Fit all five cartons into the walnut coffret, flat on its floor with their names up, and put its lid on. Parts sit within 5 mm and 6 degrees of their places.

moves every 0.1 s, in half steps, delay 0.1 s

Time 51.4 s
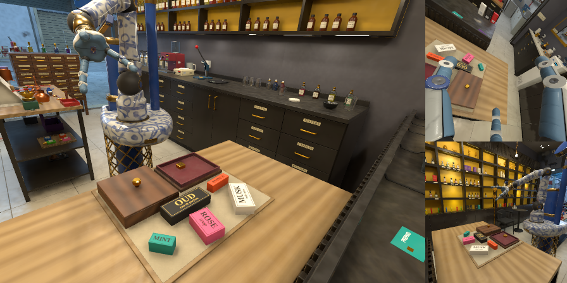C524 R429522394555542428423492437142t500418647i571541647m429541647e405467515

hold
B503497504
B511489513
B523479525
B533470535
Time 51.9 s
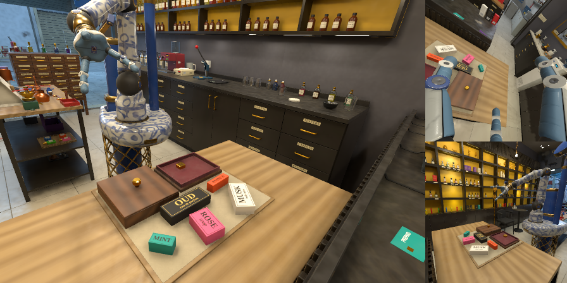C524 R431522391556542429424492435142t500418647i571541647m429541647e404467512

B539464542
B542462546
B542462546
B537467540
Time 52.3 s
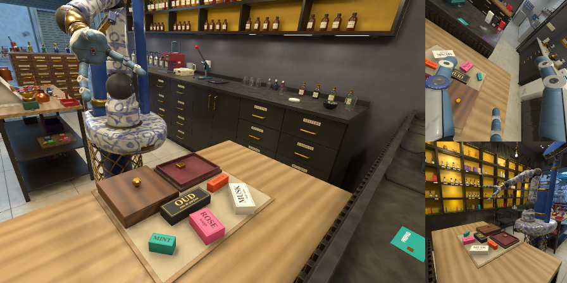C524 R443522373565542437433492426142t500418647i571541647m429541647e401467492

B529474532
B519483521
hold
hold
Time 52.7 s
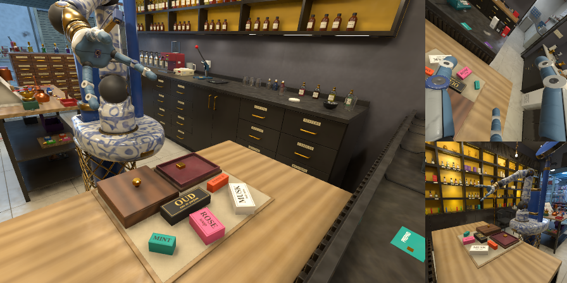C524 R452522363570542442439492421142t500418647i571541647m429541647e401467476

hold
hold
hold
hold
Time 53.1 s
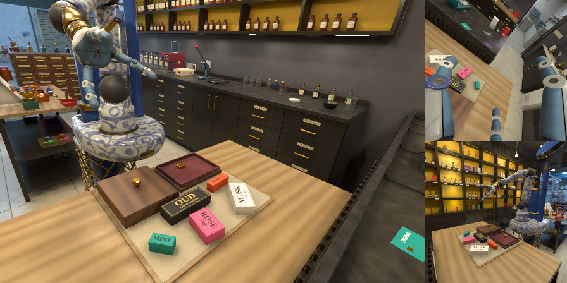C524 R452522363570542442439492421142t500418647i571541647m429541647e401467476

hold
R507502501499498507500t500505500i496498500m504498500
R514506501498494517500
R529522503496486531500i496498500m504498500
R539544502495480546500t500503500i497498500m503498500
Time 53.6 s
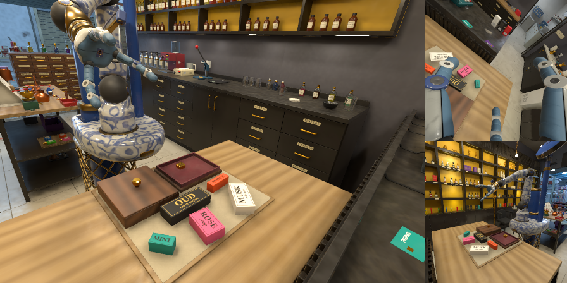C524 R453523364569545443441488420140t500422647i567539647m433539647e401467476

R551568502495472555500t500503500i497498500m503498500
R558586503496466561500t500502501i496498501m504498501
R561596504499462562500t500514503i480489503m520489503
R561596504500458561500t500501500i498499500m502499500
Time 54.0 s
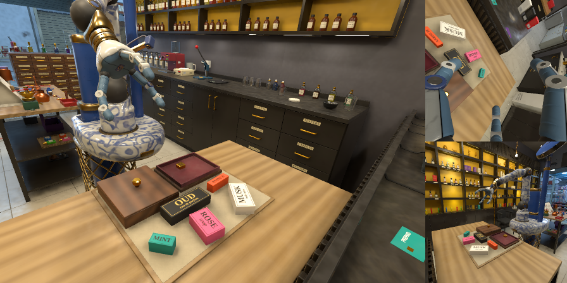C524 R463537365557568454467467411132t500426647i564537647m436537647e404466467

R561598504504454559500t500512501i485491501m515491501
R561600504507450555500t500494497i510505497m490505497
R559598505509448552500t500495498i509505498m491505498
R559600505513448550500
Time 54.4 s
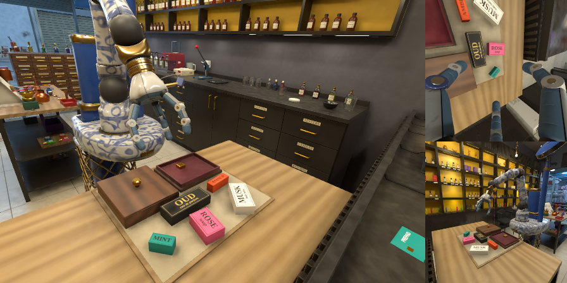C524 R476559366536589472514465407108t500435648i552530649m448530649e412469446

R558600503515448546500
R556600502517448541500
R545592504516458530500
R533584503514468522500
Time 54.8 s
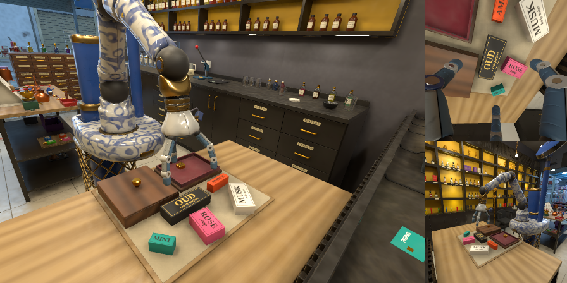C524 R487581368510599492558488419130t500427646i563537647m437537647e429482424

R519562501508482511500
R509538500505492504500
R501514502
hold
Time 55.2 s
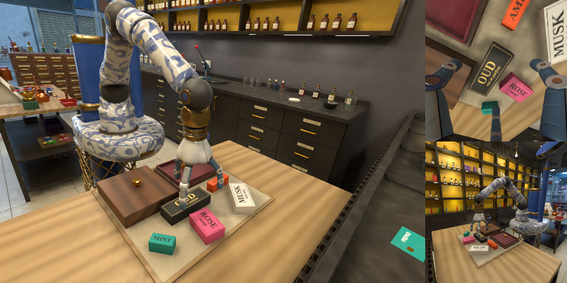C524 R492594368499600500570501429131t500427646i563537647m437537647e438493415

R500500500
hold
hold
R498512501t500507501i496498500m504498500
R499526503t500513501i491495500m509495500
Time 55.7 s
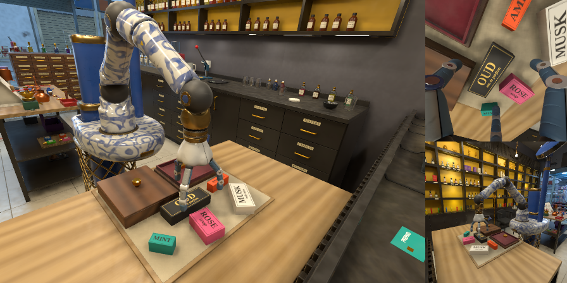C524 R492595368500600501570501429131t500427646i563537647m437537647e438493415

R500528500t500512500i490494500m510494500
R500524500i491494500m510494500
R498526501499502498500t500503500i490494500m510494500
R500526500t500503500i490494500m510494500
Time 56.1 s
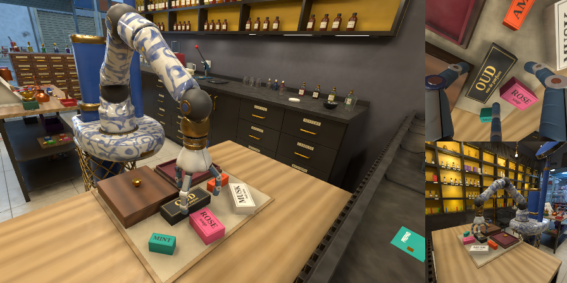C524 R492600368500600501570501429107t500440647i554531647m447531647e439495413

R500518500t500505500i490495500m510494500
R500512500t500507500i490494500m510494500
Rt500508500i491495500m509495500
Rt500508500i496498500m504498500
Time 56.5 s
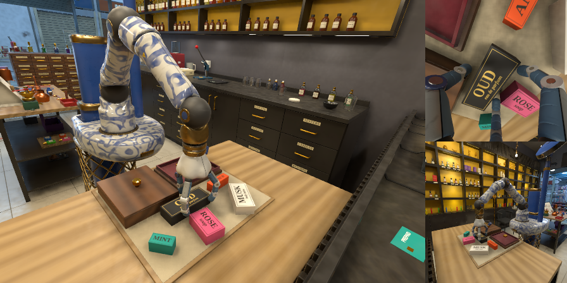C524 R492605369500600500570500428085t500445647i542524647m458524647e440496412

Rt500508500i496498500m504498500
Rt500502500i499499500m501499500
Rt500503500i493496499m507496499
R500498500t500504499i491495498m509495498
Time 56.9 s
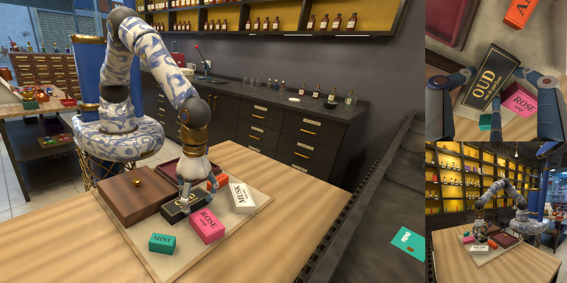C524 R492605369500600500570500428073t500453647i537522647m463522647e440496412

R500488500i492495498m508495498
R498474501t500508499i494495499m506495499
R499452503t500509499i497495500m503495500
R499436507500506500500t500507499i495495499m504496499
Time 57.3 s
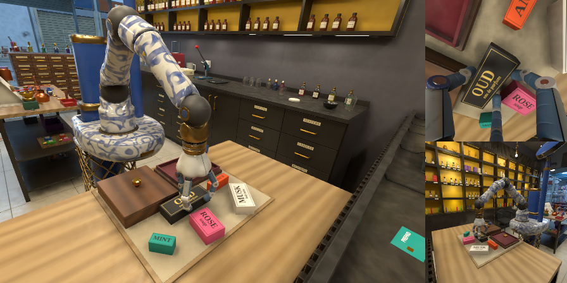C524 R492603369500600500570500428064t500452647i531520646m470519646e439495413

R500442521501518502500
R501458536501530502500
R502478555501546502500i497496499m501497499
R502492572501560502500t500505499
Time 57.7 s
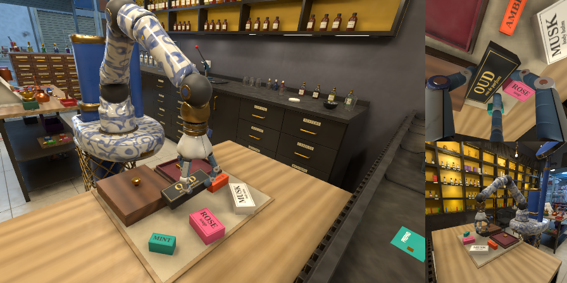C524 R492591373500600500560500420061t500453647i530519646m472519646e438489419

R503498582503568501500i499496500m500497500
R503500582503570501500t500505500m499497500
R503500582502568504500t500506500i498496499m500497500
R503498582502570504500i497495499
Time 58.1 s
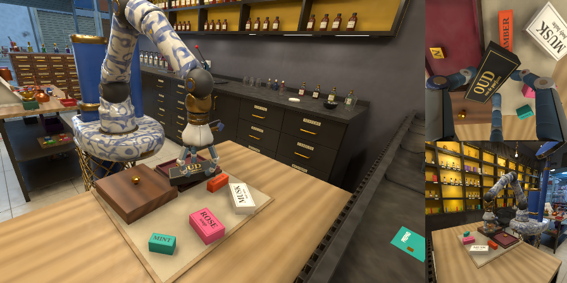C524 R492591389499600501517501401062t500453646i530520646m472518646e439483430

R501498583501572502500i498496499
R501500583501570502500t500505499i499496499
R502500580502568504500i500496499m499498499
R503504575502564504500t500504500m499498500
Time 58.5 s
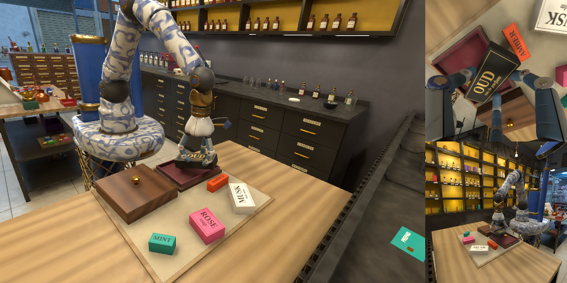C524 R493591407498600502466501406061t500453647i530520646m472518646e439478441

R501514563501554502500m499497500
R501524545501540502500t500507499i498495499m501496499
R501526527501522502500i496497499m503499499
R499522512500510500500t500502500i506504501m494505501
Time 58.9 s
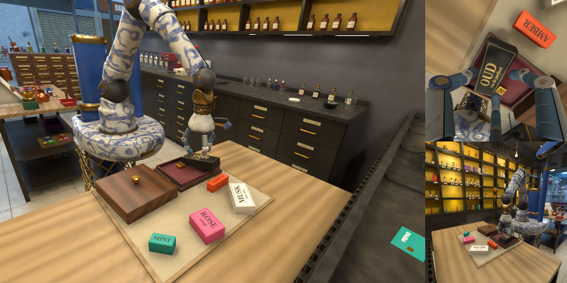C524 R493594420497600503432500427058t500457647i530516645m471515646e441477448

R499512503
hold
Ri507504501
Ri507505502
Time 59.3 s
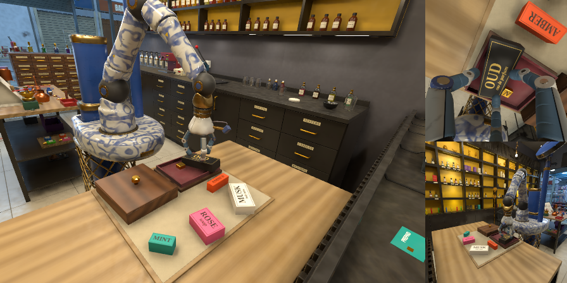C524 R493596422497600502429500430061t500459647i531517645m466520646e442478448

R500500500500500500500i507505502
Ri507505502
Ri507505502
Ri507505502
hold
R499502498500498500500t500497500i511506501m496502500
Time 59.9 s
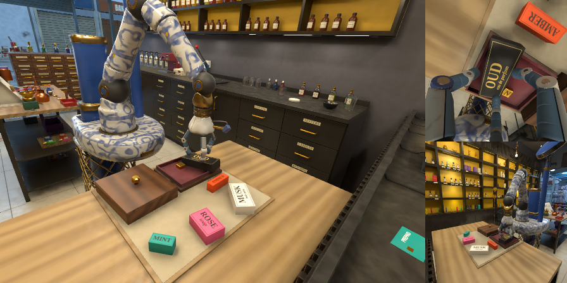C524 R493596422497600502428499430065t500459647i534520646m465520647e442477448

R500500496499494498500t500491500i516510500m491505500
R499496494497488495500t500486500i523513499m487507500
R496494493495480491500t500483500m485509500
R494494492492474489500t500483500i510506499m485509500
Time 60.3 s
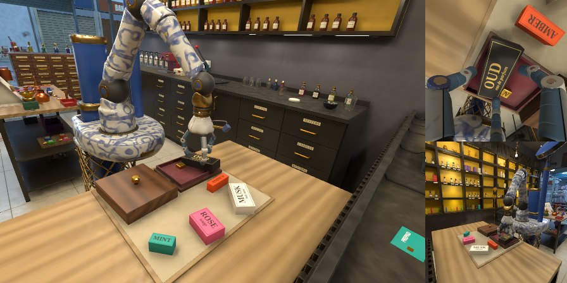C524 R493596421499600501431500427087t500451647i548529647m458524647e441477448

R495498491492474489500i503502500
R496498493493480490500
R498500496495488494500
R499500498498494496500
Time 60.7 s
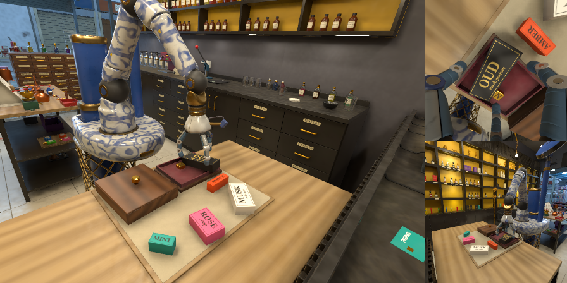C524 R492595420507600496445500416116t500434647i558534646m444533647e436475449

Ri500499500
hold
hold
R500506500498500501500t500501500i498499500m501500500
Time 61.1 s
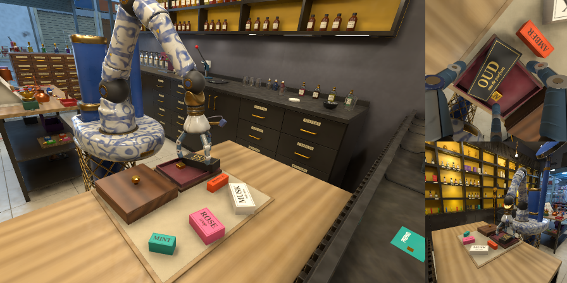C524 R492595419509599495447501415117t500434647i558533646m443533647e436474449

R499512498t500507500i493497500m505497500
R499518498t500512500i489494500m510494500
R500520500i489494500m510494500
R500516500t500507500i489493500m510494500
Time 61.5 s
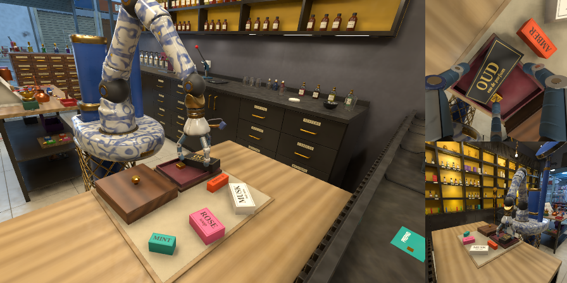C524 R492598419509599494447500415100t500442647i550529646m450529647e437475448

R500510500t500504500i489494500m510494500
Rt500504500i490494500m510494500
Rt500506500i496497500m504497500
Rt500507500i496498500m504497500
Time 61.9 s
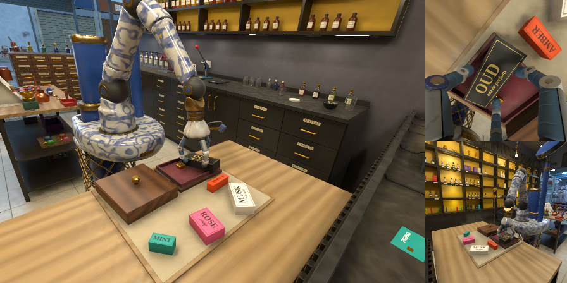C524 R492600419509599494447500415078t500449647i538522646m461523647e439476448

Rt500506500i499500500m501500500
Rt500501499i495497499m505497499
Rt500502500i493495499m508495499
hold
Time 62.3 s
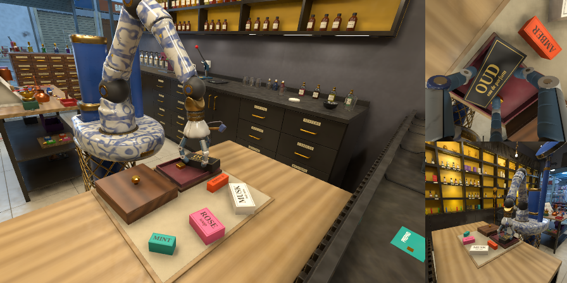C524 R492600419509599494447500415072t500453646i536522646m464522646e439476448

R500498500501502502500t500507499i493495499m506496499
R499490503501504502500t500509499
R499480507501510502500i496495500m502497500
R496470514504518503500t500507499i497494499
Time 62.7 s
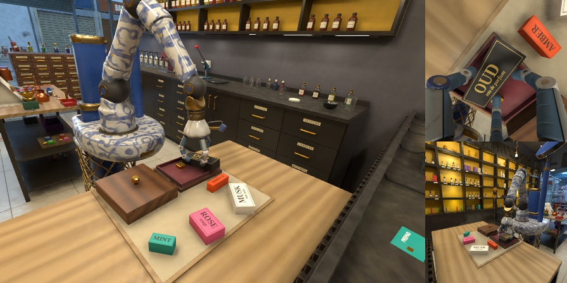C524 R492599420508600495446500416065t500453647i532521646m469520646e439476448

R495466516505526506500i497493499m501495499
R495484516505526506500
R498502513505522504500
R497512508502514504500
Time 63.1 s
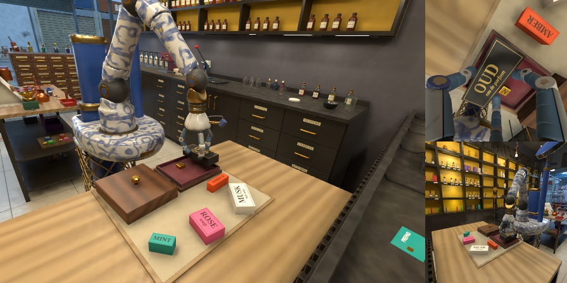C524 R491594423503600497432500427065t500453647i532520646m468519646e436474451

R499510503501506502500i498493499
R498506501
hold
Rm500496500
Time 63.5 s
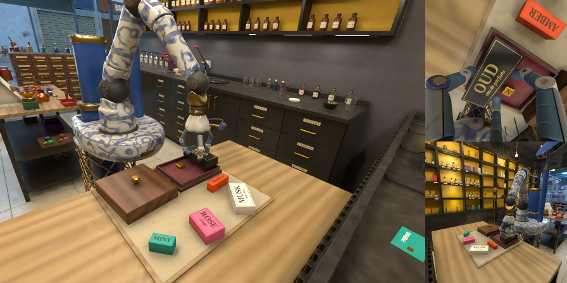C524 R491596424502600497429500430065t500452646i533519646m468519646e438475451

hold
R500500500
R500502500500498500500
R501504497497496499500
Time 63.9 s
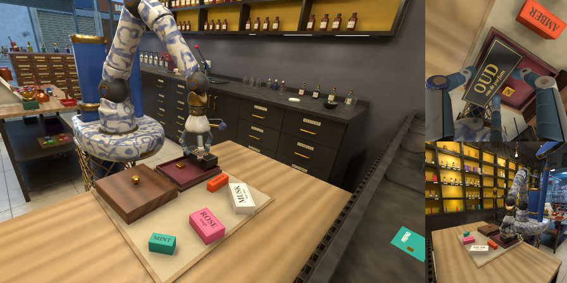C524 R491596424502600497429500430066t500452646i532519646m468518646e438475451

R501506497
R499508498
R498506501
R497504504
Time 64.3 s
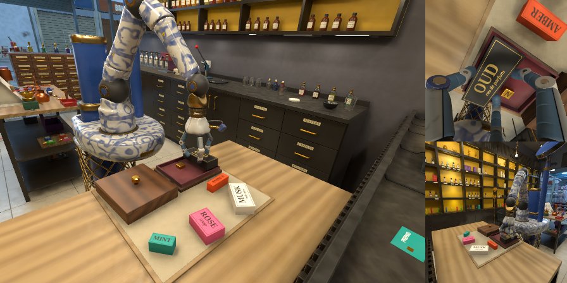C524 R491598423502600496430499429066t500452646i532519646m468518646e439476451

R497506504
R498508501503500501500
R502512499505500504500
R506512499505500506500
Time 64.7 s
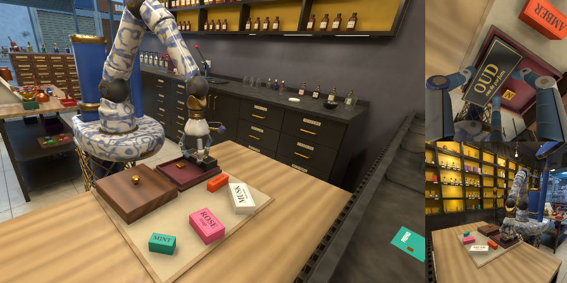C524 R490600424502600497430499429066t500452646i533519646m468518646e440476450

R504508500
hold
hold
hold
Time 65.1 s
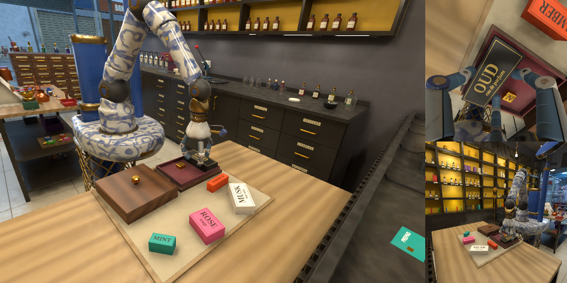C524 R491601424499600499430499429066t500452646i532519646m468518646e443478449

R502502499t500506499i498495499
R500504500t500502500i499498500m500499500
R500502500t500499500i501500500m499500500
Rt500499500i501501500m499501500
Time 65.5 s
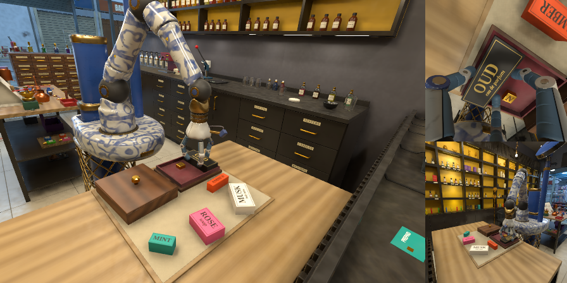C524 R491602424499600499430499429067t500451647i533519646m468519646e443478449

Rt500498500i502501500m498501500
Rt500498500i503501500m497501500
Rt500494500i507503500m493504500
R500498500t500490500i514507500m485508500
R500488500t500490500i514508500m485509500
R499476498t500495500m489506500
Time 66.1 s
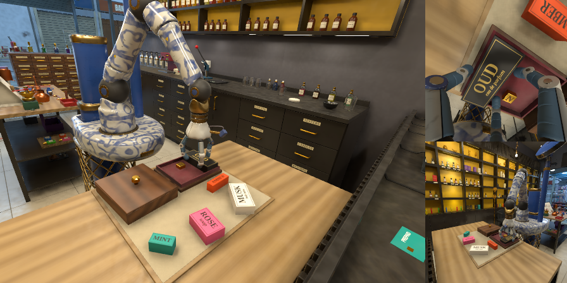C524 R491602424499600499430499429082t500445647i540523647m461523646e443478449

R496466488496496497500t500499500
R495462473492494493500t500503500
R490472447486488487500
R486486422480482483500t500502500
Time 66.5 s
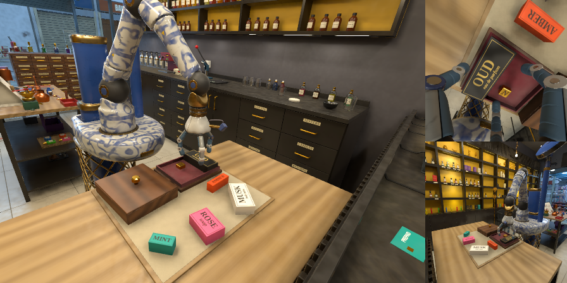C524 R491595421502600496431499427100t500440647i549529646m451529647e438475450

R481496399476480481500i501500500
R481498386475476482500
R479498382477476487500
R480500380480476492500
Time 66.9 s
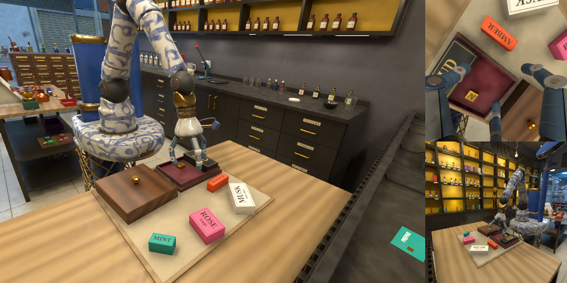C524 R488594400517597483443495418099t500442647i550529646m450529646e433474446

R479500378487476500500
R479500378495476507500
R482500376506476515500
R483500378511476521500
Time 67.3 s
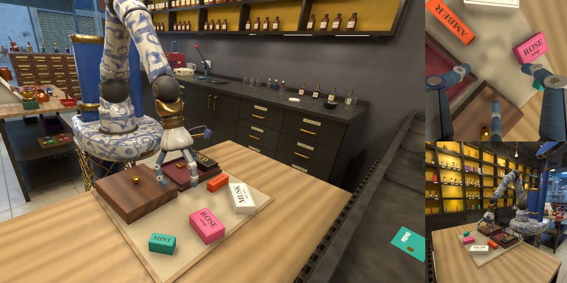C524 R483594375521595478459488410100t500442647i550529646m450529646e430478433

R484502380517476523500e510568404
R485506386519476524500e517584403
R486516405518480522500e523590415
R492526429514486518500
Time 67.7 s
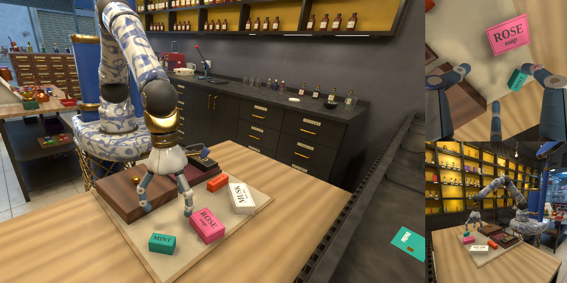C524 R480594350508599493477495403100t500442647i550529646m450529646e433492412

R496526459507492510500
R497520481503498505500
R500510496
hold
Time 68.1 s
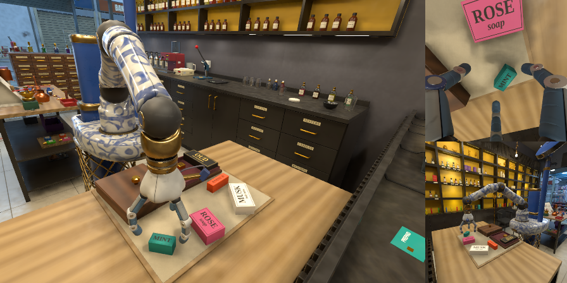C524 R478600340499600501484501401100t500442647i550529646m450529646e437506402

hold
hold
hold
R500506500t500503500i497499500m503498500
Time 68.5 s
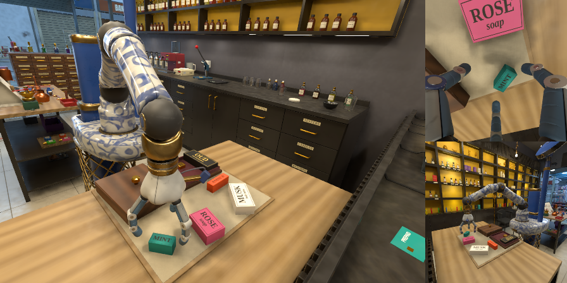C524 R478600340499600501484501401100t500442647i550529646m450529646e437506402

R501514497t500509500i492496500m507496500
R501520497t500512500i489494500m511494500
R500520500i489494500m511494500
R501516502t500506500i490494500m510494500
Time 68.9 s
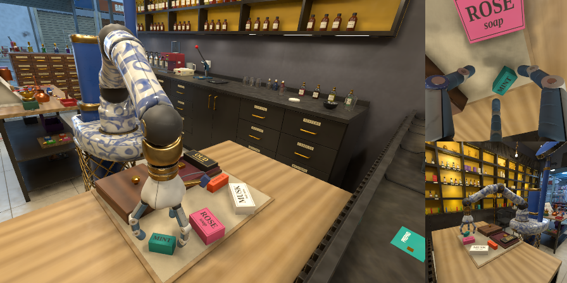C524 R478603339499600501484501401081t500452647i542524646m458524647e438507402

R500510500499498498500t500509500i491494500m509495500
Rt500510500i496497500m504497500
R500500500500500500500t500505500i496498500m504498500
Ri498500500m502499500
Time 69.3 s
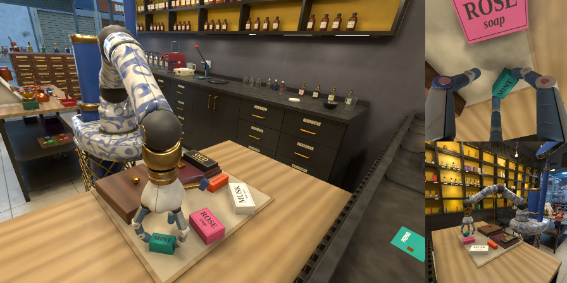C524 R478605339500600501485501401062t500462647i535519647m466519647e438508401

Rt500502499i494497499m506497499
Rt500506498i489495497m510495497
Rm511495497
Rt500504499
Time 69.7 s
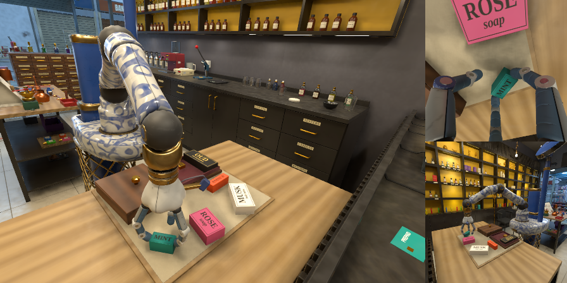C524 R478605340499600501485501401057t500466645i533517646m467517646e438508401

R499498503i490497498m510497498
R498488510500492500500
R498474522500482500500t500496502i498503501m502503501
R497450542500464500500
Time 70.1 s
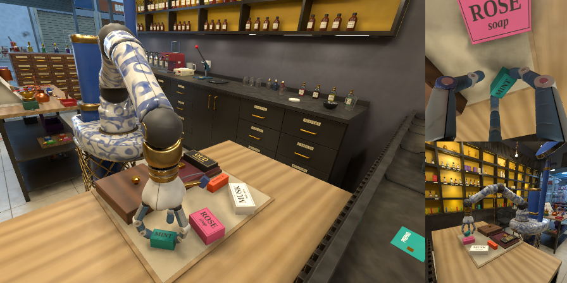C524 R478604341500600501489501401054t500468645i533515646m467515646e438507402

R496434561502448499500i497504501m503504501
R495436577502434499500i496502500m504502500
R496448586502424499500i495501499m505501499
R497468592502420499500i495499499m505499499
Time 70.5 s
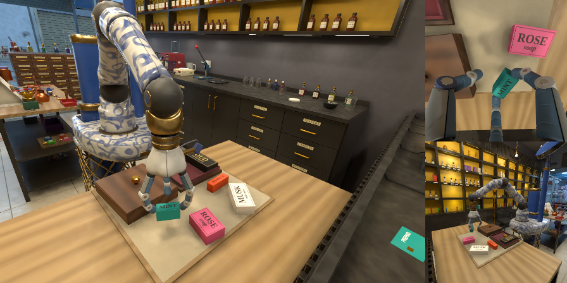C524 R477591354500600500529500404060t500464647i534520648m466520648e432494410

R495486593502420499500m506499499
R497498592502420499500i494498499m506498499
R496500590502420499500
R497500592502420499500i493498498m507498498
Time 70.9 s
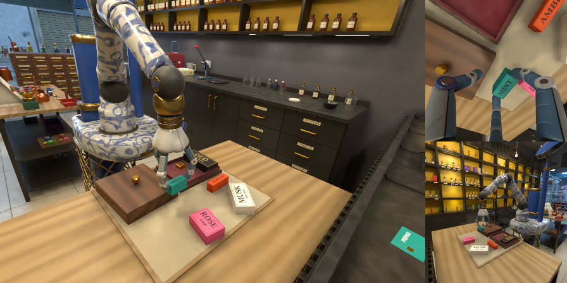C524 R477589374501600501578500437060t500464647i534520647m467520647e426483419

R497498592500420500500m507498498
R496500590500422500500i492498498m508498498e476478531
R494500591502422499500m508498498
R496500590502422499500i492498498m508498498
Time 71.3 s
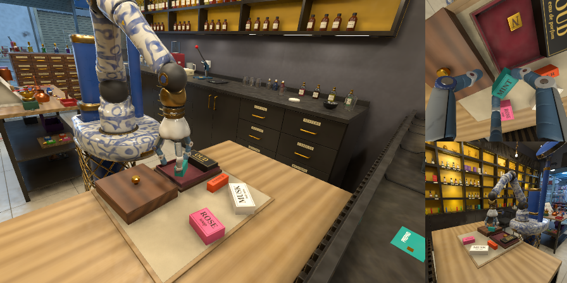C524 R476589394501600501600499491059t500464647i533519647m467519647e421477427

R496500590502422499500i491498498
R496504588502424499500m509498498
R495512582501428497500
R496526570501440497500i490498498
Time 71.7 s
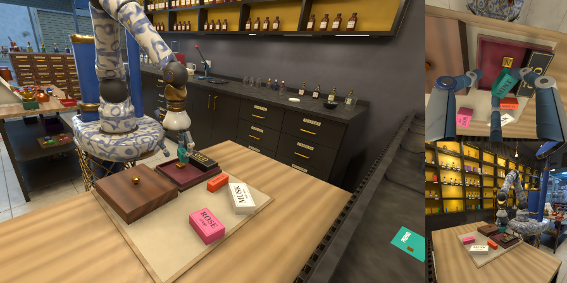C524 R475589413502600502588498547058t500464647i533518647m467518647e417473435

R498536551502456499500m510498498
R500534530502474499500
R500524513500488500500i489498498
R500512504m511498498
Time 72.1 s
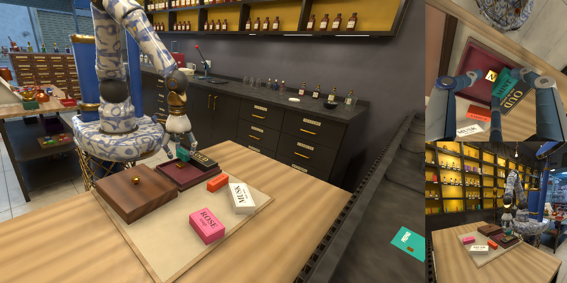C524 R474596422502600503571497570058t500464647i533518647m467518647e419474435

hold
Ri488498498
Rm512498498
hold
R504500503498500501500
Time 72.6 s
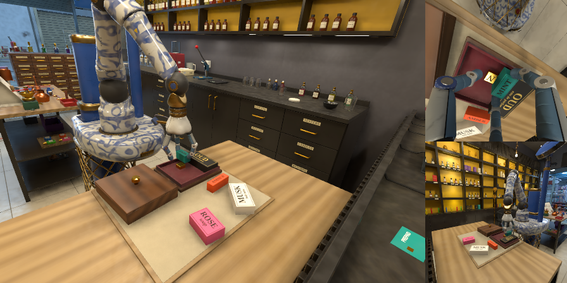C524 R474597423502600503571497570058t500464647i533518647m467518647e420474434

R507502505497502504500i487498498m513498498
R509504504497502504500i487498497
R505504502m513498497
R501506502
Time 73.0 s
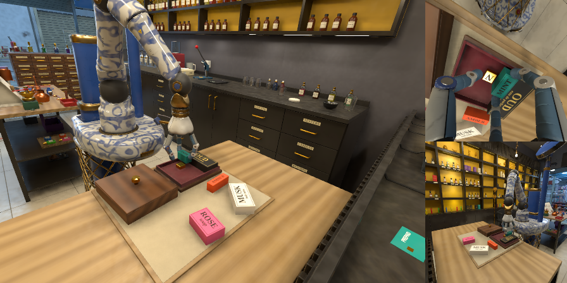C524 R476598423500600501572499570058t500464647i533518647m467518647e422475434

R500510500i486498497m514498497
R500514500
R498512501
R496510502i486498496m515498496
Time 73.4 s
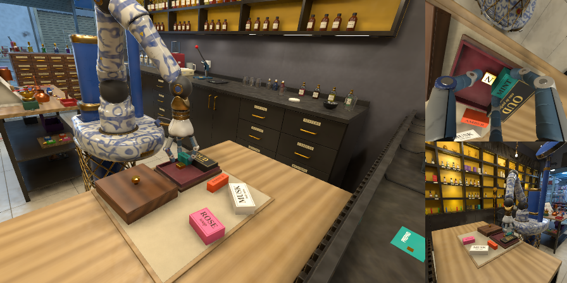C524 R476600423500600501572499570058t500464647i533518647m467518647e423475432

R498508501i485498496
hold
hold
Rm515499496
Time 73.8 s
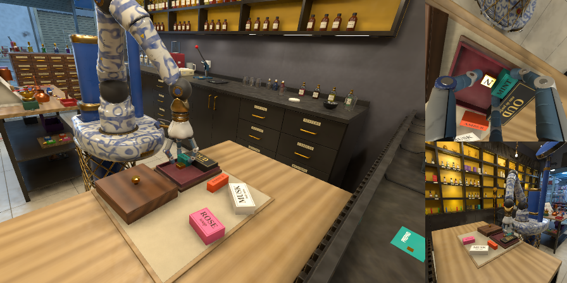C524 R475601424500600501572499570058t500464647i533518647m467518647e424476432

Ri484498496m516499496
Rt500497500i487499496m513500496
R498502501t500492500i492503497m508503497
R498504501t500489500i496505498m504506498
Ri498506498m502506498
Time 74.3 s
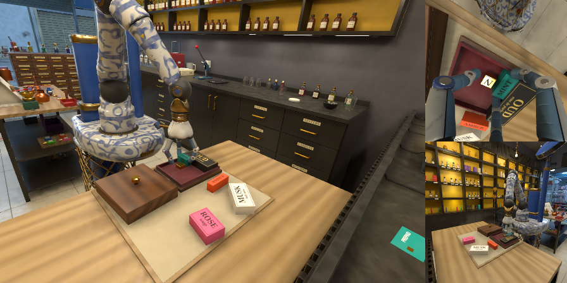C524 R475602424500600501572499570063t500459647i533520646m467520646e424476432

Ri499504499m501504499
Ri500504499m500503499
Ri501503500m499503500
Ri502502500m498503500
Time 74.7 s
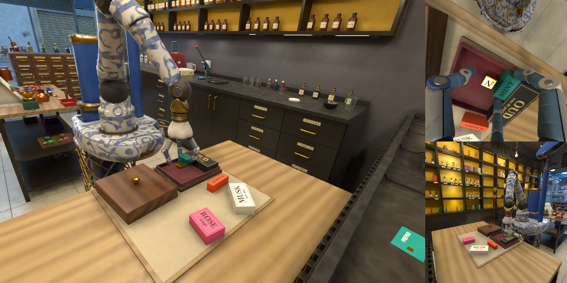C524 R475602424500600501572499570072t500453647i534525645m466525645e424476431

R500498500i503502501m497502501
R500488500i505499501m497502501
R502476499i505498501m496501501
R506464495497506495500m496498501
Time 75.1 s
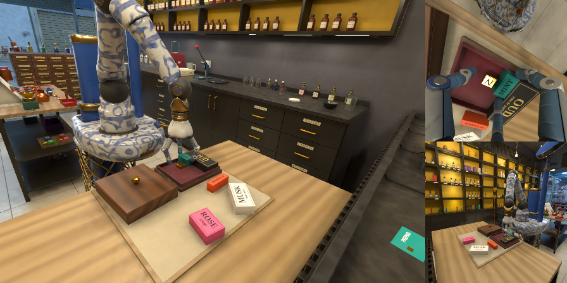C524 R475600424500600501572499570077t500453647i538525646m463527646e423476432

R512460489493516488500
R526472480489532479500m498497500
R539486471489548470500
R548496463491560466500
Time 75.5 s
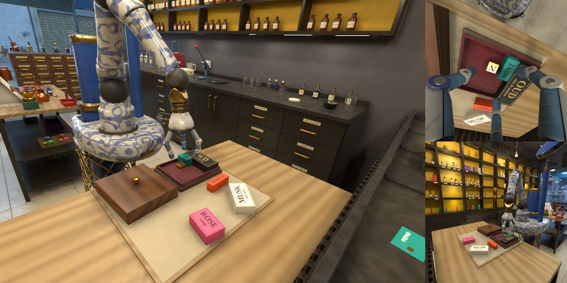C524 R480594420511599494582494556079t500453647i540524646m459524647e420472439

R556498457496568466500i501500500
R560498455505572470500
R561498452511570478500
R562498451519570490500
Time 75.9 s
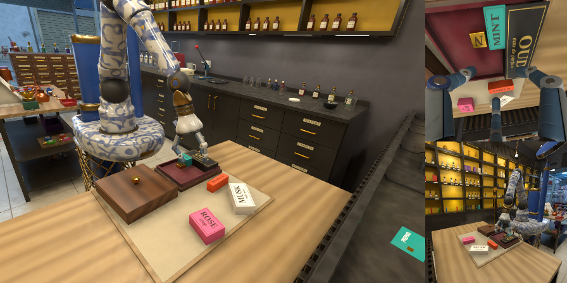C524 R492593411526595484596475510079t500453647i541524646m459524646e424472441

R564500450526570502500
R562502451528570515500
R559506453529566521500
R548518463523554522500
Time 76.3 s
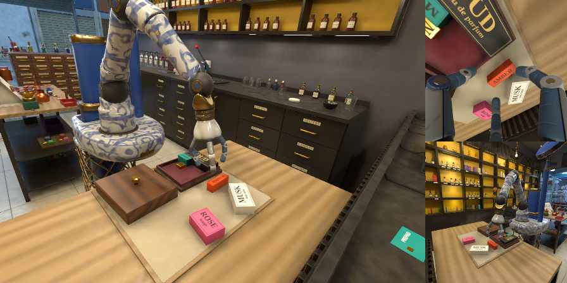C524 R505594400514599491588483456079t500453647i541524646m459523646e435480433

R535528472517540520500
R523528483510524515500
R511522492504510507500
hold
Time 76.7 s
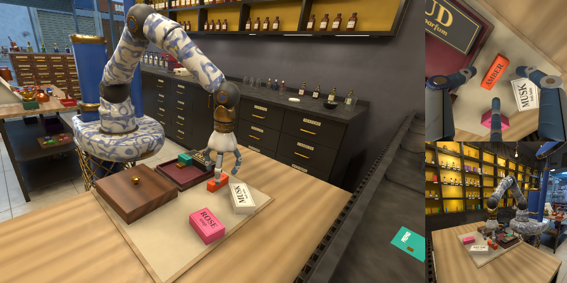C524 R511599396499600501575501434079t500453647i541524646m459523646e449492425

hold
hold
R500500500500500500500
Rt500503500i498499500m502499500
R500506500t500509500i493496500m507496500
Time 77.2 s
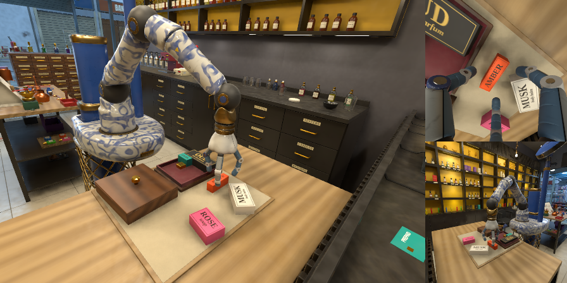C524 R512600396499600501575501434079t500453647i541524646m459523646e450493424

R500514500t500512500i490494500m510494500
R500520500t500512500i490494500m510494500
R500522500t500513500i490494500m510494500
R498516501t500513500i490494500m510494500e502508490
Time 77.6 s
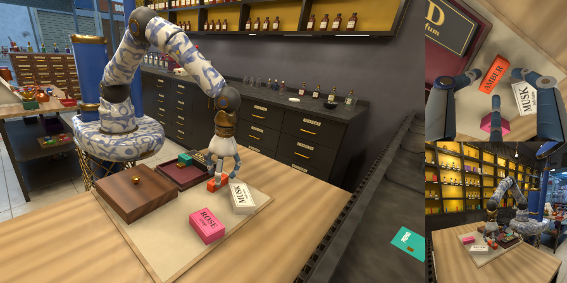C524 R512602396499600501575501434058t500464647i533519646m467519647e451494424

R500510500t500508500i490494500m510494500
R500504500t500506500i496498500m504498500
Rt500500499i496497500m499500500
Rt500503499i498498499m502498499
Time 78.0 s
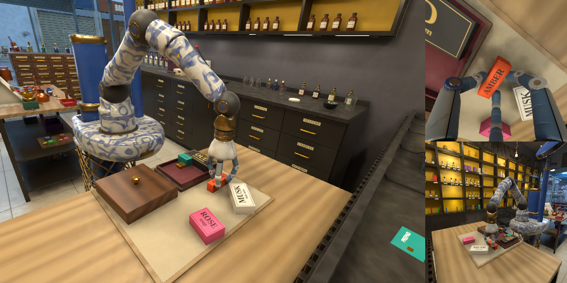C524 R511605396499600501575501434038t500474647i523514647m477514647e451496423

Rt500507497i494495497m508495497
Ri494495497m509494497
Rm507495498
Rm503495498
R500498500t500507498i495496498m504496498
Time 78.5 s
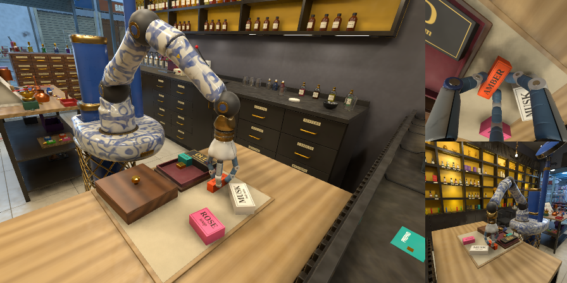C524 R512605396499600501575501434033t500475647i521513646m481513646e451496423

R496488502i496496498
R490474503
R474452511501502497500
R453438522503504496500
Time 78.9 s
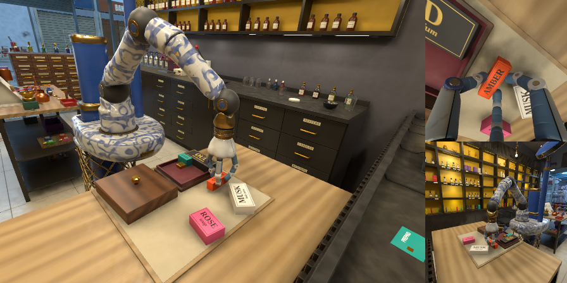C524 R511603396499600500575501434032t500475647i520513645m481513646e449494423

R427440534505504497500
R409458541505504497500
R398476547505504497500
R395492549507504496500
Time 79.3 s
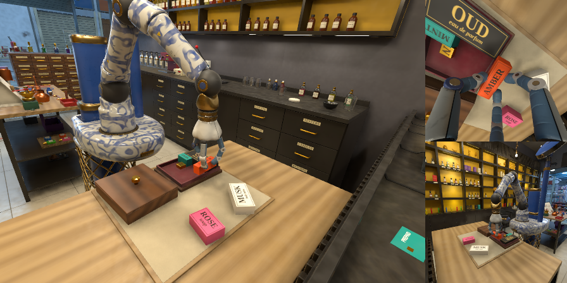C524 R497591403503600503573500432032t500475647i519513645m481513646e436481431

R395500549507506496500
R400506546507506496500
R419516538
R440526527504502500500
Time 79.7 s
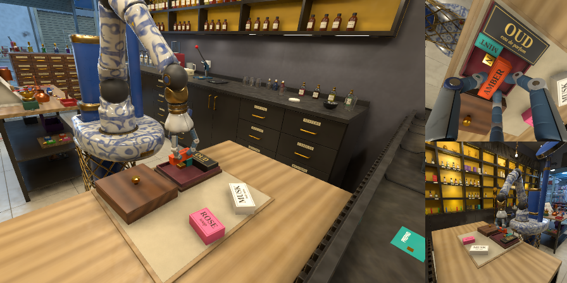C524 R475591413507600506570500429032t500475647i519513645m481513646e421472441

R465526516504502500500
R484518508
R495510503
hold
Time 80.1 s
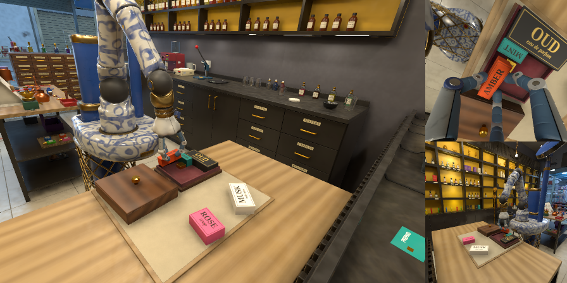C524 R467595417508599508570501428032t500475647i519513645m481513646e419471442

hold
hold
R504500503504500503500
R505502504505500506500i497496499m503495499
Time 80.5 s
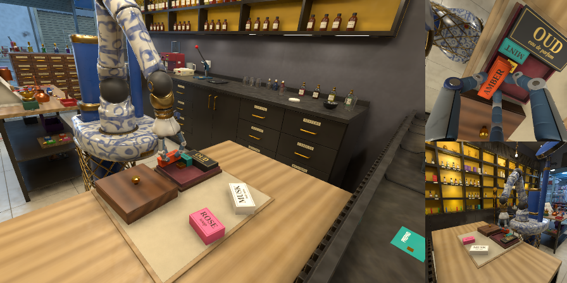C524 R467596417507599509570501428032t500475647i519513645m481513646e419471442

R505504504
R504506503
R501508502
R500508500
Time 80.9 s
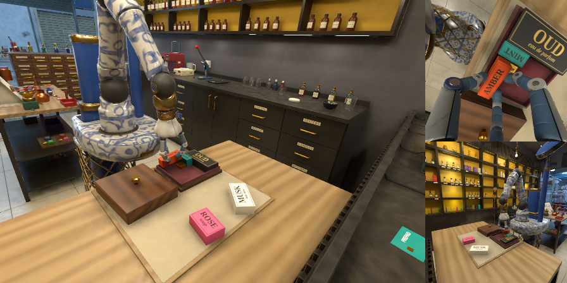C524 R467597418505599511569505428032t500475647i519513646m481513646e421472440

R496506500
R493504499
R496508500499500503500
R501512502496500505500
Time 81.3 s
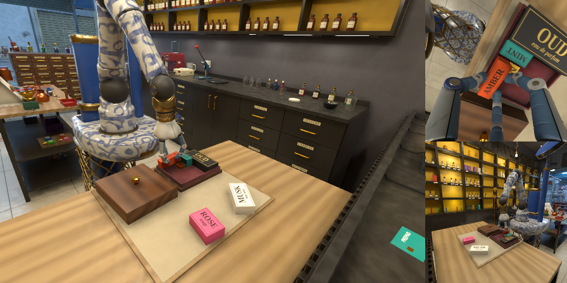C524 R466599418505599511569505428032t500475647i519513646m482513646e421472439

R505514504491500509500
R505512506489500513500
R505508504491500509500
Rm502494498
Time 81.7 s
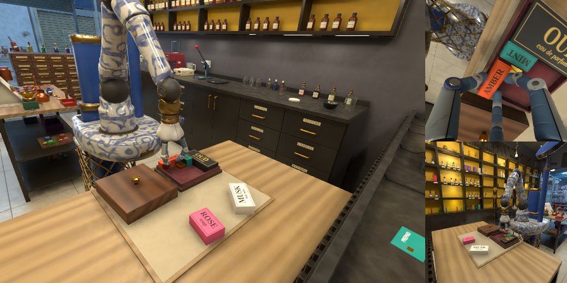C524 R467601419497600505569505428032t500475647i519513646m482513646e425473439

hold
hold
R500502500t500505498i498497499m502496498
Rt500502500i499499500m501499500
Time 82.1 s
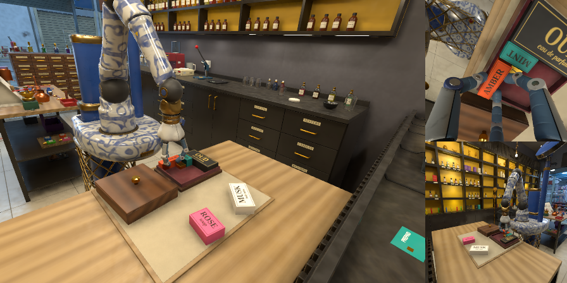C524 R467602419497600504569505428032t500474647i519513646m481513646e426473440

R500502500t500499500i501500500m500501500
Rt500499500i501501500m499501500
Rt500498500i502501500m498501500
Rt500498500i503501500m497501500
Rt500495499i506502500m493502500
R498498501t500495499i507503500m492502500
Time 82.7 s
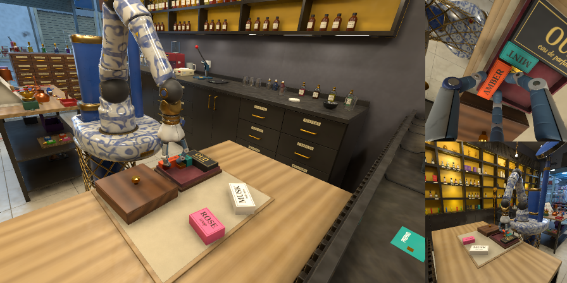C524 R467602419497600504569505428037t500472647i521514646m480515646e427474439

R498490501i506502501m494502501
R500480500m496501501
R502472499
R500472500i501500500
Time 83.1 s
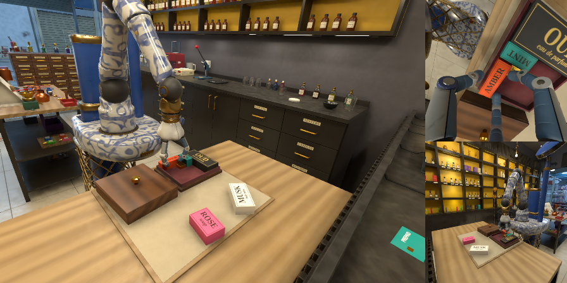C524 R467600419497600504569505428049t500467646i528517646m473517646e425473441

R500482500
hold
R500498500
hold
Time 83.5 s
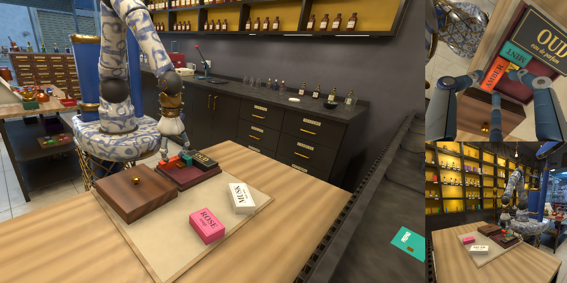C524 R467596419497600504569505428050t500467646i528517646m472517647e423472443

R502498499500498500500t500497500i503501500m497501500
R510490493495494496500t500492500i508504500m492504500
R524480485490490489500t500487500i512507500m488507500
R546472471483480480500t500483500i515509500m485509500
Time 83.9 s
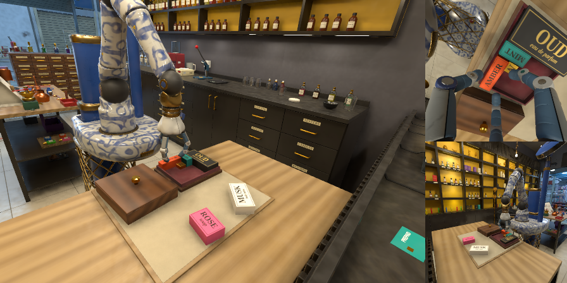C524 R468595418498600503571503429056t500464646i531518647m469518647e423471444

R568472457477470474500t500482500i516509500m484509500
R587482445473462471500t500482500i516509500m484509500
R599492439471458475500t500486500i513508500m486508500
R606498435474456484500t500491500
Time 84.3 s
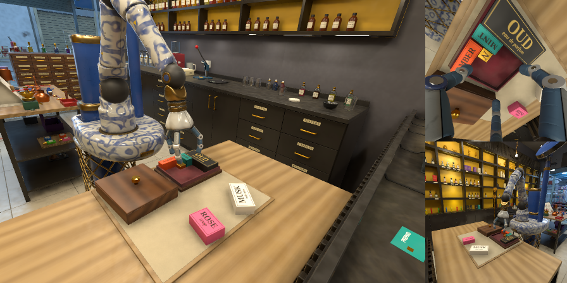C524 R482590409516598489582481446098t500442647i549528647m451528647e422471445

R606500435479458495500
R609500431489456508500
R610500431497456520500
R610508431506458529500e579596406
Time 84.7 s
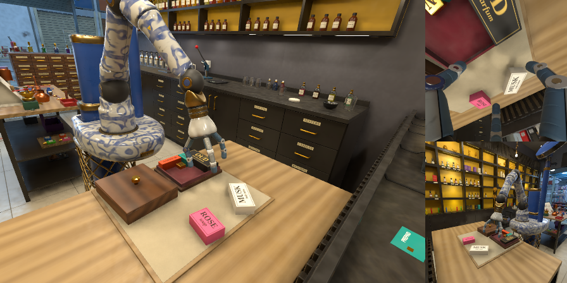C524 R505590395524595483593472478116t500434647i557533647m443533647e433478433

R603516434511460530500
R583532447515466528500
R562544463513474525500
R536542479507486514500
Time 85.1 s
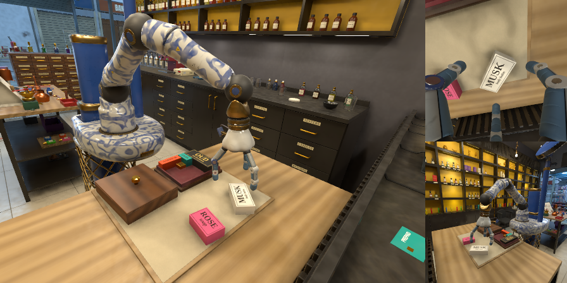C524 R525593382506600496600494505117t500434647i557533647m442533647e452503416

R515530490503494505500
R503512496
R502502499500500500500
hold
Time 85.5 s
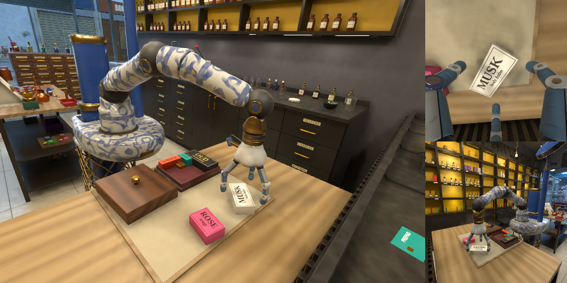C524 R530600379499600501599501512117t500434647i557533647m442533647e460516413

hold
R500506500t500504500i499499500m501499500
R502514499t500510500i494496500m506497500
R502520499t500512500i491494500m509495500
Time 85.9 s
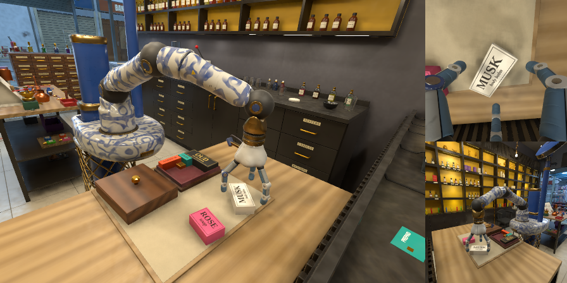C524 R530600379499600501599501512116t500434647i557533647m442533647e460516413

R500520500t500509500i490494500m509495500
R500516500t500505500i490494500m509495500
R500510500t500503500i490494500m509495500
R500504500t500504500i490494500m509494500
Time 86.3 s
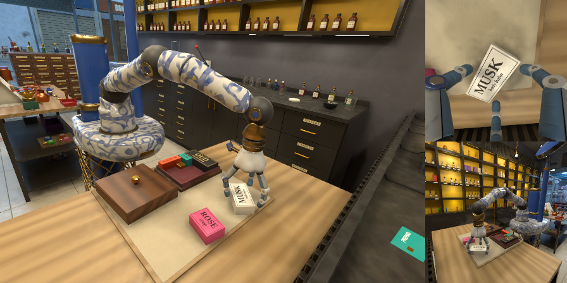C524 R530604379499600501599501512092t500446647i546527647m452528647e461518413

Rt500506500i496498500m510494500
Rt500507500i496498500m504498500
Ri497498500m504498500
Ri494496499m505497499
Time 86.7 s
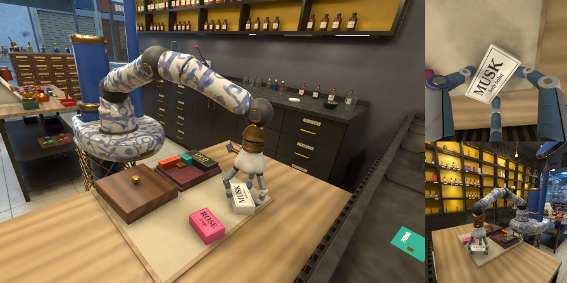C524 R530605379499600501599501512075t500452647i538522647m462522647e461519413

Rt500504499i491495498m508495498
Rt500505499
R498498501t500508499i494495499m506495499
R488488507500496500500t500509499
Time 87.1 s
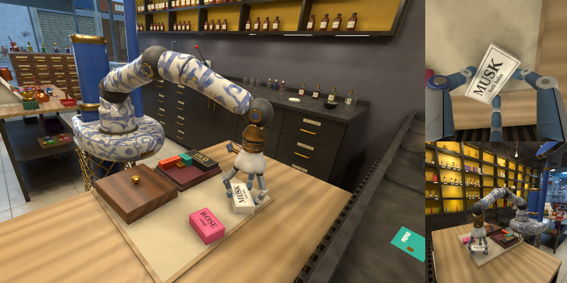C524 R530605379499600501599501512067t500453647i532520646m467520646e461519413

R475474513500490500500t500508499i498495500m503496500
R452454525501482502500t500507499i498494499m502495499
R429444537504474503500i495495499m505496499
R410452548504468503500
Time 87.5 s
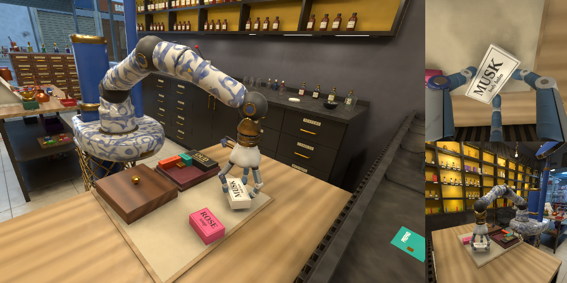C524 R525600382499600501598501519066t500454647i532520646m468520646e456510413

R399470553505464504500
R395486558506460503500
R395496558506460503500
R397498554506462503500m502495499
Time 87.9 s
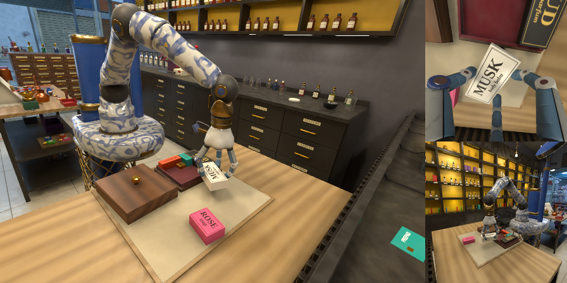C524 R505593393498600503590501544064t500453647i531520646m469520646e439492417

R404500553507464505500e438458519
R421506544506470503500
R440510532504478503500
R465512519504486503500
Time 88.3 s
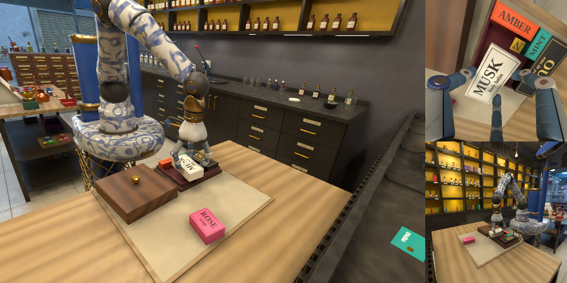C524 R485594404495600505576500565064t500453647i531520646m469520646e426482422

R484510508
hold
hold
hold
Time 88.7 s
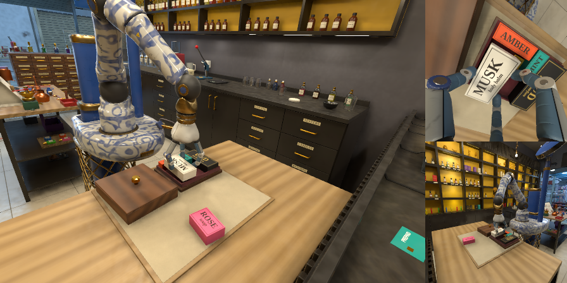C524 R480596406494600506571500570064t500453647i531520646m469520646e424481422

R495500503i497494499
R491502505502498499500
R492502506
R496504505
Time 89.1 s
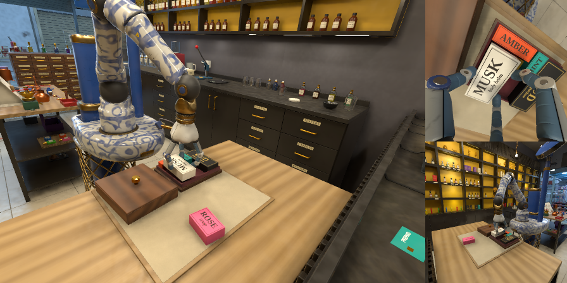C524 R479596407494600507571499570064t500453647i531520646m469520646e424481422

R498506501
R500508500
R500506496
R499504494
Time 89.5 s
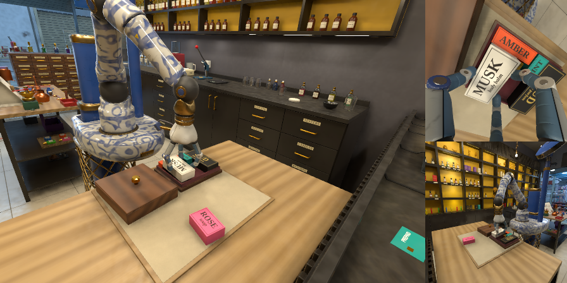C524 R479597407494600507571499571064t500453647i530520646m469519646e424481422

R499506494499500498500
R499512498496500497500i498494499
R496514502492500493500
R496512505490500489500
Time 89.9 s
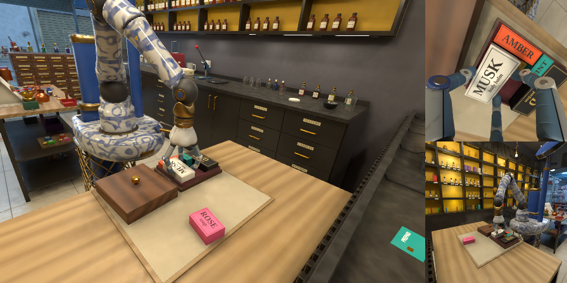C524 R479599407495600506571499571064t500453647i530520646m469519646e424482421

R496506505
hold
hold
hold
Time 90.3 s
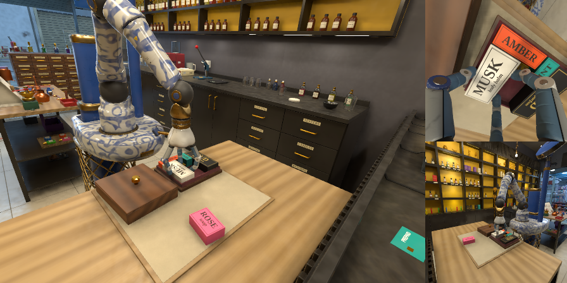C524 R478601407500600502571499571064t500453647i531520646m469519646e424480423

R500502500t500505499i499495499m501497499
R500504500t500502500i500498500m500499500
Rt500499500i501500500m499500500
Rt500499500i501501500m499501500
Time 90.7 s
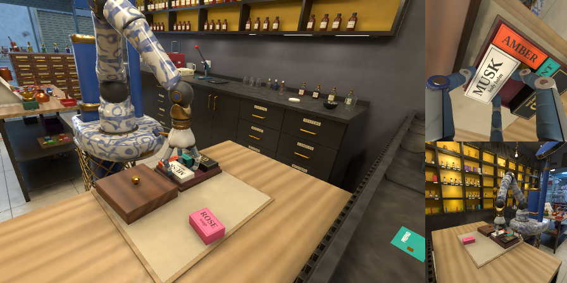C524 R478602407500600502571499571066t500452647i531520646m468520646e424481423

Rt500498500i502501500m498501500
Rt500498500i503501500m497501500
Rt500495500i508503500m492503500
R499498498t500494500i513506500m488505500
R500490500t500496500i511504500
R500480500t500501500
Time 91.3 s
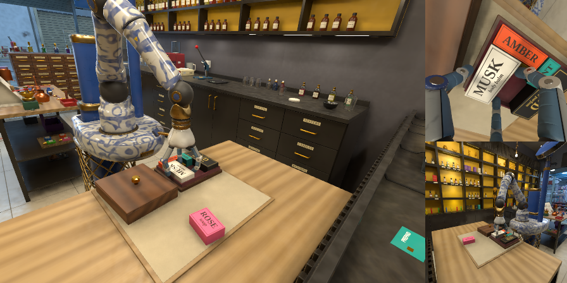C524 R478601407500600502571499571083t500446647i540525647m459524646e424481423

R500472500
R500472500
R500482500
R500492500
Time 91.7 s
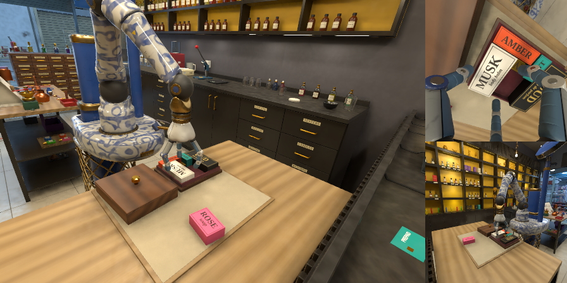C524 R478596407500600502571499571088t500448647i545526646m456526646e422478426

hold
R500500500
R500498500499500498500t500498500i503501500m497501500
R503490489495500496500t500492500i507504500m492504500
R506480477490500489500t500487500i512507500m488507500
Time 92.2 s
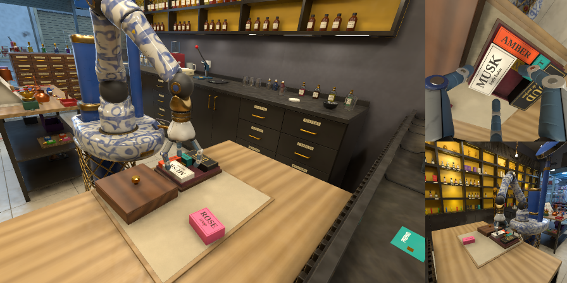C524 R478596407500600502571499571089t500447647i545526646m455526646e421478426

R512474453484498482500t500484500i515509500m485509500
R518472432479498477500t500485500i515509500m485509500
R524480413475498475500t500488500
R528492404474496477500
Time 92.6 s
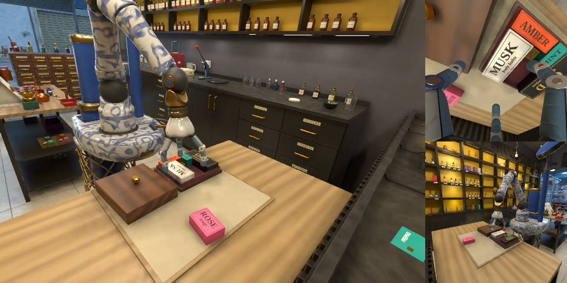C524 R481591397512599491570498571124t500430647i561535647m439535647e418476429

R532498397477496487500
R534498396482498500500t500500499
R536500393487500514500t500501500
R535500395493500526500
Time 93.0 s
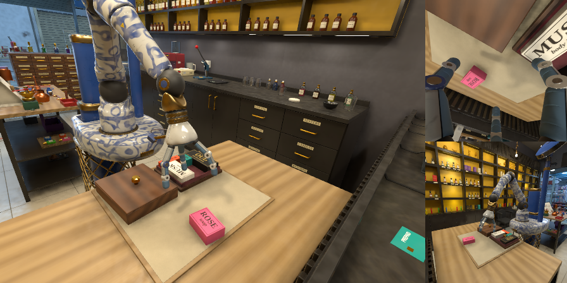C524 R488590375521595477568503573137t500423647i566538647m434538646e420479423

R537504395499500537500
R535510400502502542500
R530526419503504539500
R524536442503502535500
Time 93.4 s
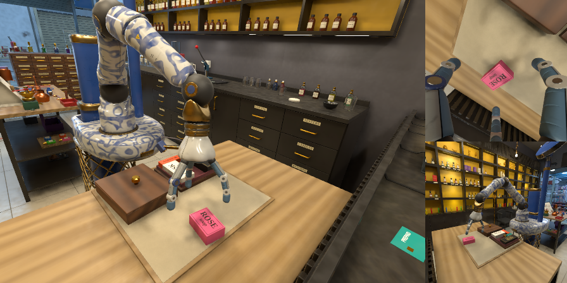C524 R495590353498597476565519573136t500424647i566538647m434538646e434495410

R514536466500502522500
R506526486499500512500
R501512497
hold
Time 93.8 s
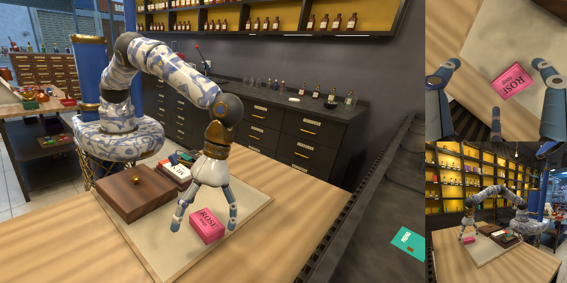C524 R497597345481596478562529573136t500424647i566538647m434538646e447512405

hold
R500500500
R500502500t500502500i498499500m503498500
R500508500t500508500i493496500m508496500
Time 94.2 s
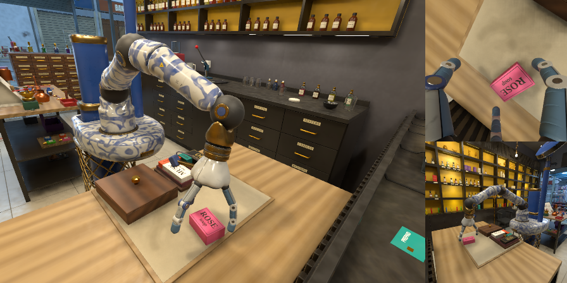C524 R497598345481596478562529573136t500424647i566538647m434538646e447512405

R500514500t500511500i490494500m511494500
R500518500t500510500i490494500m511494500
R501520502t500507500i490494500m511494500
R501518502t500505500i490494500m505497500
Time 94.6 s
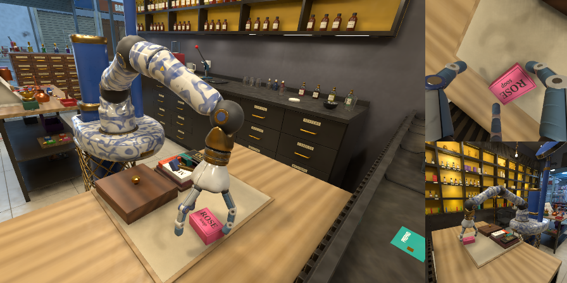C524 R497601345481596478562529573111t500436647i555532647m446531646e448513404

R500512500t500505500i496498500m505497500
Rt500506500i496498500m504498500
Rt500498500i498499500m502499500
Rt500498500i493496500m507496500
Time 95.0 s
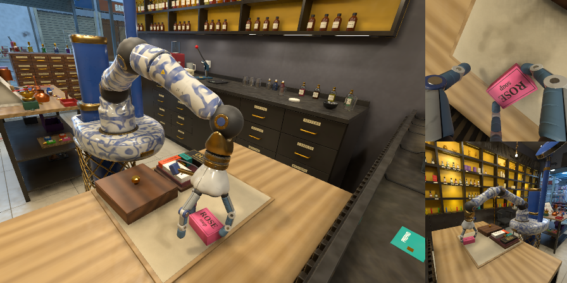C524 R497603345481596478562529573099t500442647i550528647m450528646e448514404

Rt500502500i488494500m511494500
hold
hold
hold
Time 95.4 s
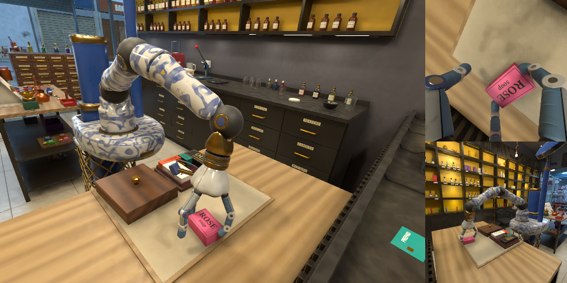C524 R497603345481596478562529573095t500443647i548525647m451525646e448514404

R499498503
R498488513
R495474525503498501500
R491452548
R486436568503496501500e468428530
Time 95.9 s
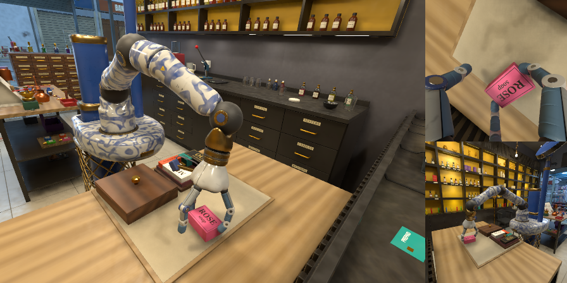C524 R497601347481596478561529574094t500444647i548524647m451525646e447511405

R481438589503494501500e461422538
R480454599505492502500
R480474603506492503500
R480490603506492503500
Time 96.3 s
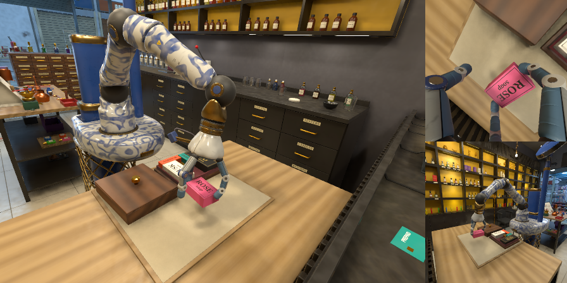C524 R494589365481596479558528577094t500444647i548524647m451525647e440495413

R480498603505494502500
R481500605505494502500
R481500605506492503500
R481500598506492503500
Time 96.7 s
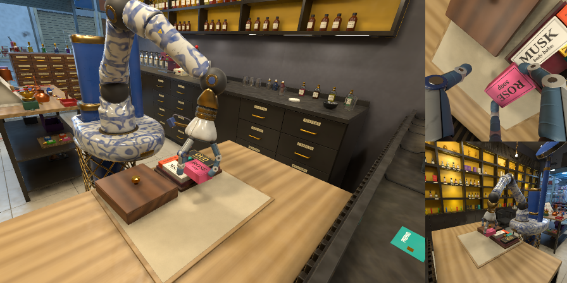C524 R489588387481596480553527580094t500444647i548524647m451525647e436485423

R484504581505494502500
R489510560504496500500
R494514535
R497510515503500501500
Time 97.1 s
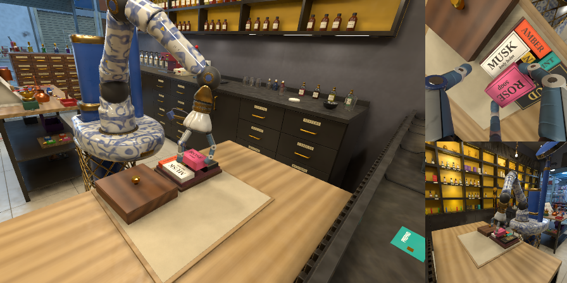C524 R486589404481597482549525584094t500444647i548524647m451525647e434480430

R500506504
hold
hold
hold
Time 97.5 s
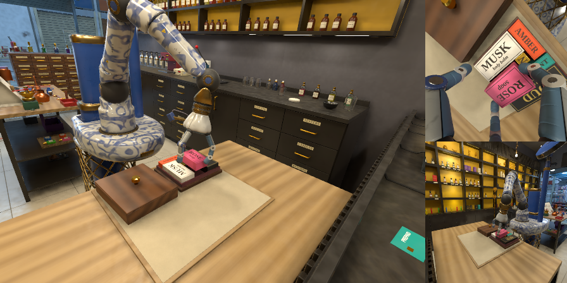C524 R486590406481597483549524584094t500444647i548524647m451525647e434480430

R498502501500504500500
R499506503500506500500
R501510502
R500510500
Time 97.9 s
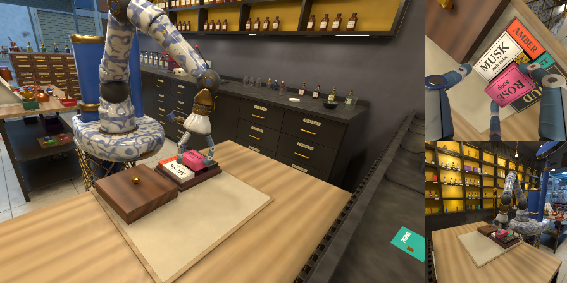C524 R486591407480597483551524583094t500444647i548524647m451525647e435481430

R500510500
R500512500
R498512501
R498512501
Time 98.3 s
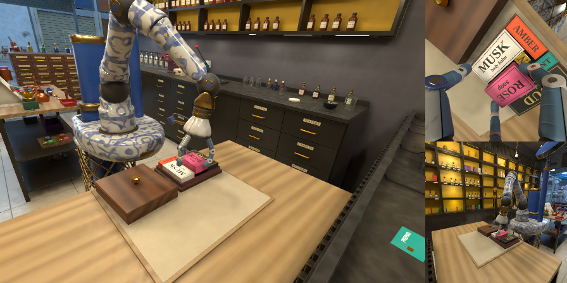C524 R486594407480597483551524583094t500444647i548524647m451525647e436482429

R498512501
R500510500
R502506499
R504504498
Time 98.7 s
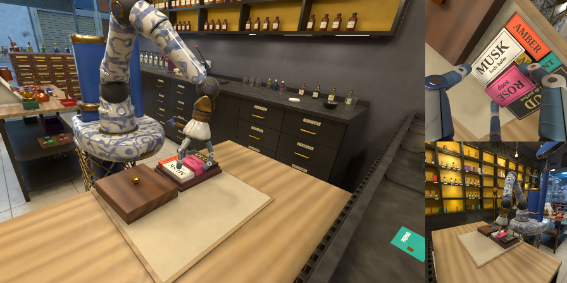C524 R486596407480597483551525583094t500444647i548524647m451525647e437483428

R502506499497500499500
R498510501496500497500
R496512502495500494500
R496512502491500491500
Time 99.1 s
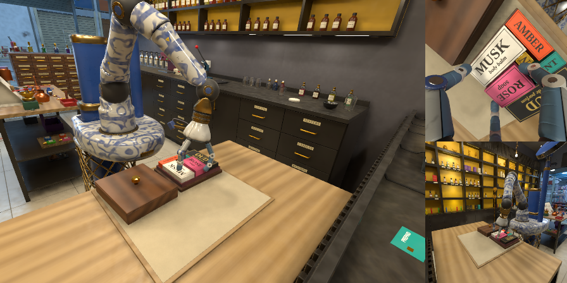C524 R486598407482597482551525582094t500444647i548524647m451525647e438483428

R497506504
hold
hold
hold
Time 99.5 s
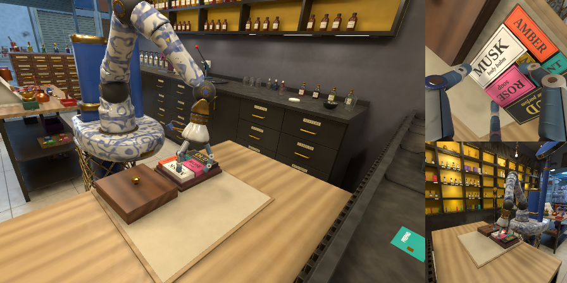C524 R485600407485596478552527581094t500444647i548524647m451525647e437482430

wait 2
R500502500i491499500m509498500
R500504500t500497500i497502500m503502500
Rt500495500i504506500m497505500
Rt500494500i506507500m495506500
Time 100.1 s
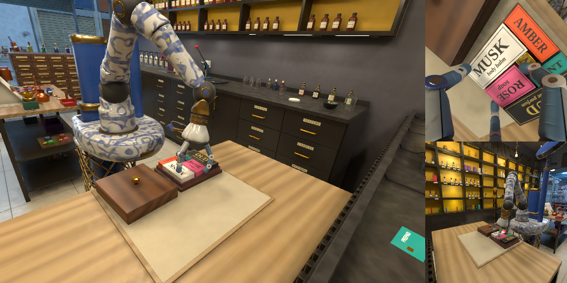C524 R485600407485596478552527581096t500442647i549525647m451525647e438482430

Ri506507500m494507500
Ri503503500m496504500
Rm499501500
R500498500499502498500
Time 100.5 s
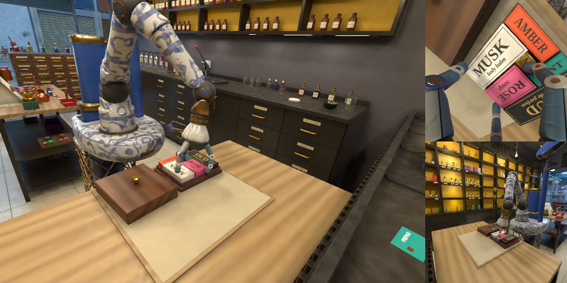C524 R485600407485596478552527581109t500437647i554531647m445532647e438482430

R497488499500502496500i501501499
R494474497499506494500
R480458488499518480500
R466448479497532465500
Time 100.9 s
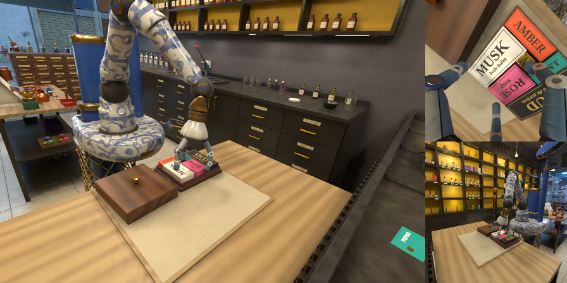C524 R485597406488597478556525579110t500437647i555531646m446532647e435480431

R447456469497548452500
R436474459501562445500
R428488454504572448500i499500501
R426496451509576457500
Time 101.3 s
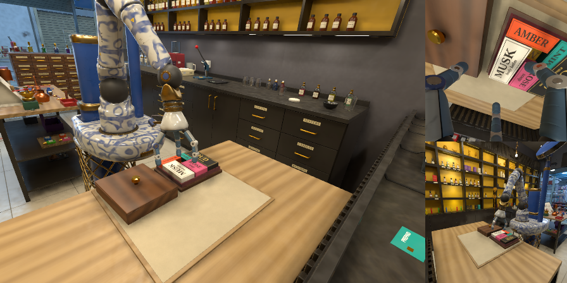C524 R474589399514596476586500550110t500437647i555532646m446532647e419471443

R429500451511576469500i499500500
R429500451512578480500
R433498454510578493500
R437498458508574503500
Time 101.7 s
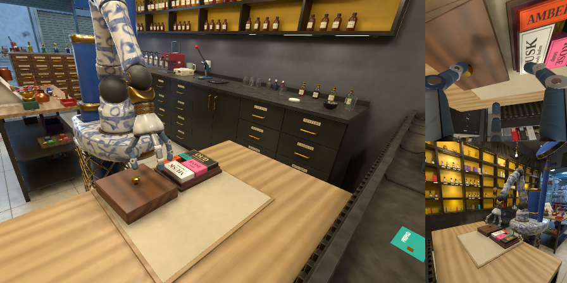C524 R459589389520594473598478495109t500437647i554531647m446532647e411469447

R450500465505562509500
R464500474500546513500
R478500484498528510500
R492500493498512505500
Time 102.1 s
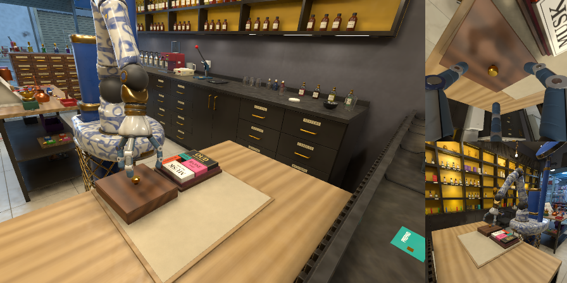C524 R449589382502596471588484455109t500437647i554532646m446531647e413469445

R496500497499504503500
hold
hold
hold
R501506502t500505500i495497500m505497500
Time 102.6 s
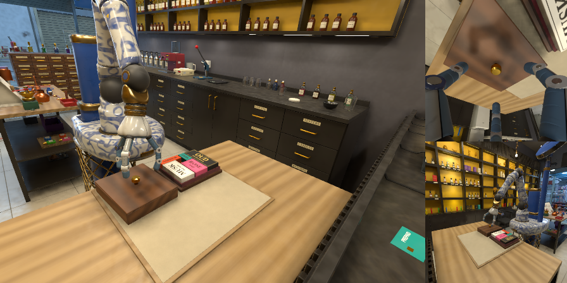C524 R448589382500596470587485452109t500437647i554532646m446531647e414469445

R501510502t500511500i490494500m509494500
R500512500t500511500i489493500m510494500
R500512500t500508499i489493500m510494500
R498516501t500504499i489494500m510494500
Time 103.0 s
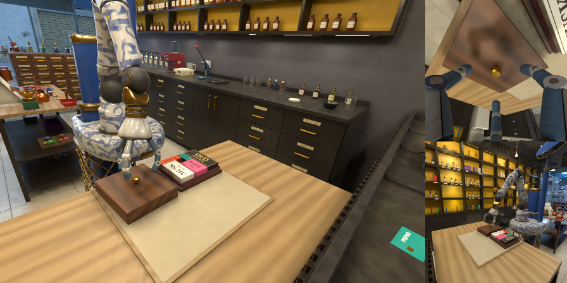C524 R448591382500596470587486452091t500446647i546527646m453527647e415470444

R498520501t500504500i490494500m510494500
R500524500t500505500i490494500m510494500
R502524499t500510500i490494500m511494500
R500518500t500512500i490494500m511494500
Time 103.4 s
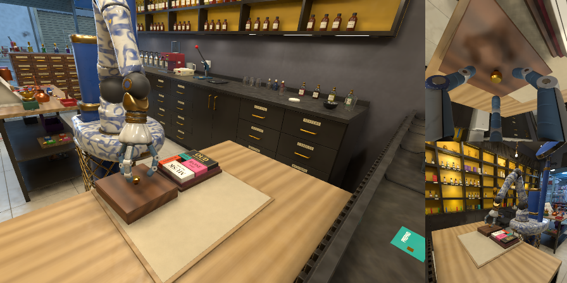C524 R448595382500596470587486452070t500452647i534520646m464520647e417471441

R500510500t500512500i490494500m511494500
Rt500512500i490494500m511494500
R500502500t500512500i490494500m511494500
Rt500512500i490494500m511494500
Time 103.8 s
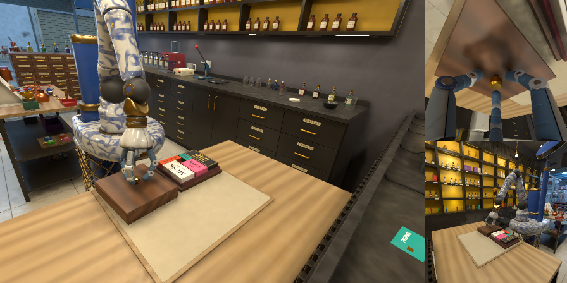C524 R448598382500596470587486452041t500467646i522513647m477513647e419472439

Rt500512500i495497500m505497500
Rt500512500i499500500m501499499
Rt500500499i496498498m505497497
Rt500501497i490495495m511494494
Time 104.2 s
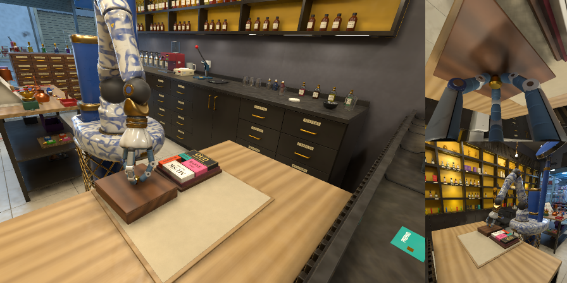C524 R448598382500596470587486452022t500481647i516509647m483509648e419472439

Rt500505495i484490491m517490491
Rt500510495i483491491m518491491
Ri485492492m515493492
Rt500511495i486492492
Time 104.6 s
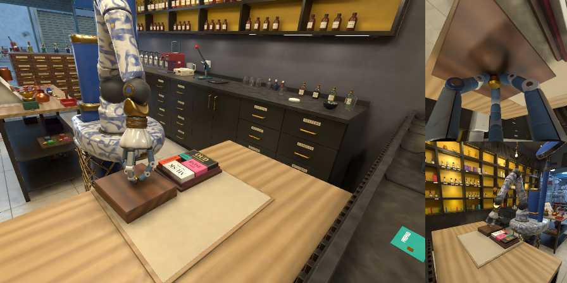C524 R448598382500596470587486452019t500479645i514507646m486507646e419472439

R500496500
R500486500m514492492
R501472502501498502500
R505450506501492502500
R514432513503482501500i487491492
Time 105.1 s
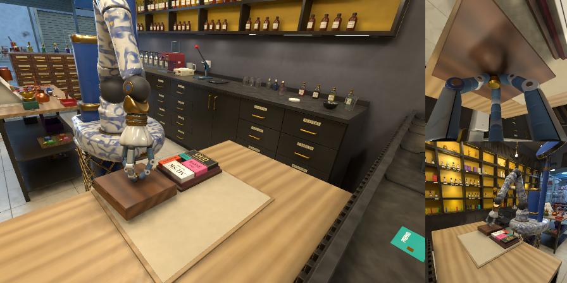C524 R448595382499596471587486453019t500479645i514507646m487507646e417471441

R526432527505466502500
R538446539509452504500
R550466548509440504500
R557486556508430503500i487490492m512491493
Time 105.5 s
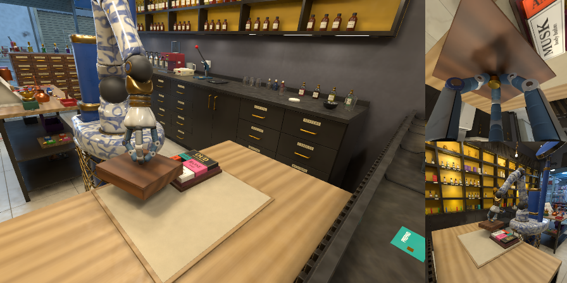C524 R453582387504597475596489473019t500479645i514507646m487507646e412468451

R559496560506426499500
R559500560505426497500
R559500560503424496500
R559500560502426495500
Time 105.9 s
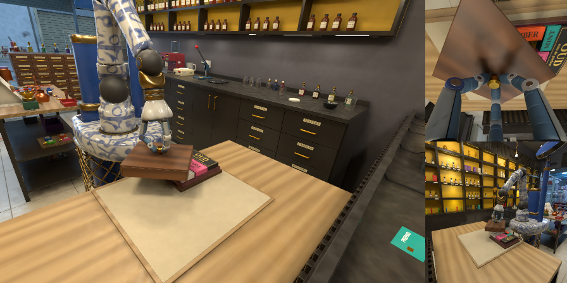C524 R466580400515598484596489524019t500478645i514506646m487507646e411467454

R558500558499428494500
R555502553498432492500
R544506545498442492500
R534512534498458492500
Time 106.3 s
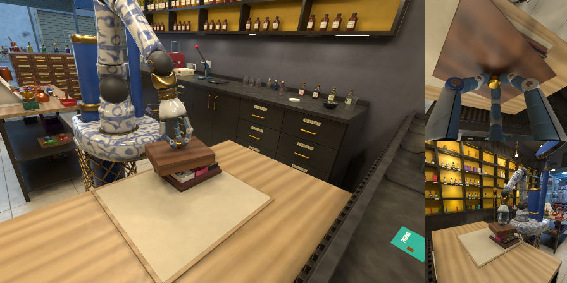C524 R478581412525597494570486570019t500478645i514506646m487507646e413467453

R520514521497474495500t500512495i487490492m511491493e502504478
R509512509
hold
R501502502502498499500
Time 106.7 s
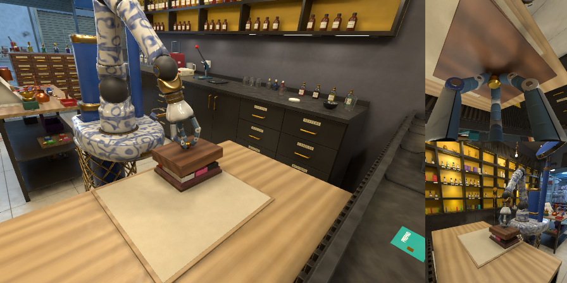C524 R483583417529596498554485583019t500478646i514506646m487507646e413468450

hold
hold
R500508504498504501500t500513494i488490492m510491494
R499518507499506503500
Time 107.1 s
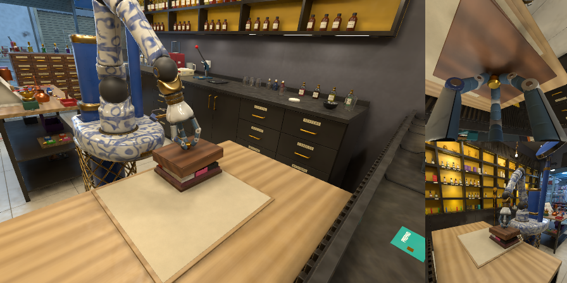C524 R483584417529596499553484583019t500478646i514506646m487506646e413468449

R497524504500504500500
R494524501500502496500
R494522501
R498518501
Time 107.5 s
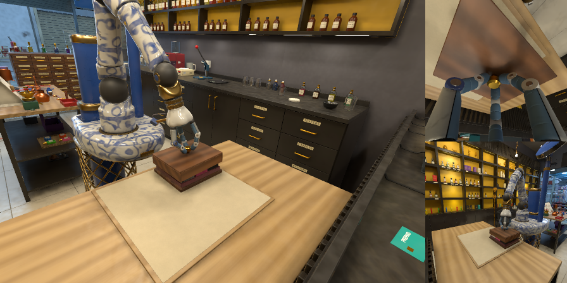C524 R483589418530595498555485582019t500478646i514506646m487506646e415469446

R506510499
R509506500
R507506501
R504508500499500503500
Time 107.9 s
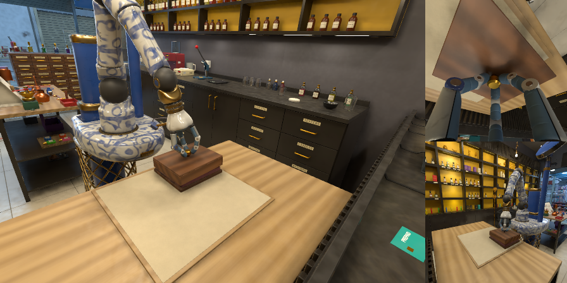C524 R483592418530595498556484582019t500478646i514506646m487506646e417470443

R502508499500500504500
R502508499499500507500m509490494
R502508499499500507500
R503506501501500506500
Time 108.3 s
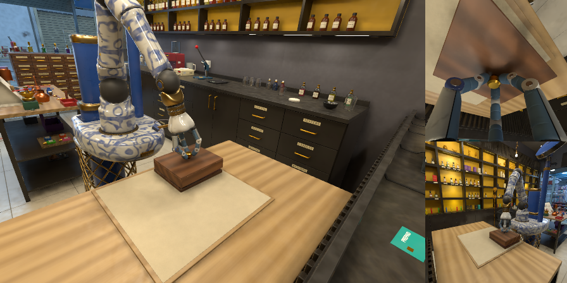C524 R484594418527596498556486582019t500478646i514506646m486506646e419471442

R501502502500500504500i489489493
R500500500
hold
hold
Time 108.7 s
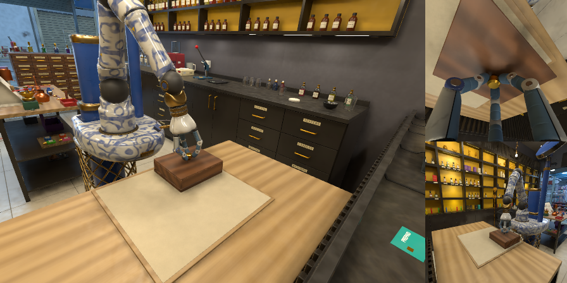C524 R484595418524597497556488582019t500478646i514505646m486506646e421472441

R500500500t500507498i494495497m504496498
R501502502t500501500i499500500m501500500
Rt500499500i501500500m499500500
R500502500t500499500i501501500m498501500
R500502500t500498499i502501499
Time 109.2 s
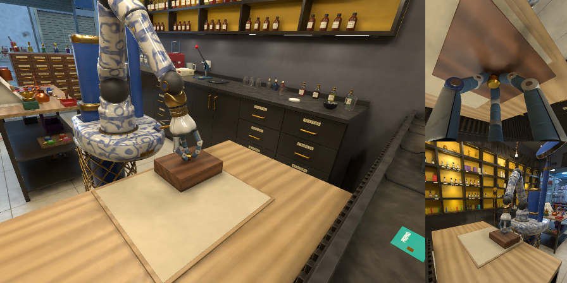C524 R484595418524597497556488582022t500476646i515506646m485506646e421472441

Rt500498499i503501499m498501499
Rt500491500i511507500m489507500
R500498500t500486501i515510501m485510501
R500488500t500482501i517512501m482512501
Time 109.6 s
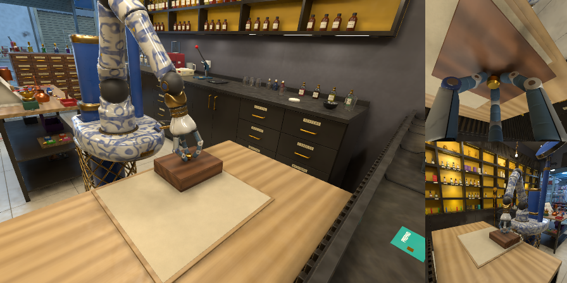C524 R484595418524597497556488582029t500472646i519508646m482508646e421472441

R500474500t500482500i517512500m483512500
R498452501t500488500i513508500m487508500
R496432502t500495500i508505500
R491420505t500501500m496502500
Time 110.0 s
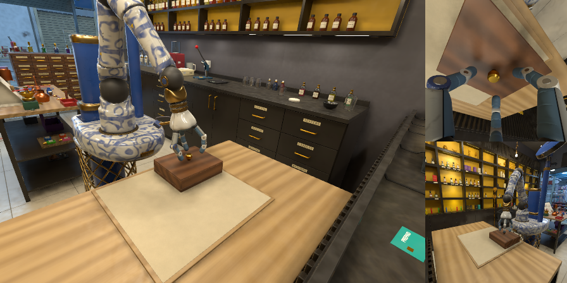C524 R484590418524597497556488582075t500451647i538522646m462522647e418470445

R485418510
R476426515503500501500t500501500
R469440519
R469462519
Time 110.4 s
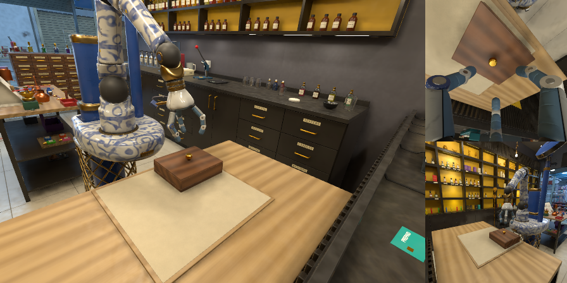C524 R481573420524597497557488582080t500452647i542524647m458524647e411467460

R473482517
R481494510
R488500507
hold
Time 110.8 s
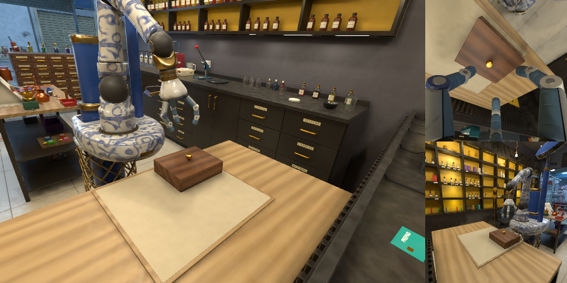C524 R475568424524597498557488582080t500452647i542524647m458524647e406466471

R497500499
hold
hold
hold
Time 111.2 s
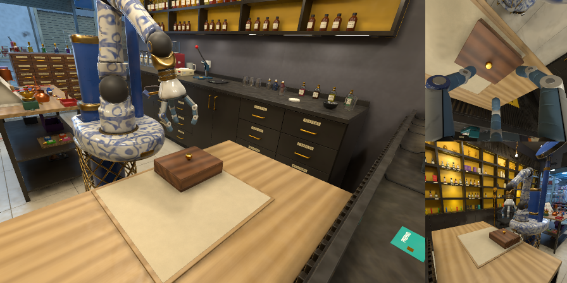C524 R475568424524597498556488582080t500452647i542524647m458524647e406466471

hold
hold
hold
hold
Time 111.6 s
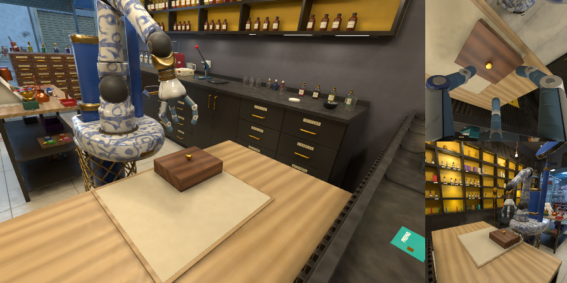C524 R475568424524597498557488582080t500452647i542524647m458524647e406466471

hold
hold
hold
hold
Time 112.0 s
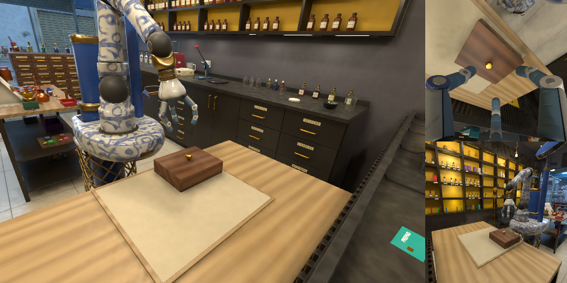C524 R475568424524597498557488582080t500452647i542524647m458524647e406466471

done
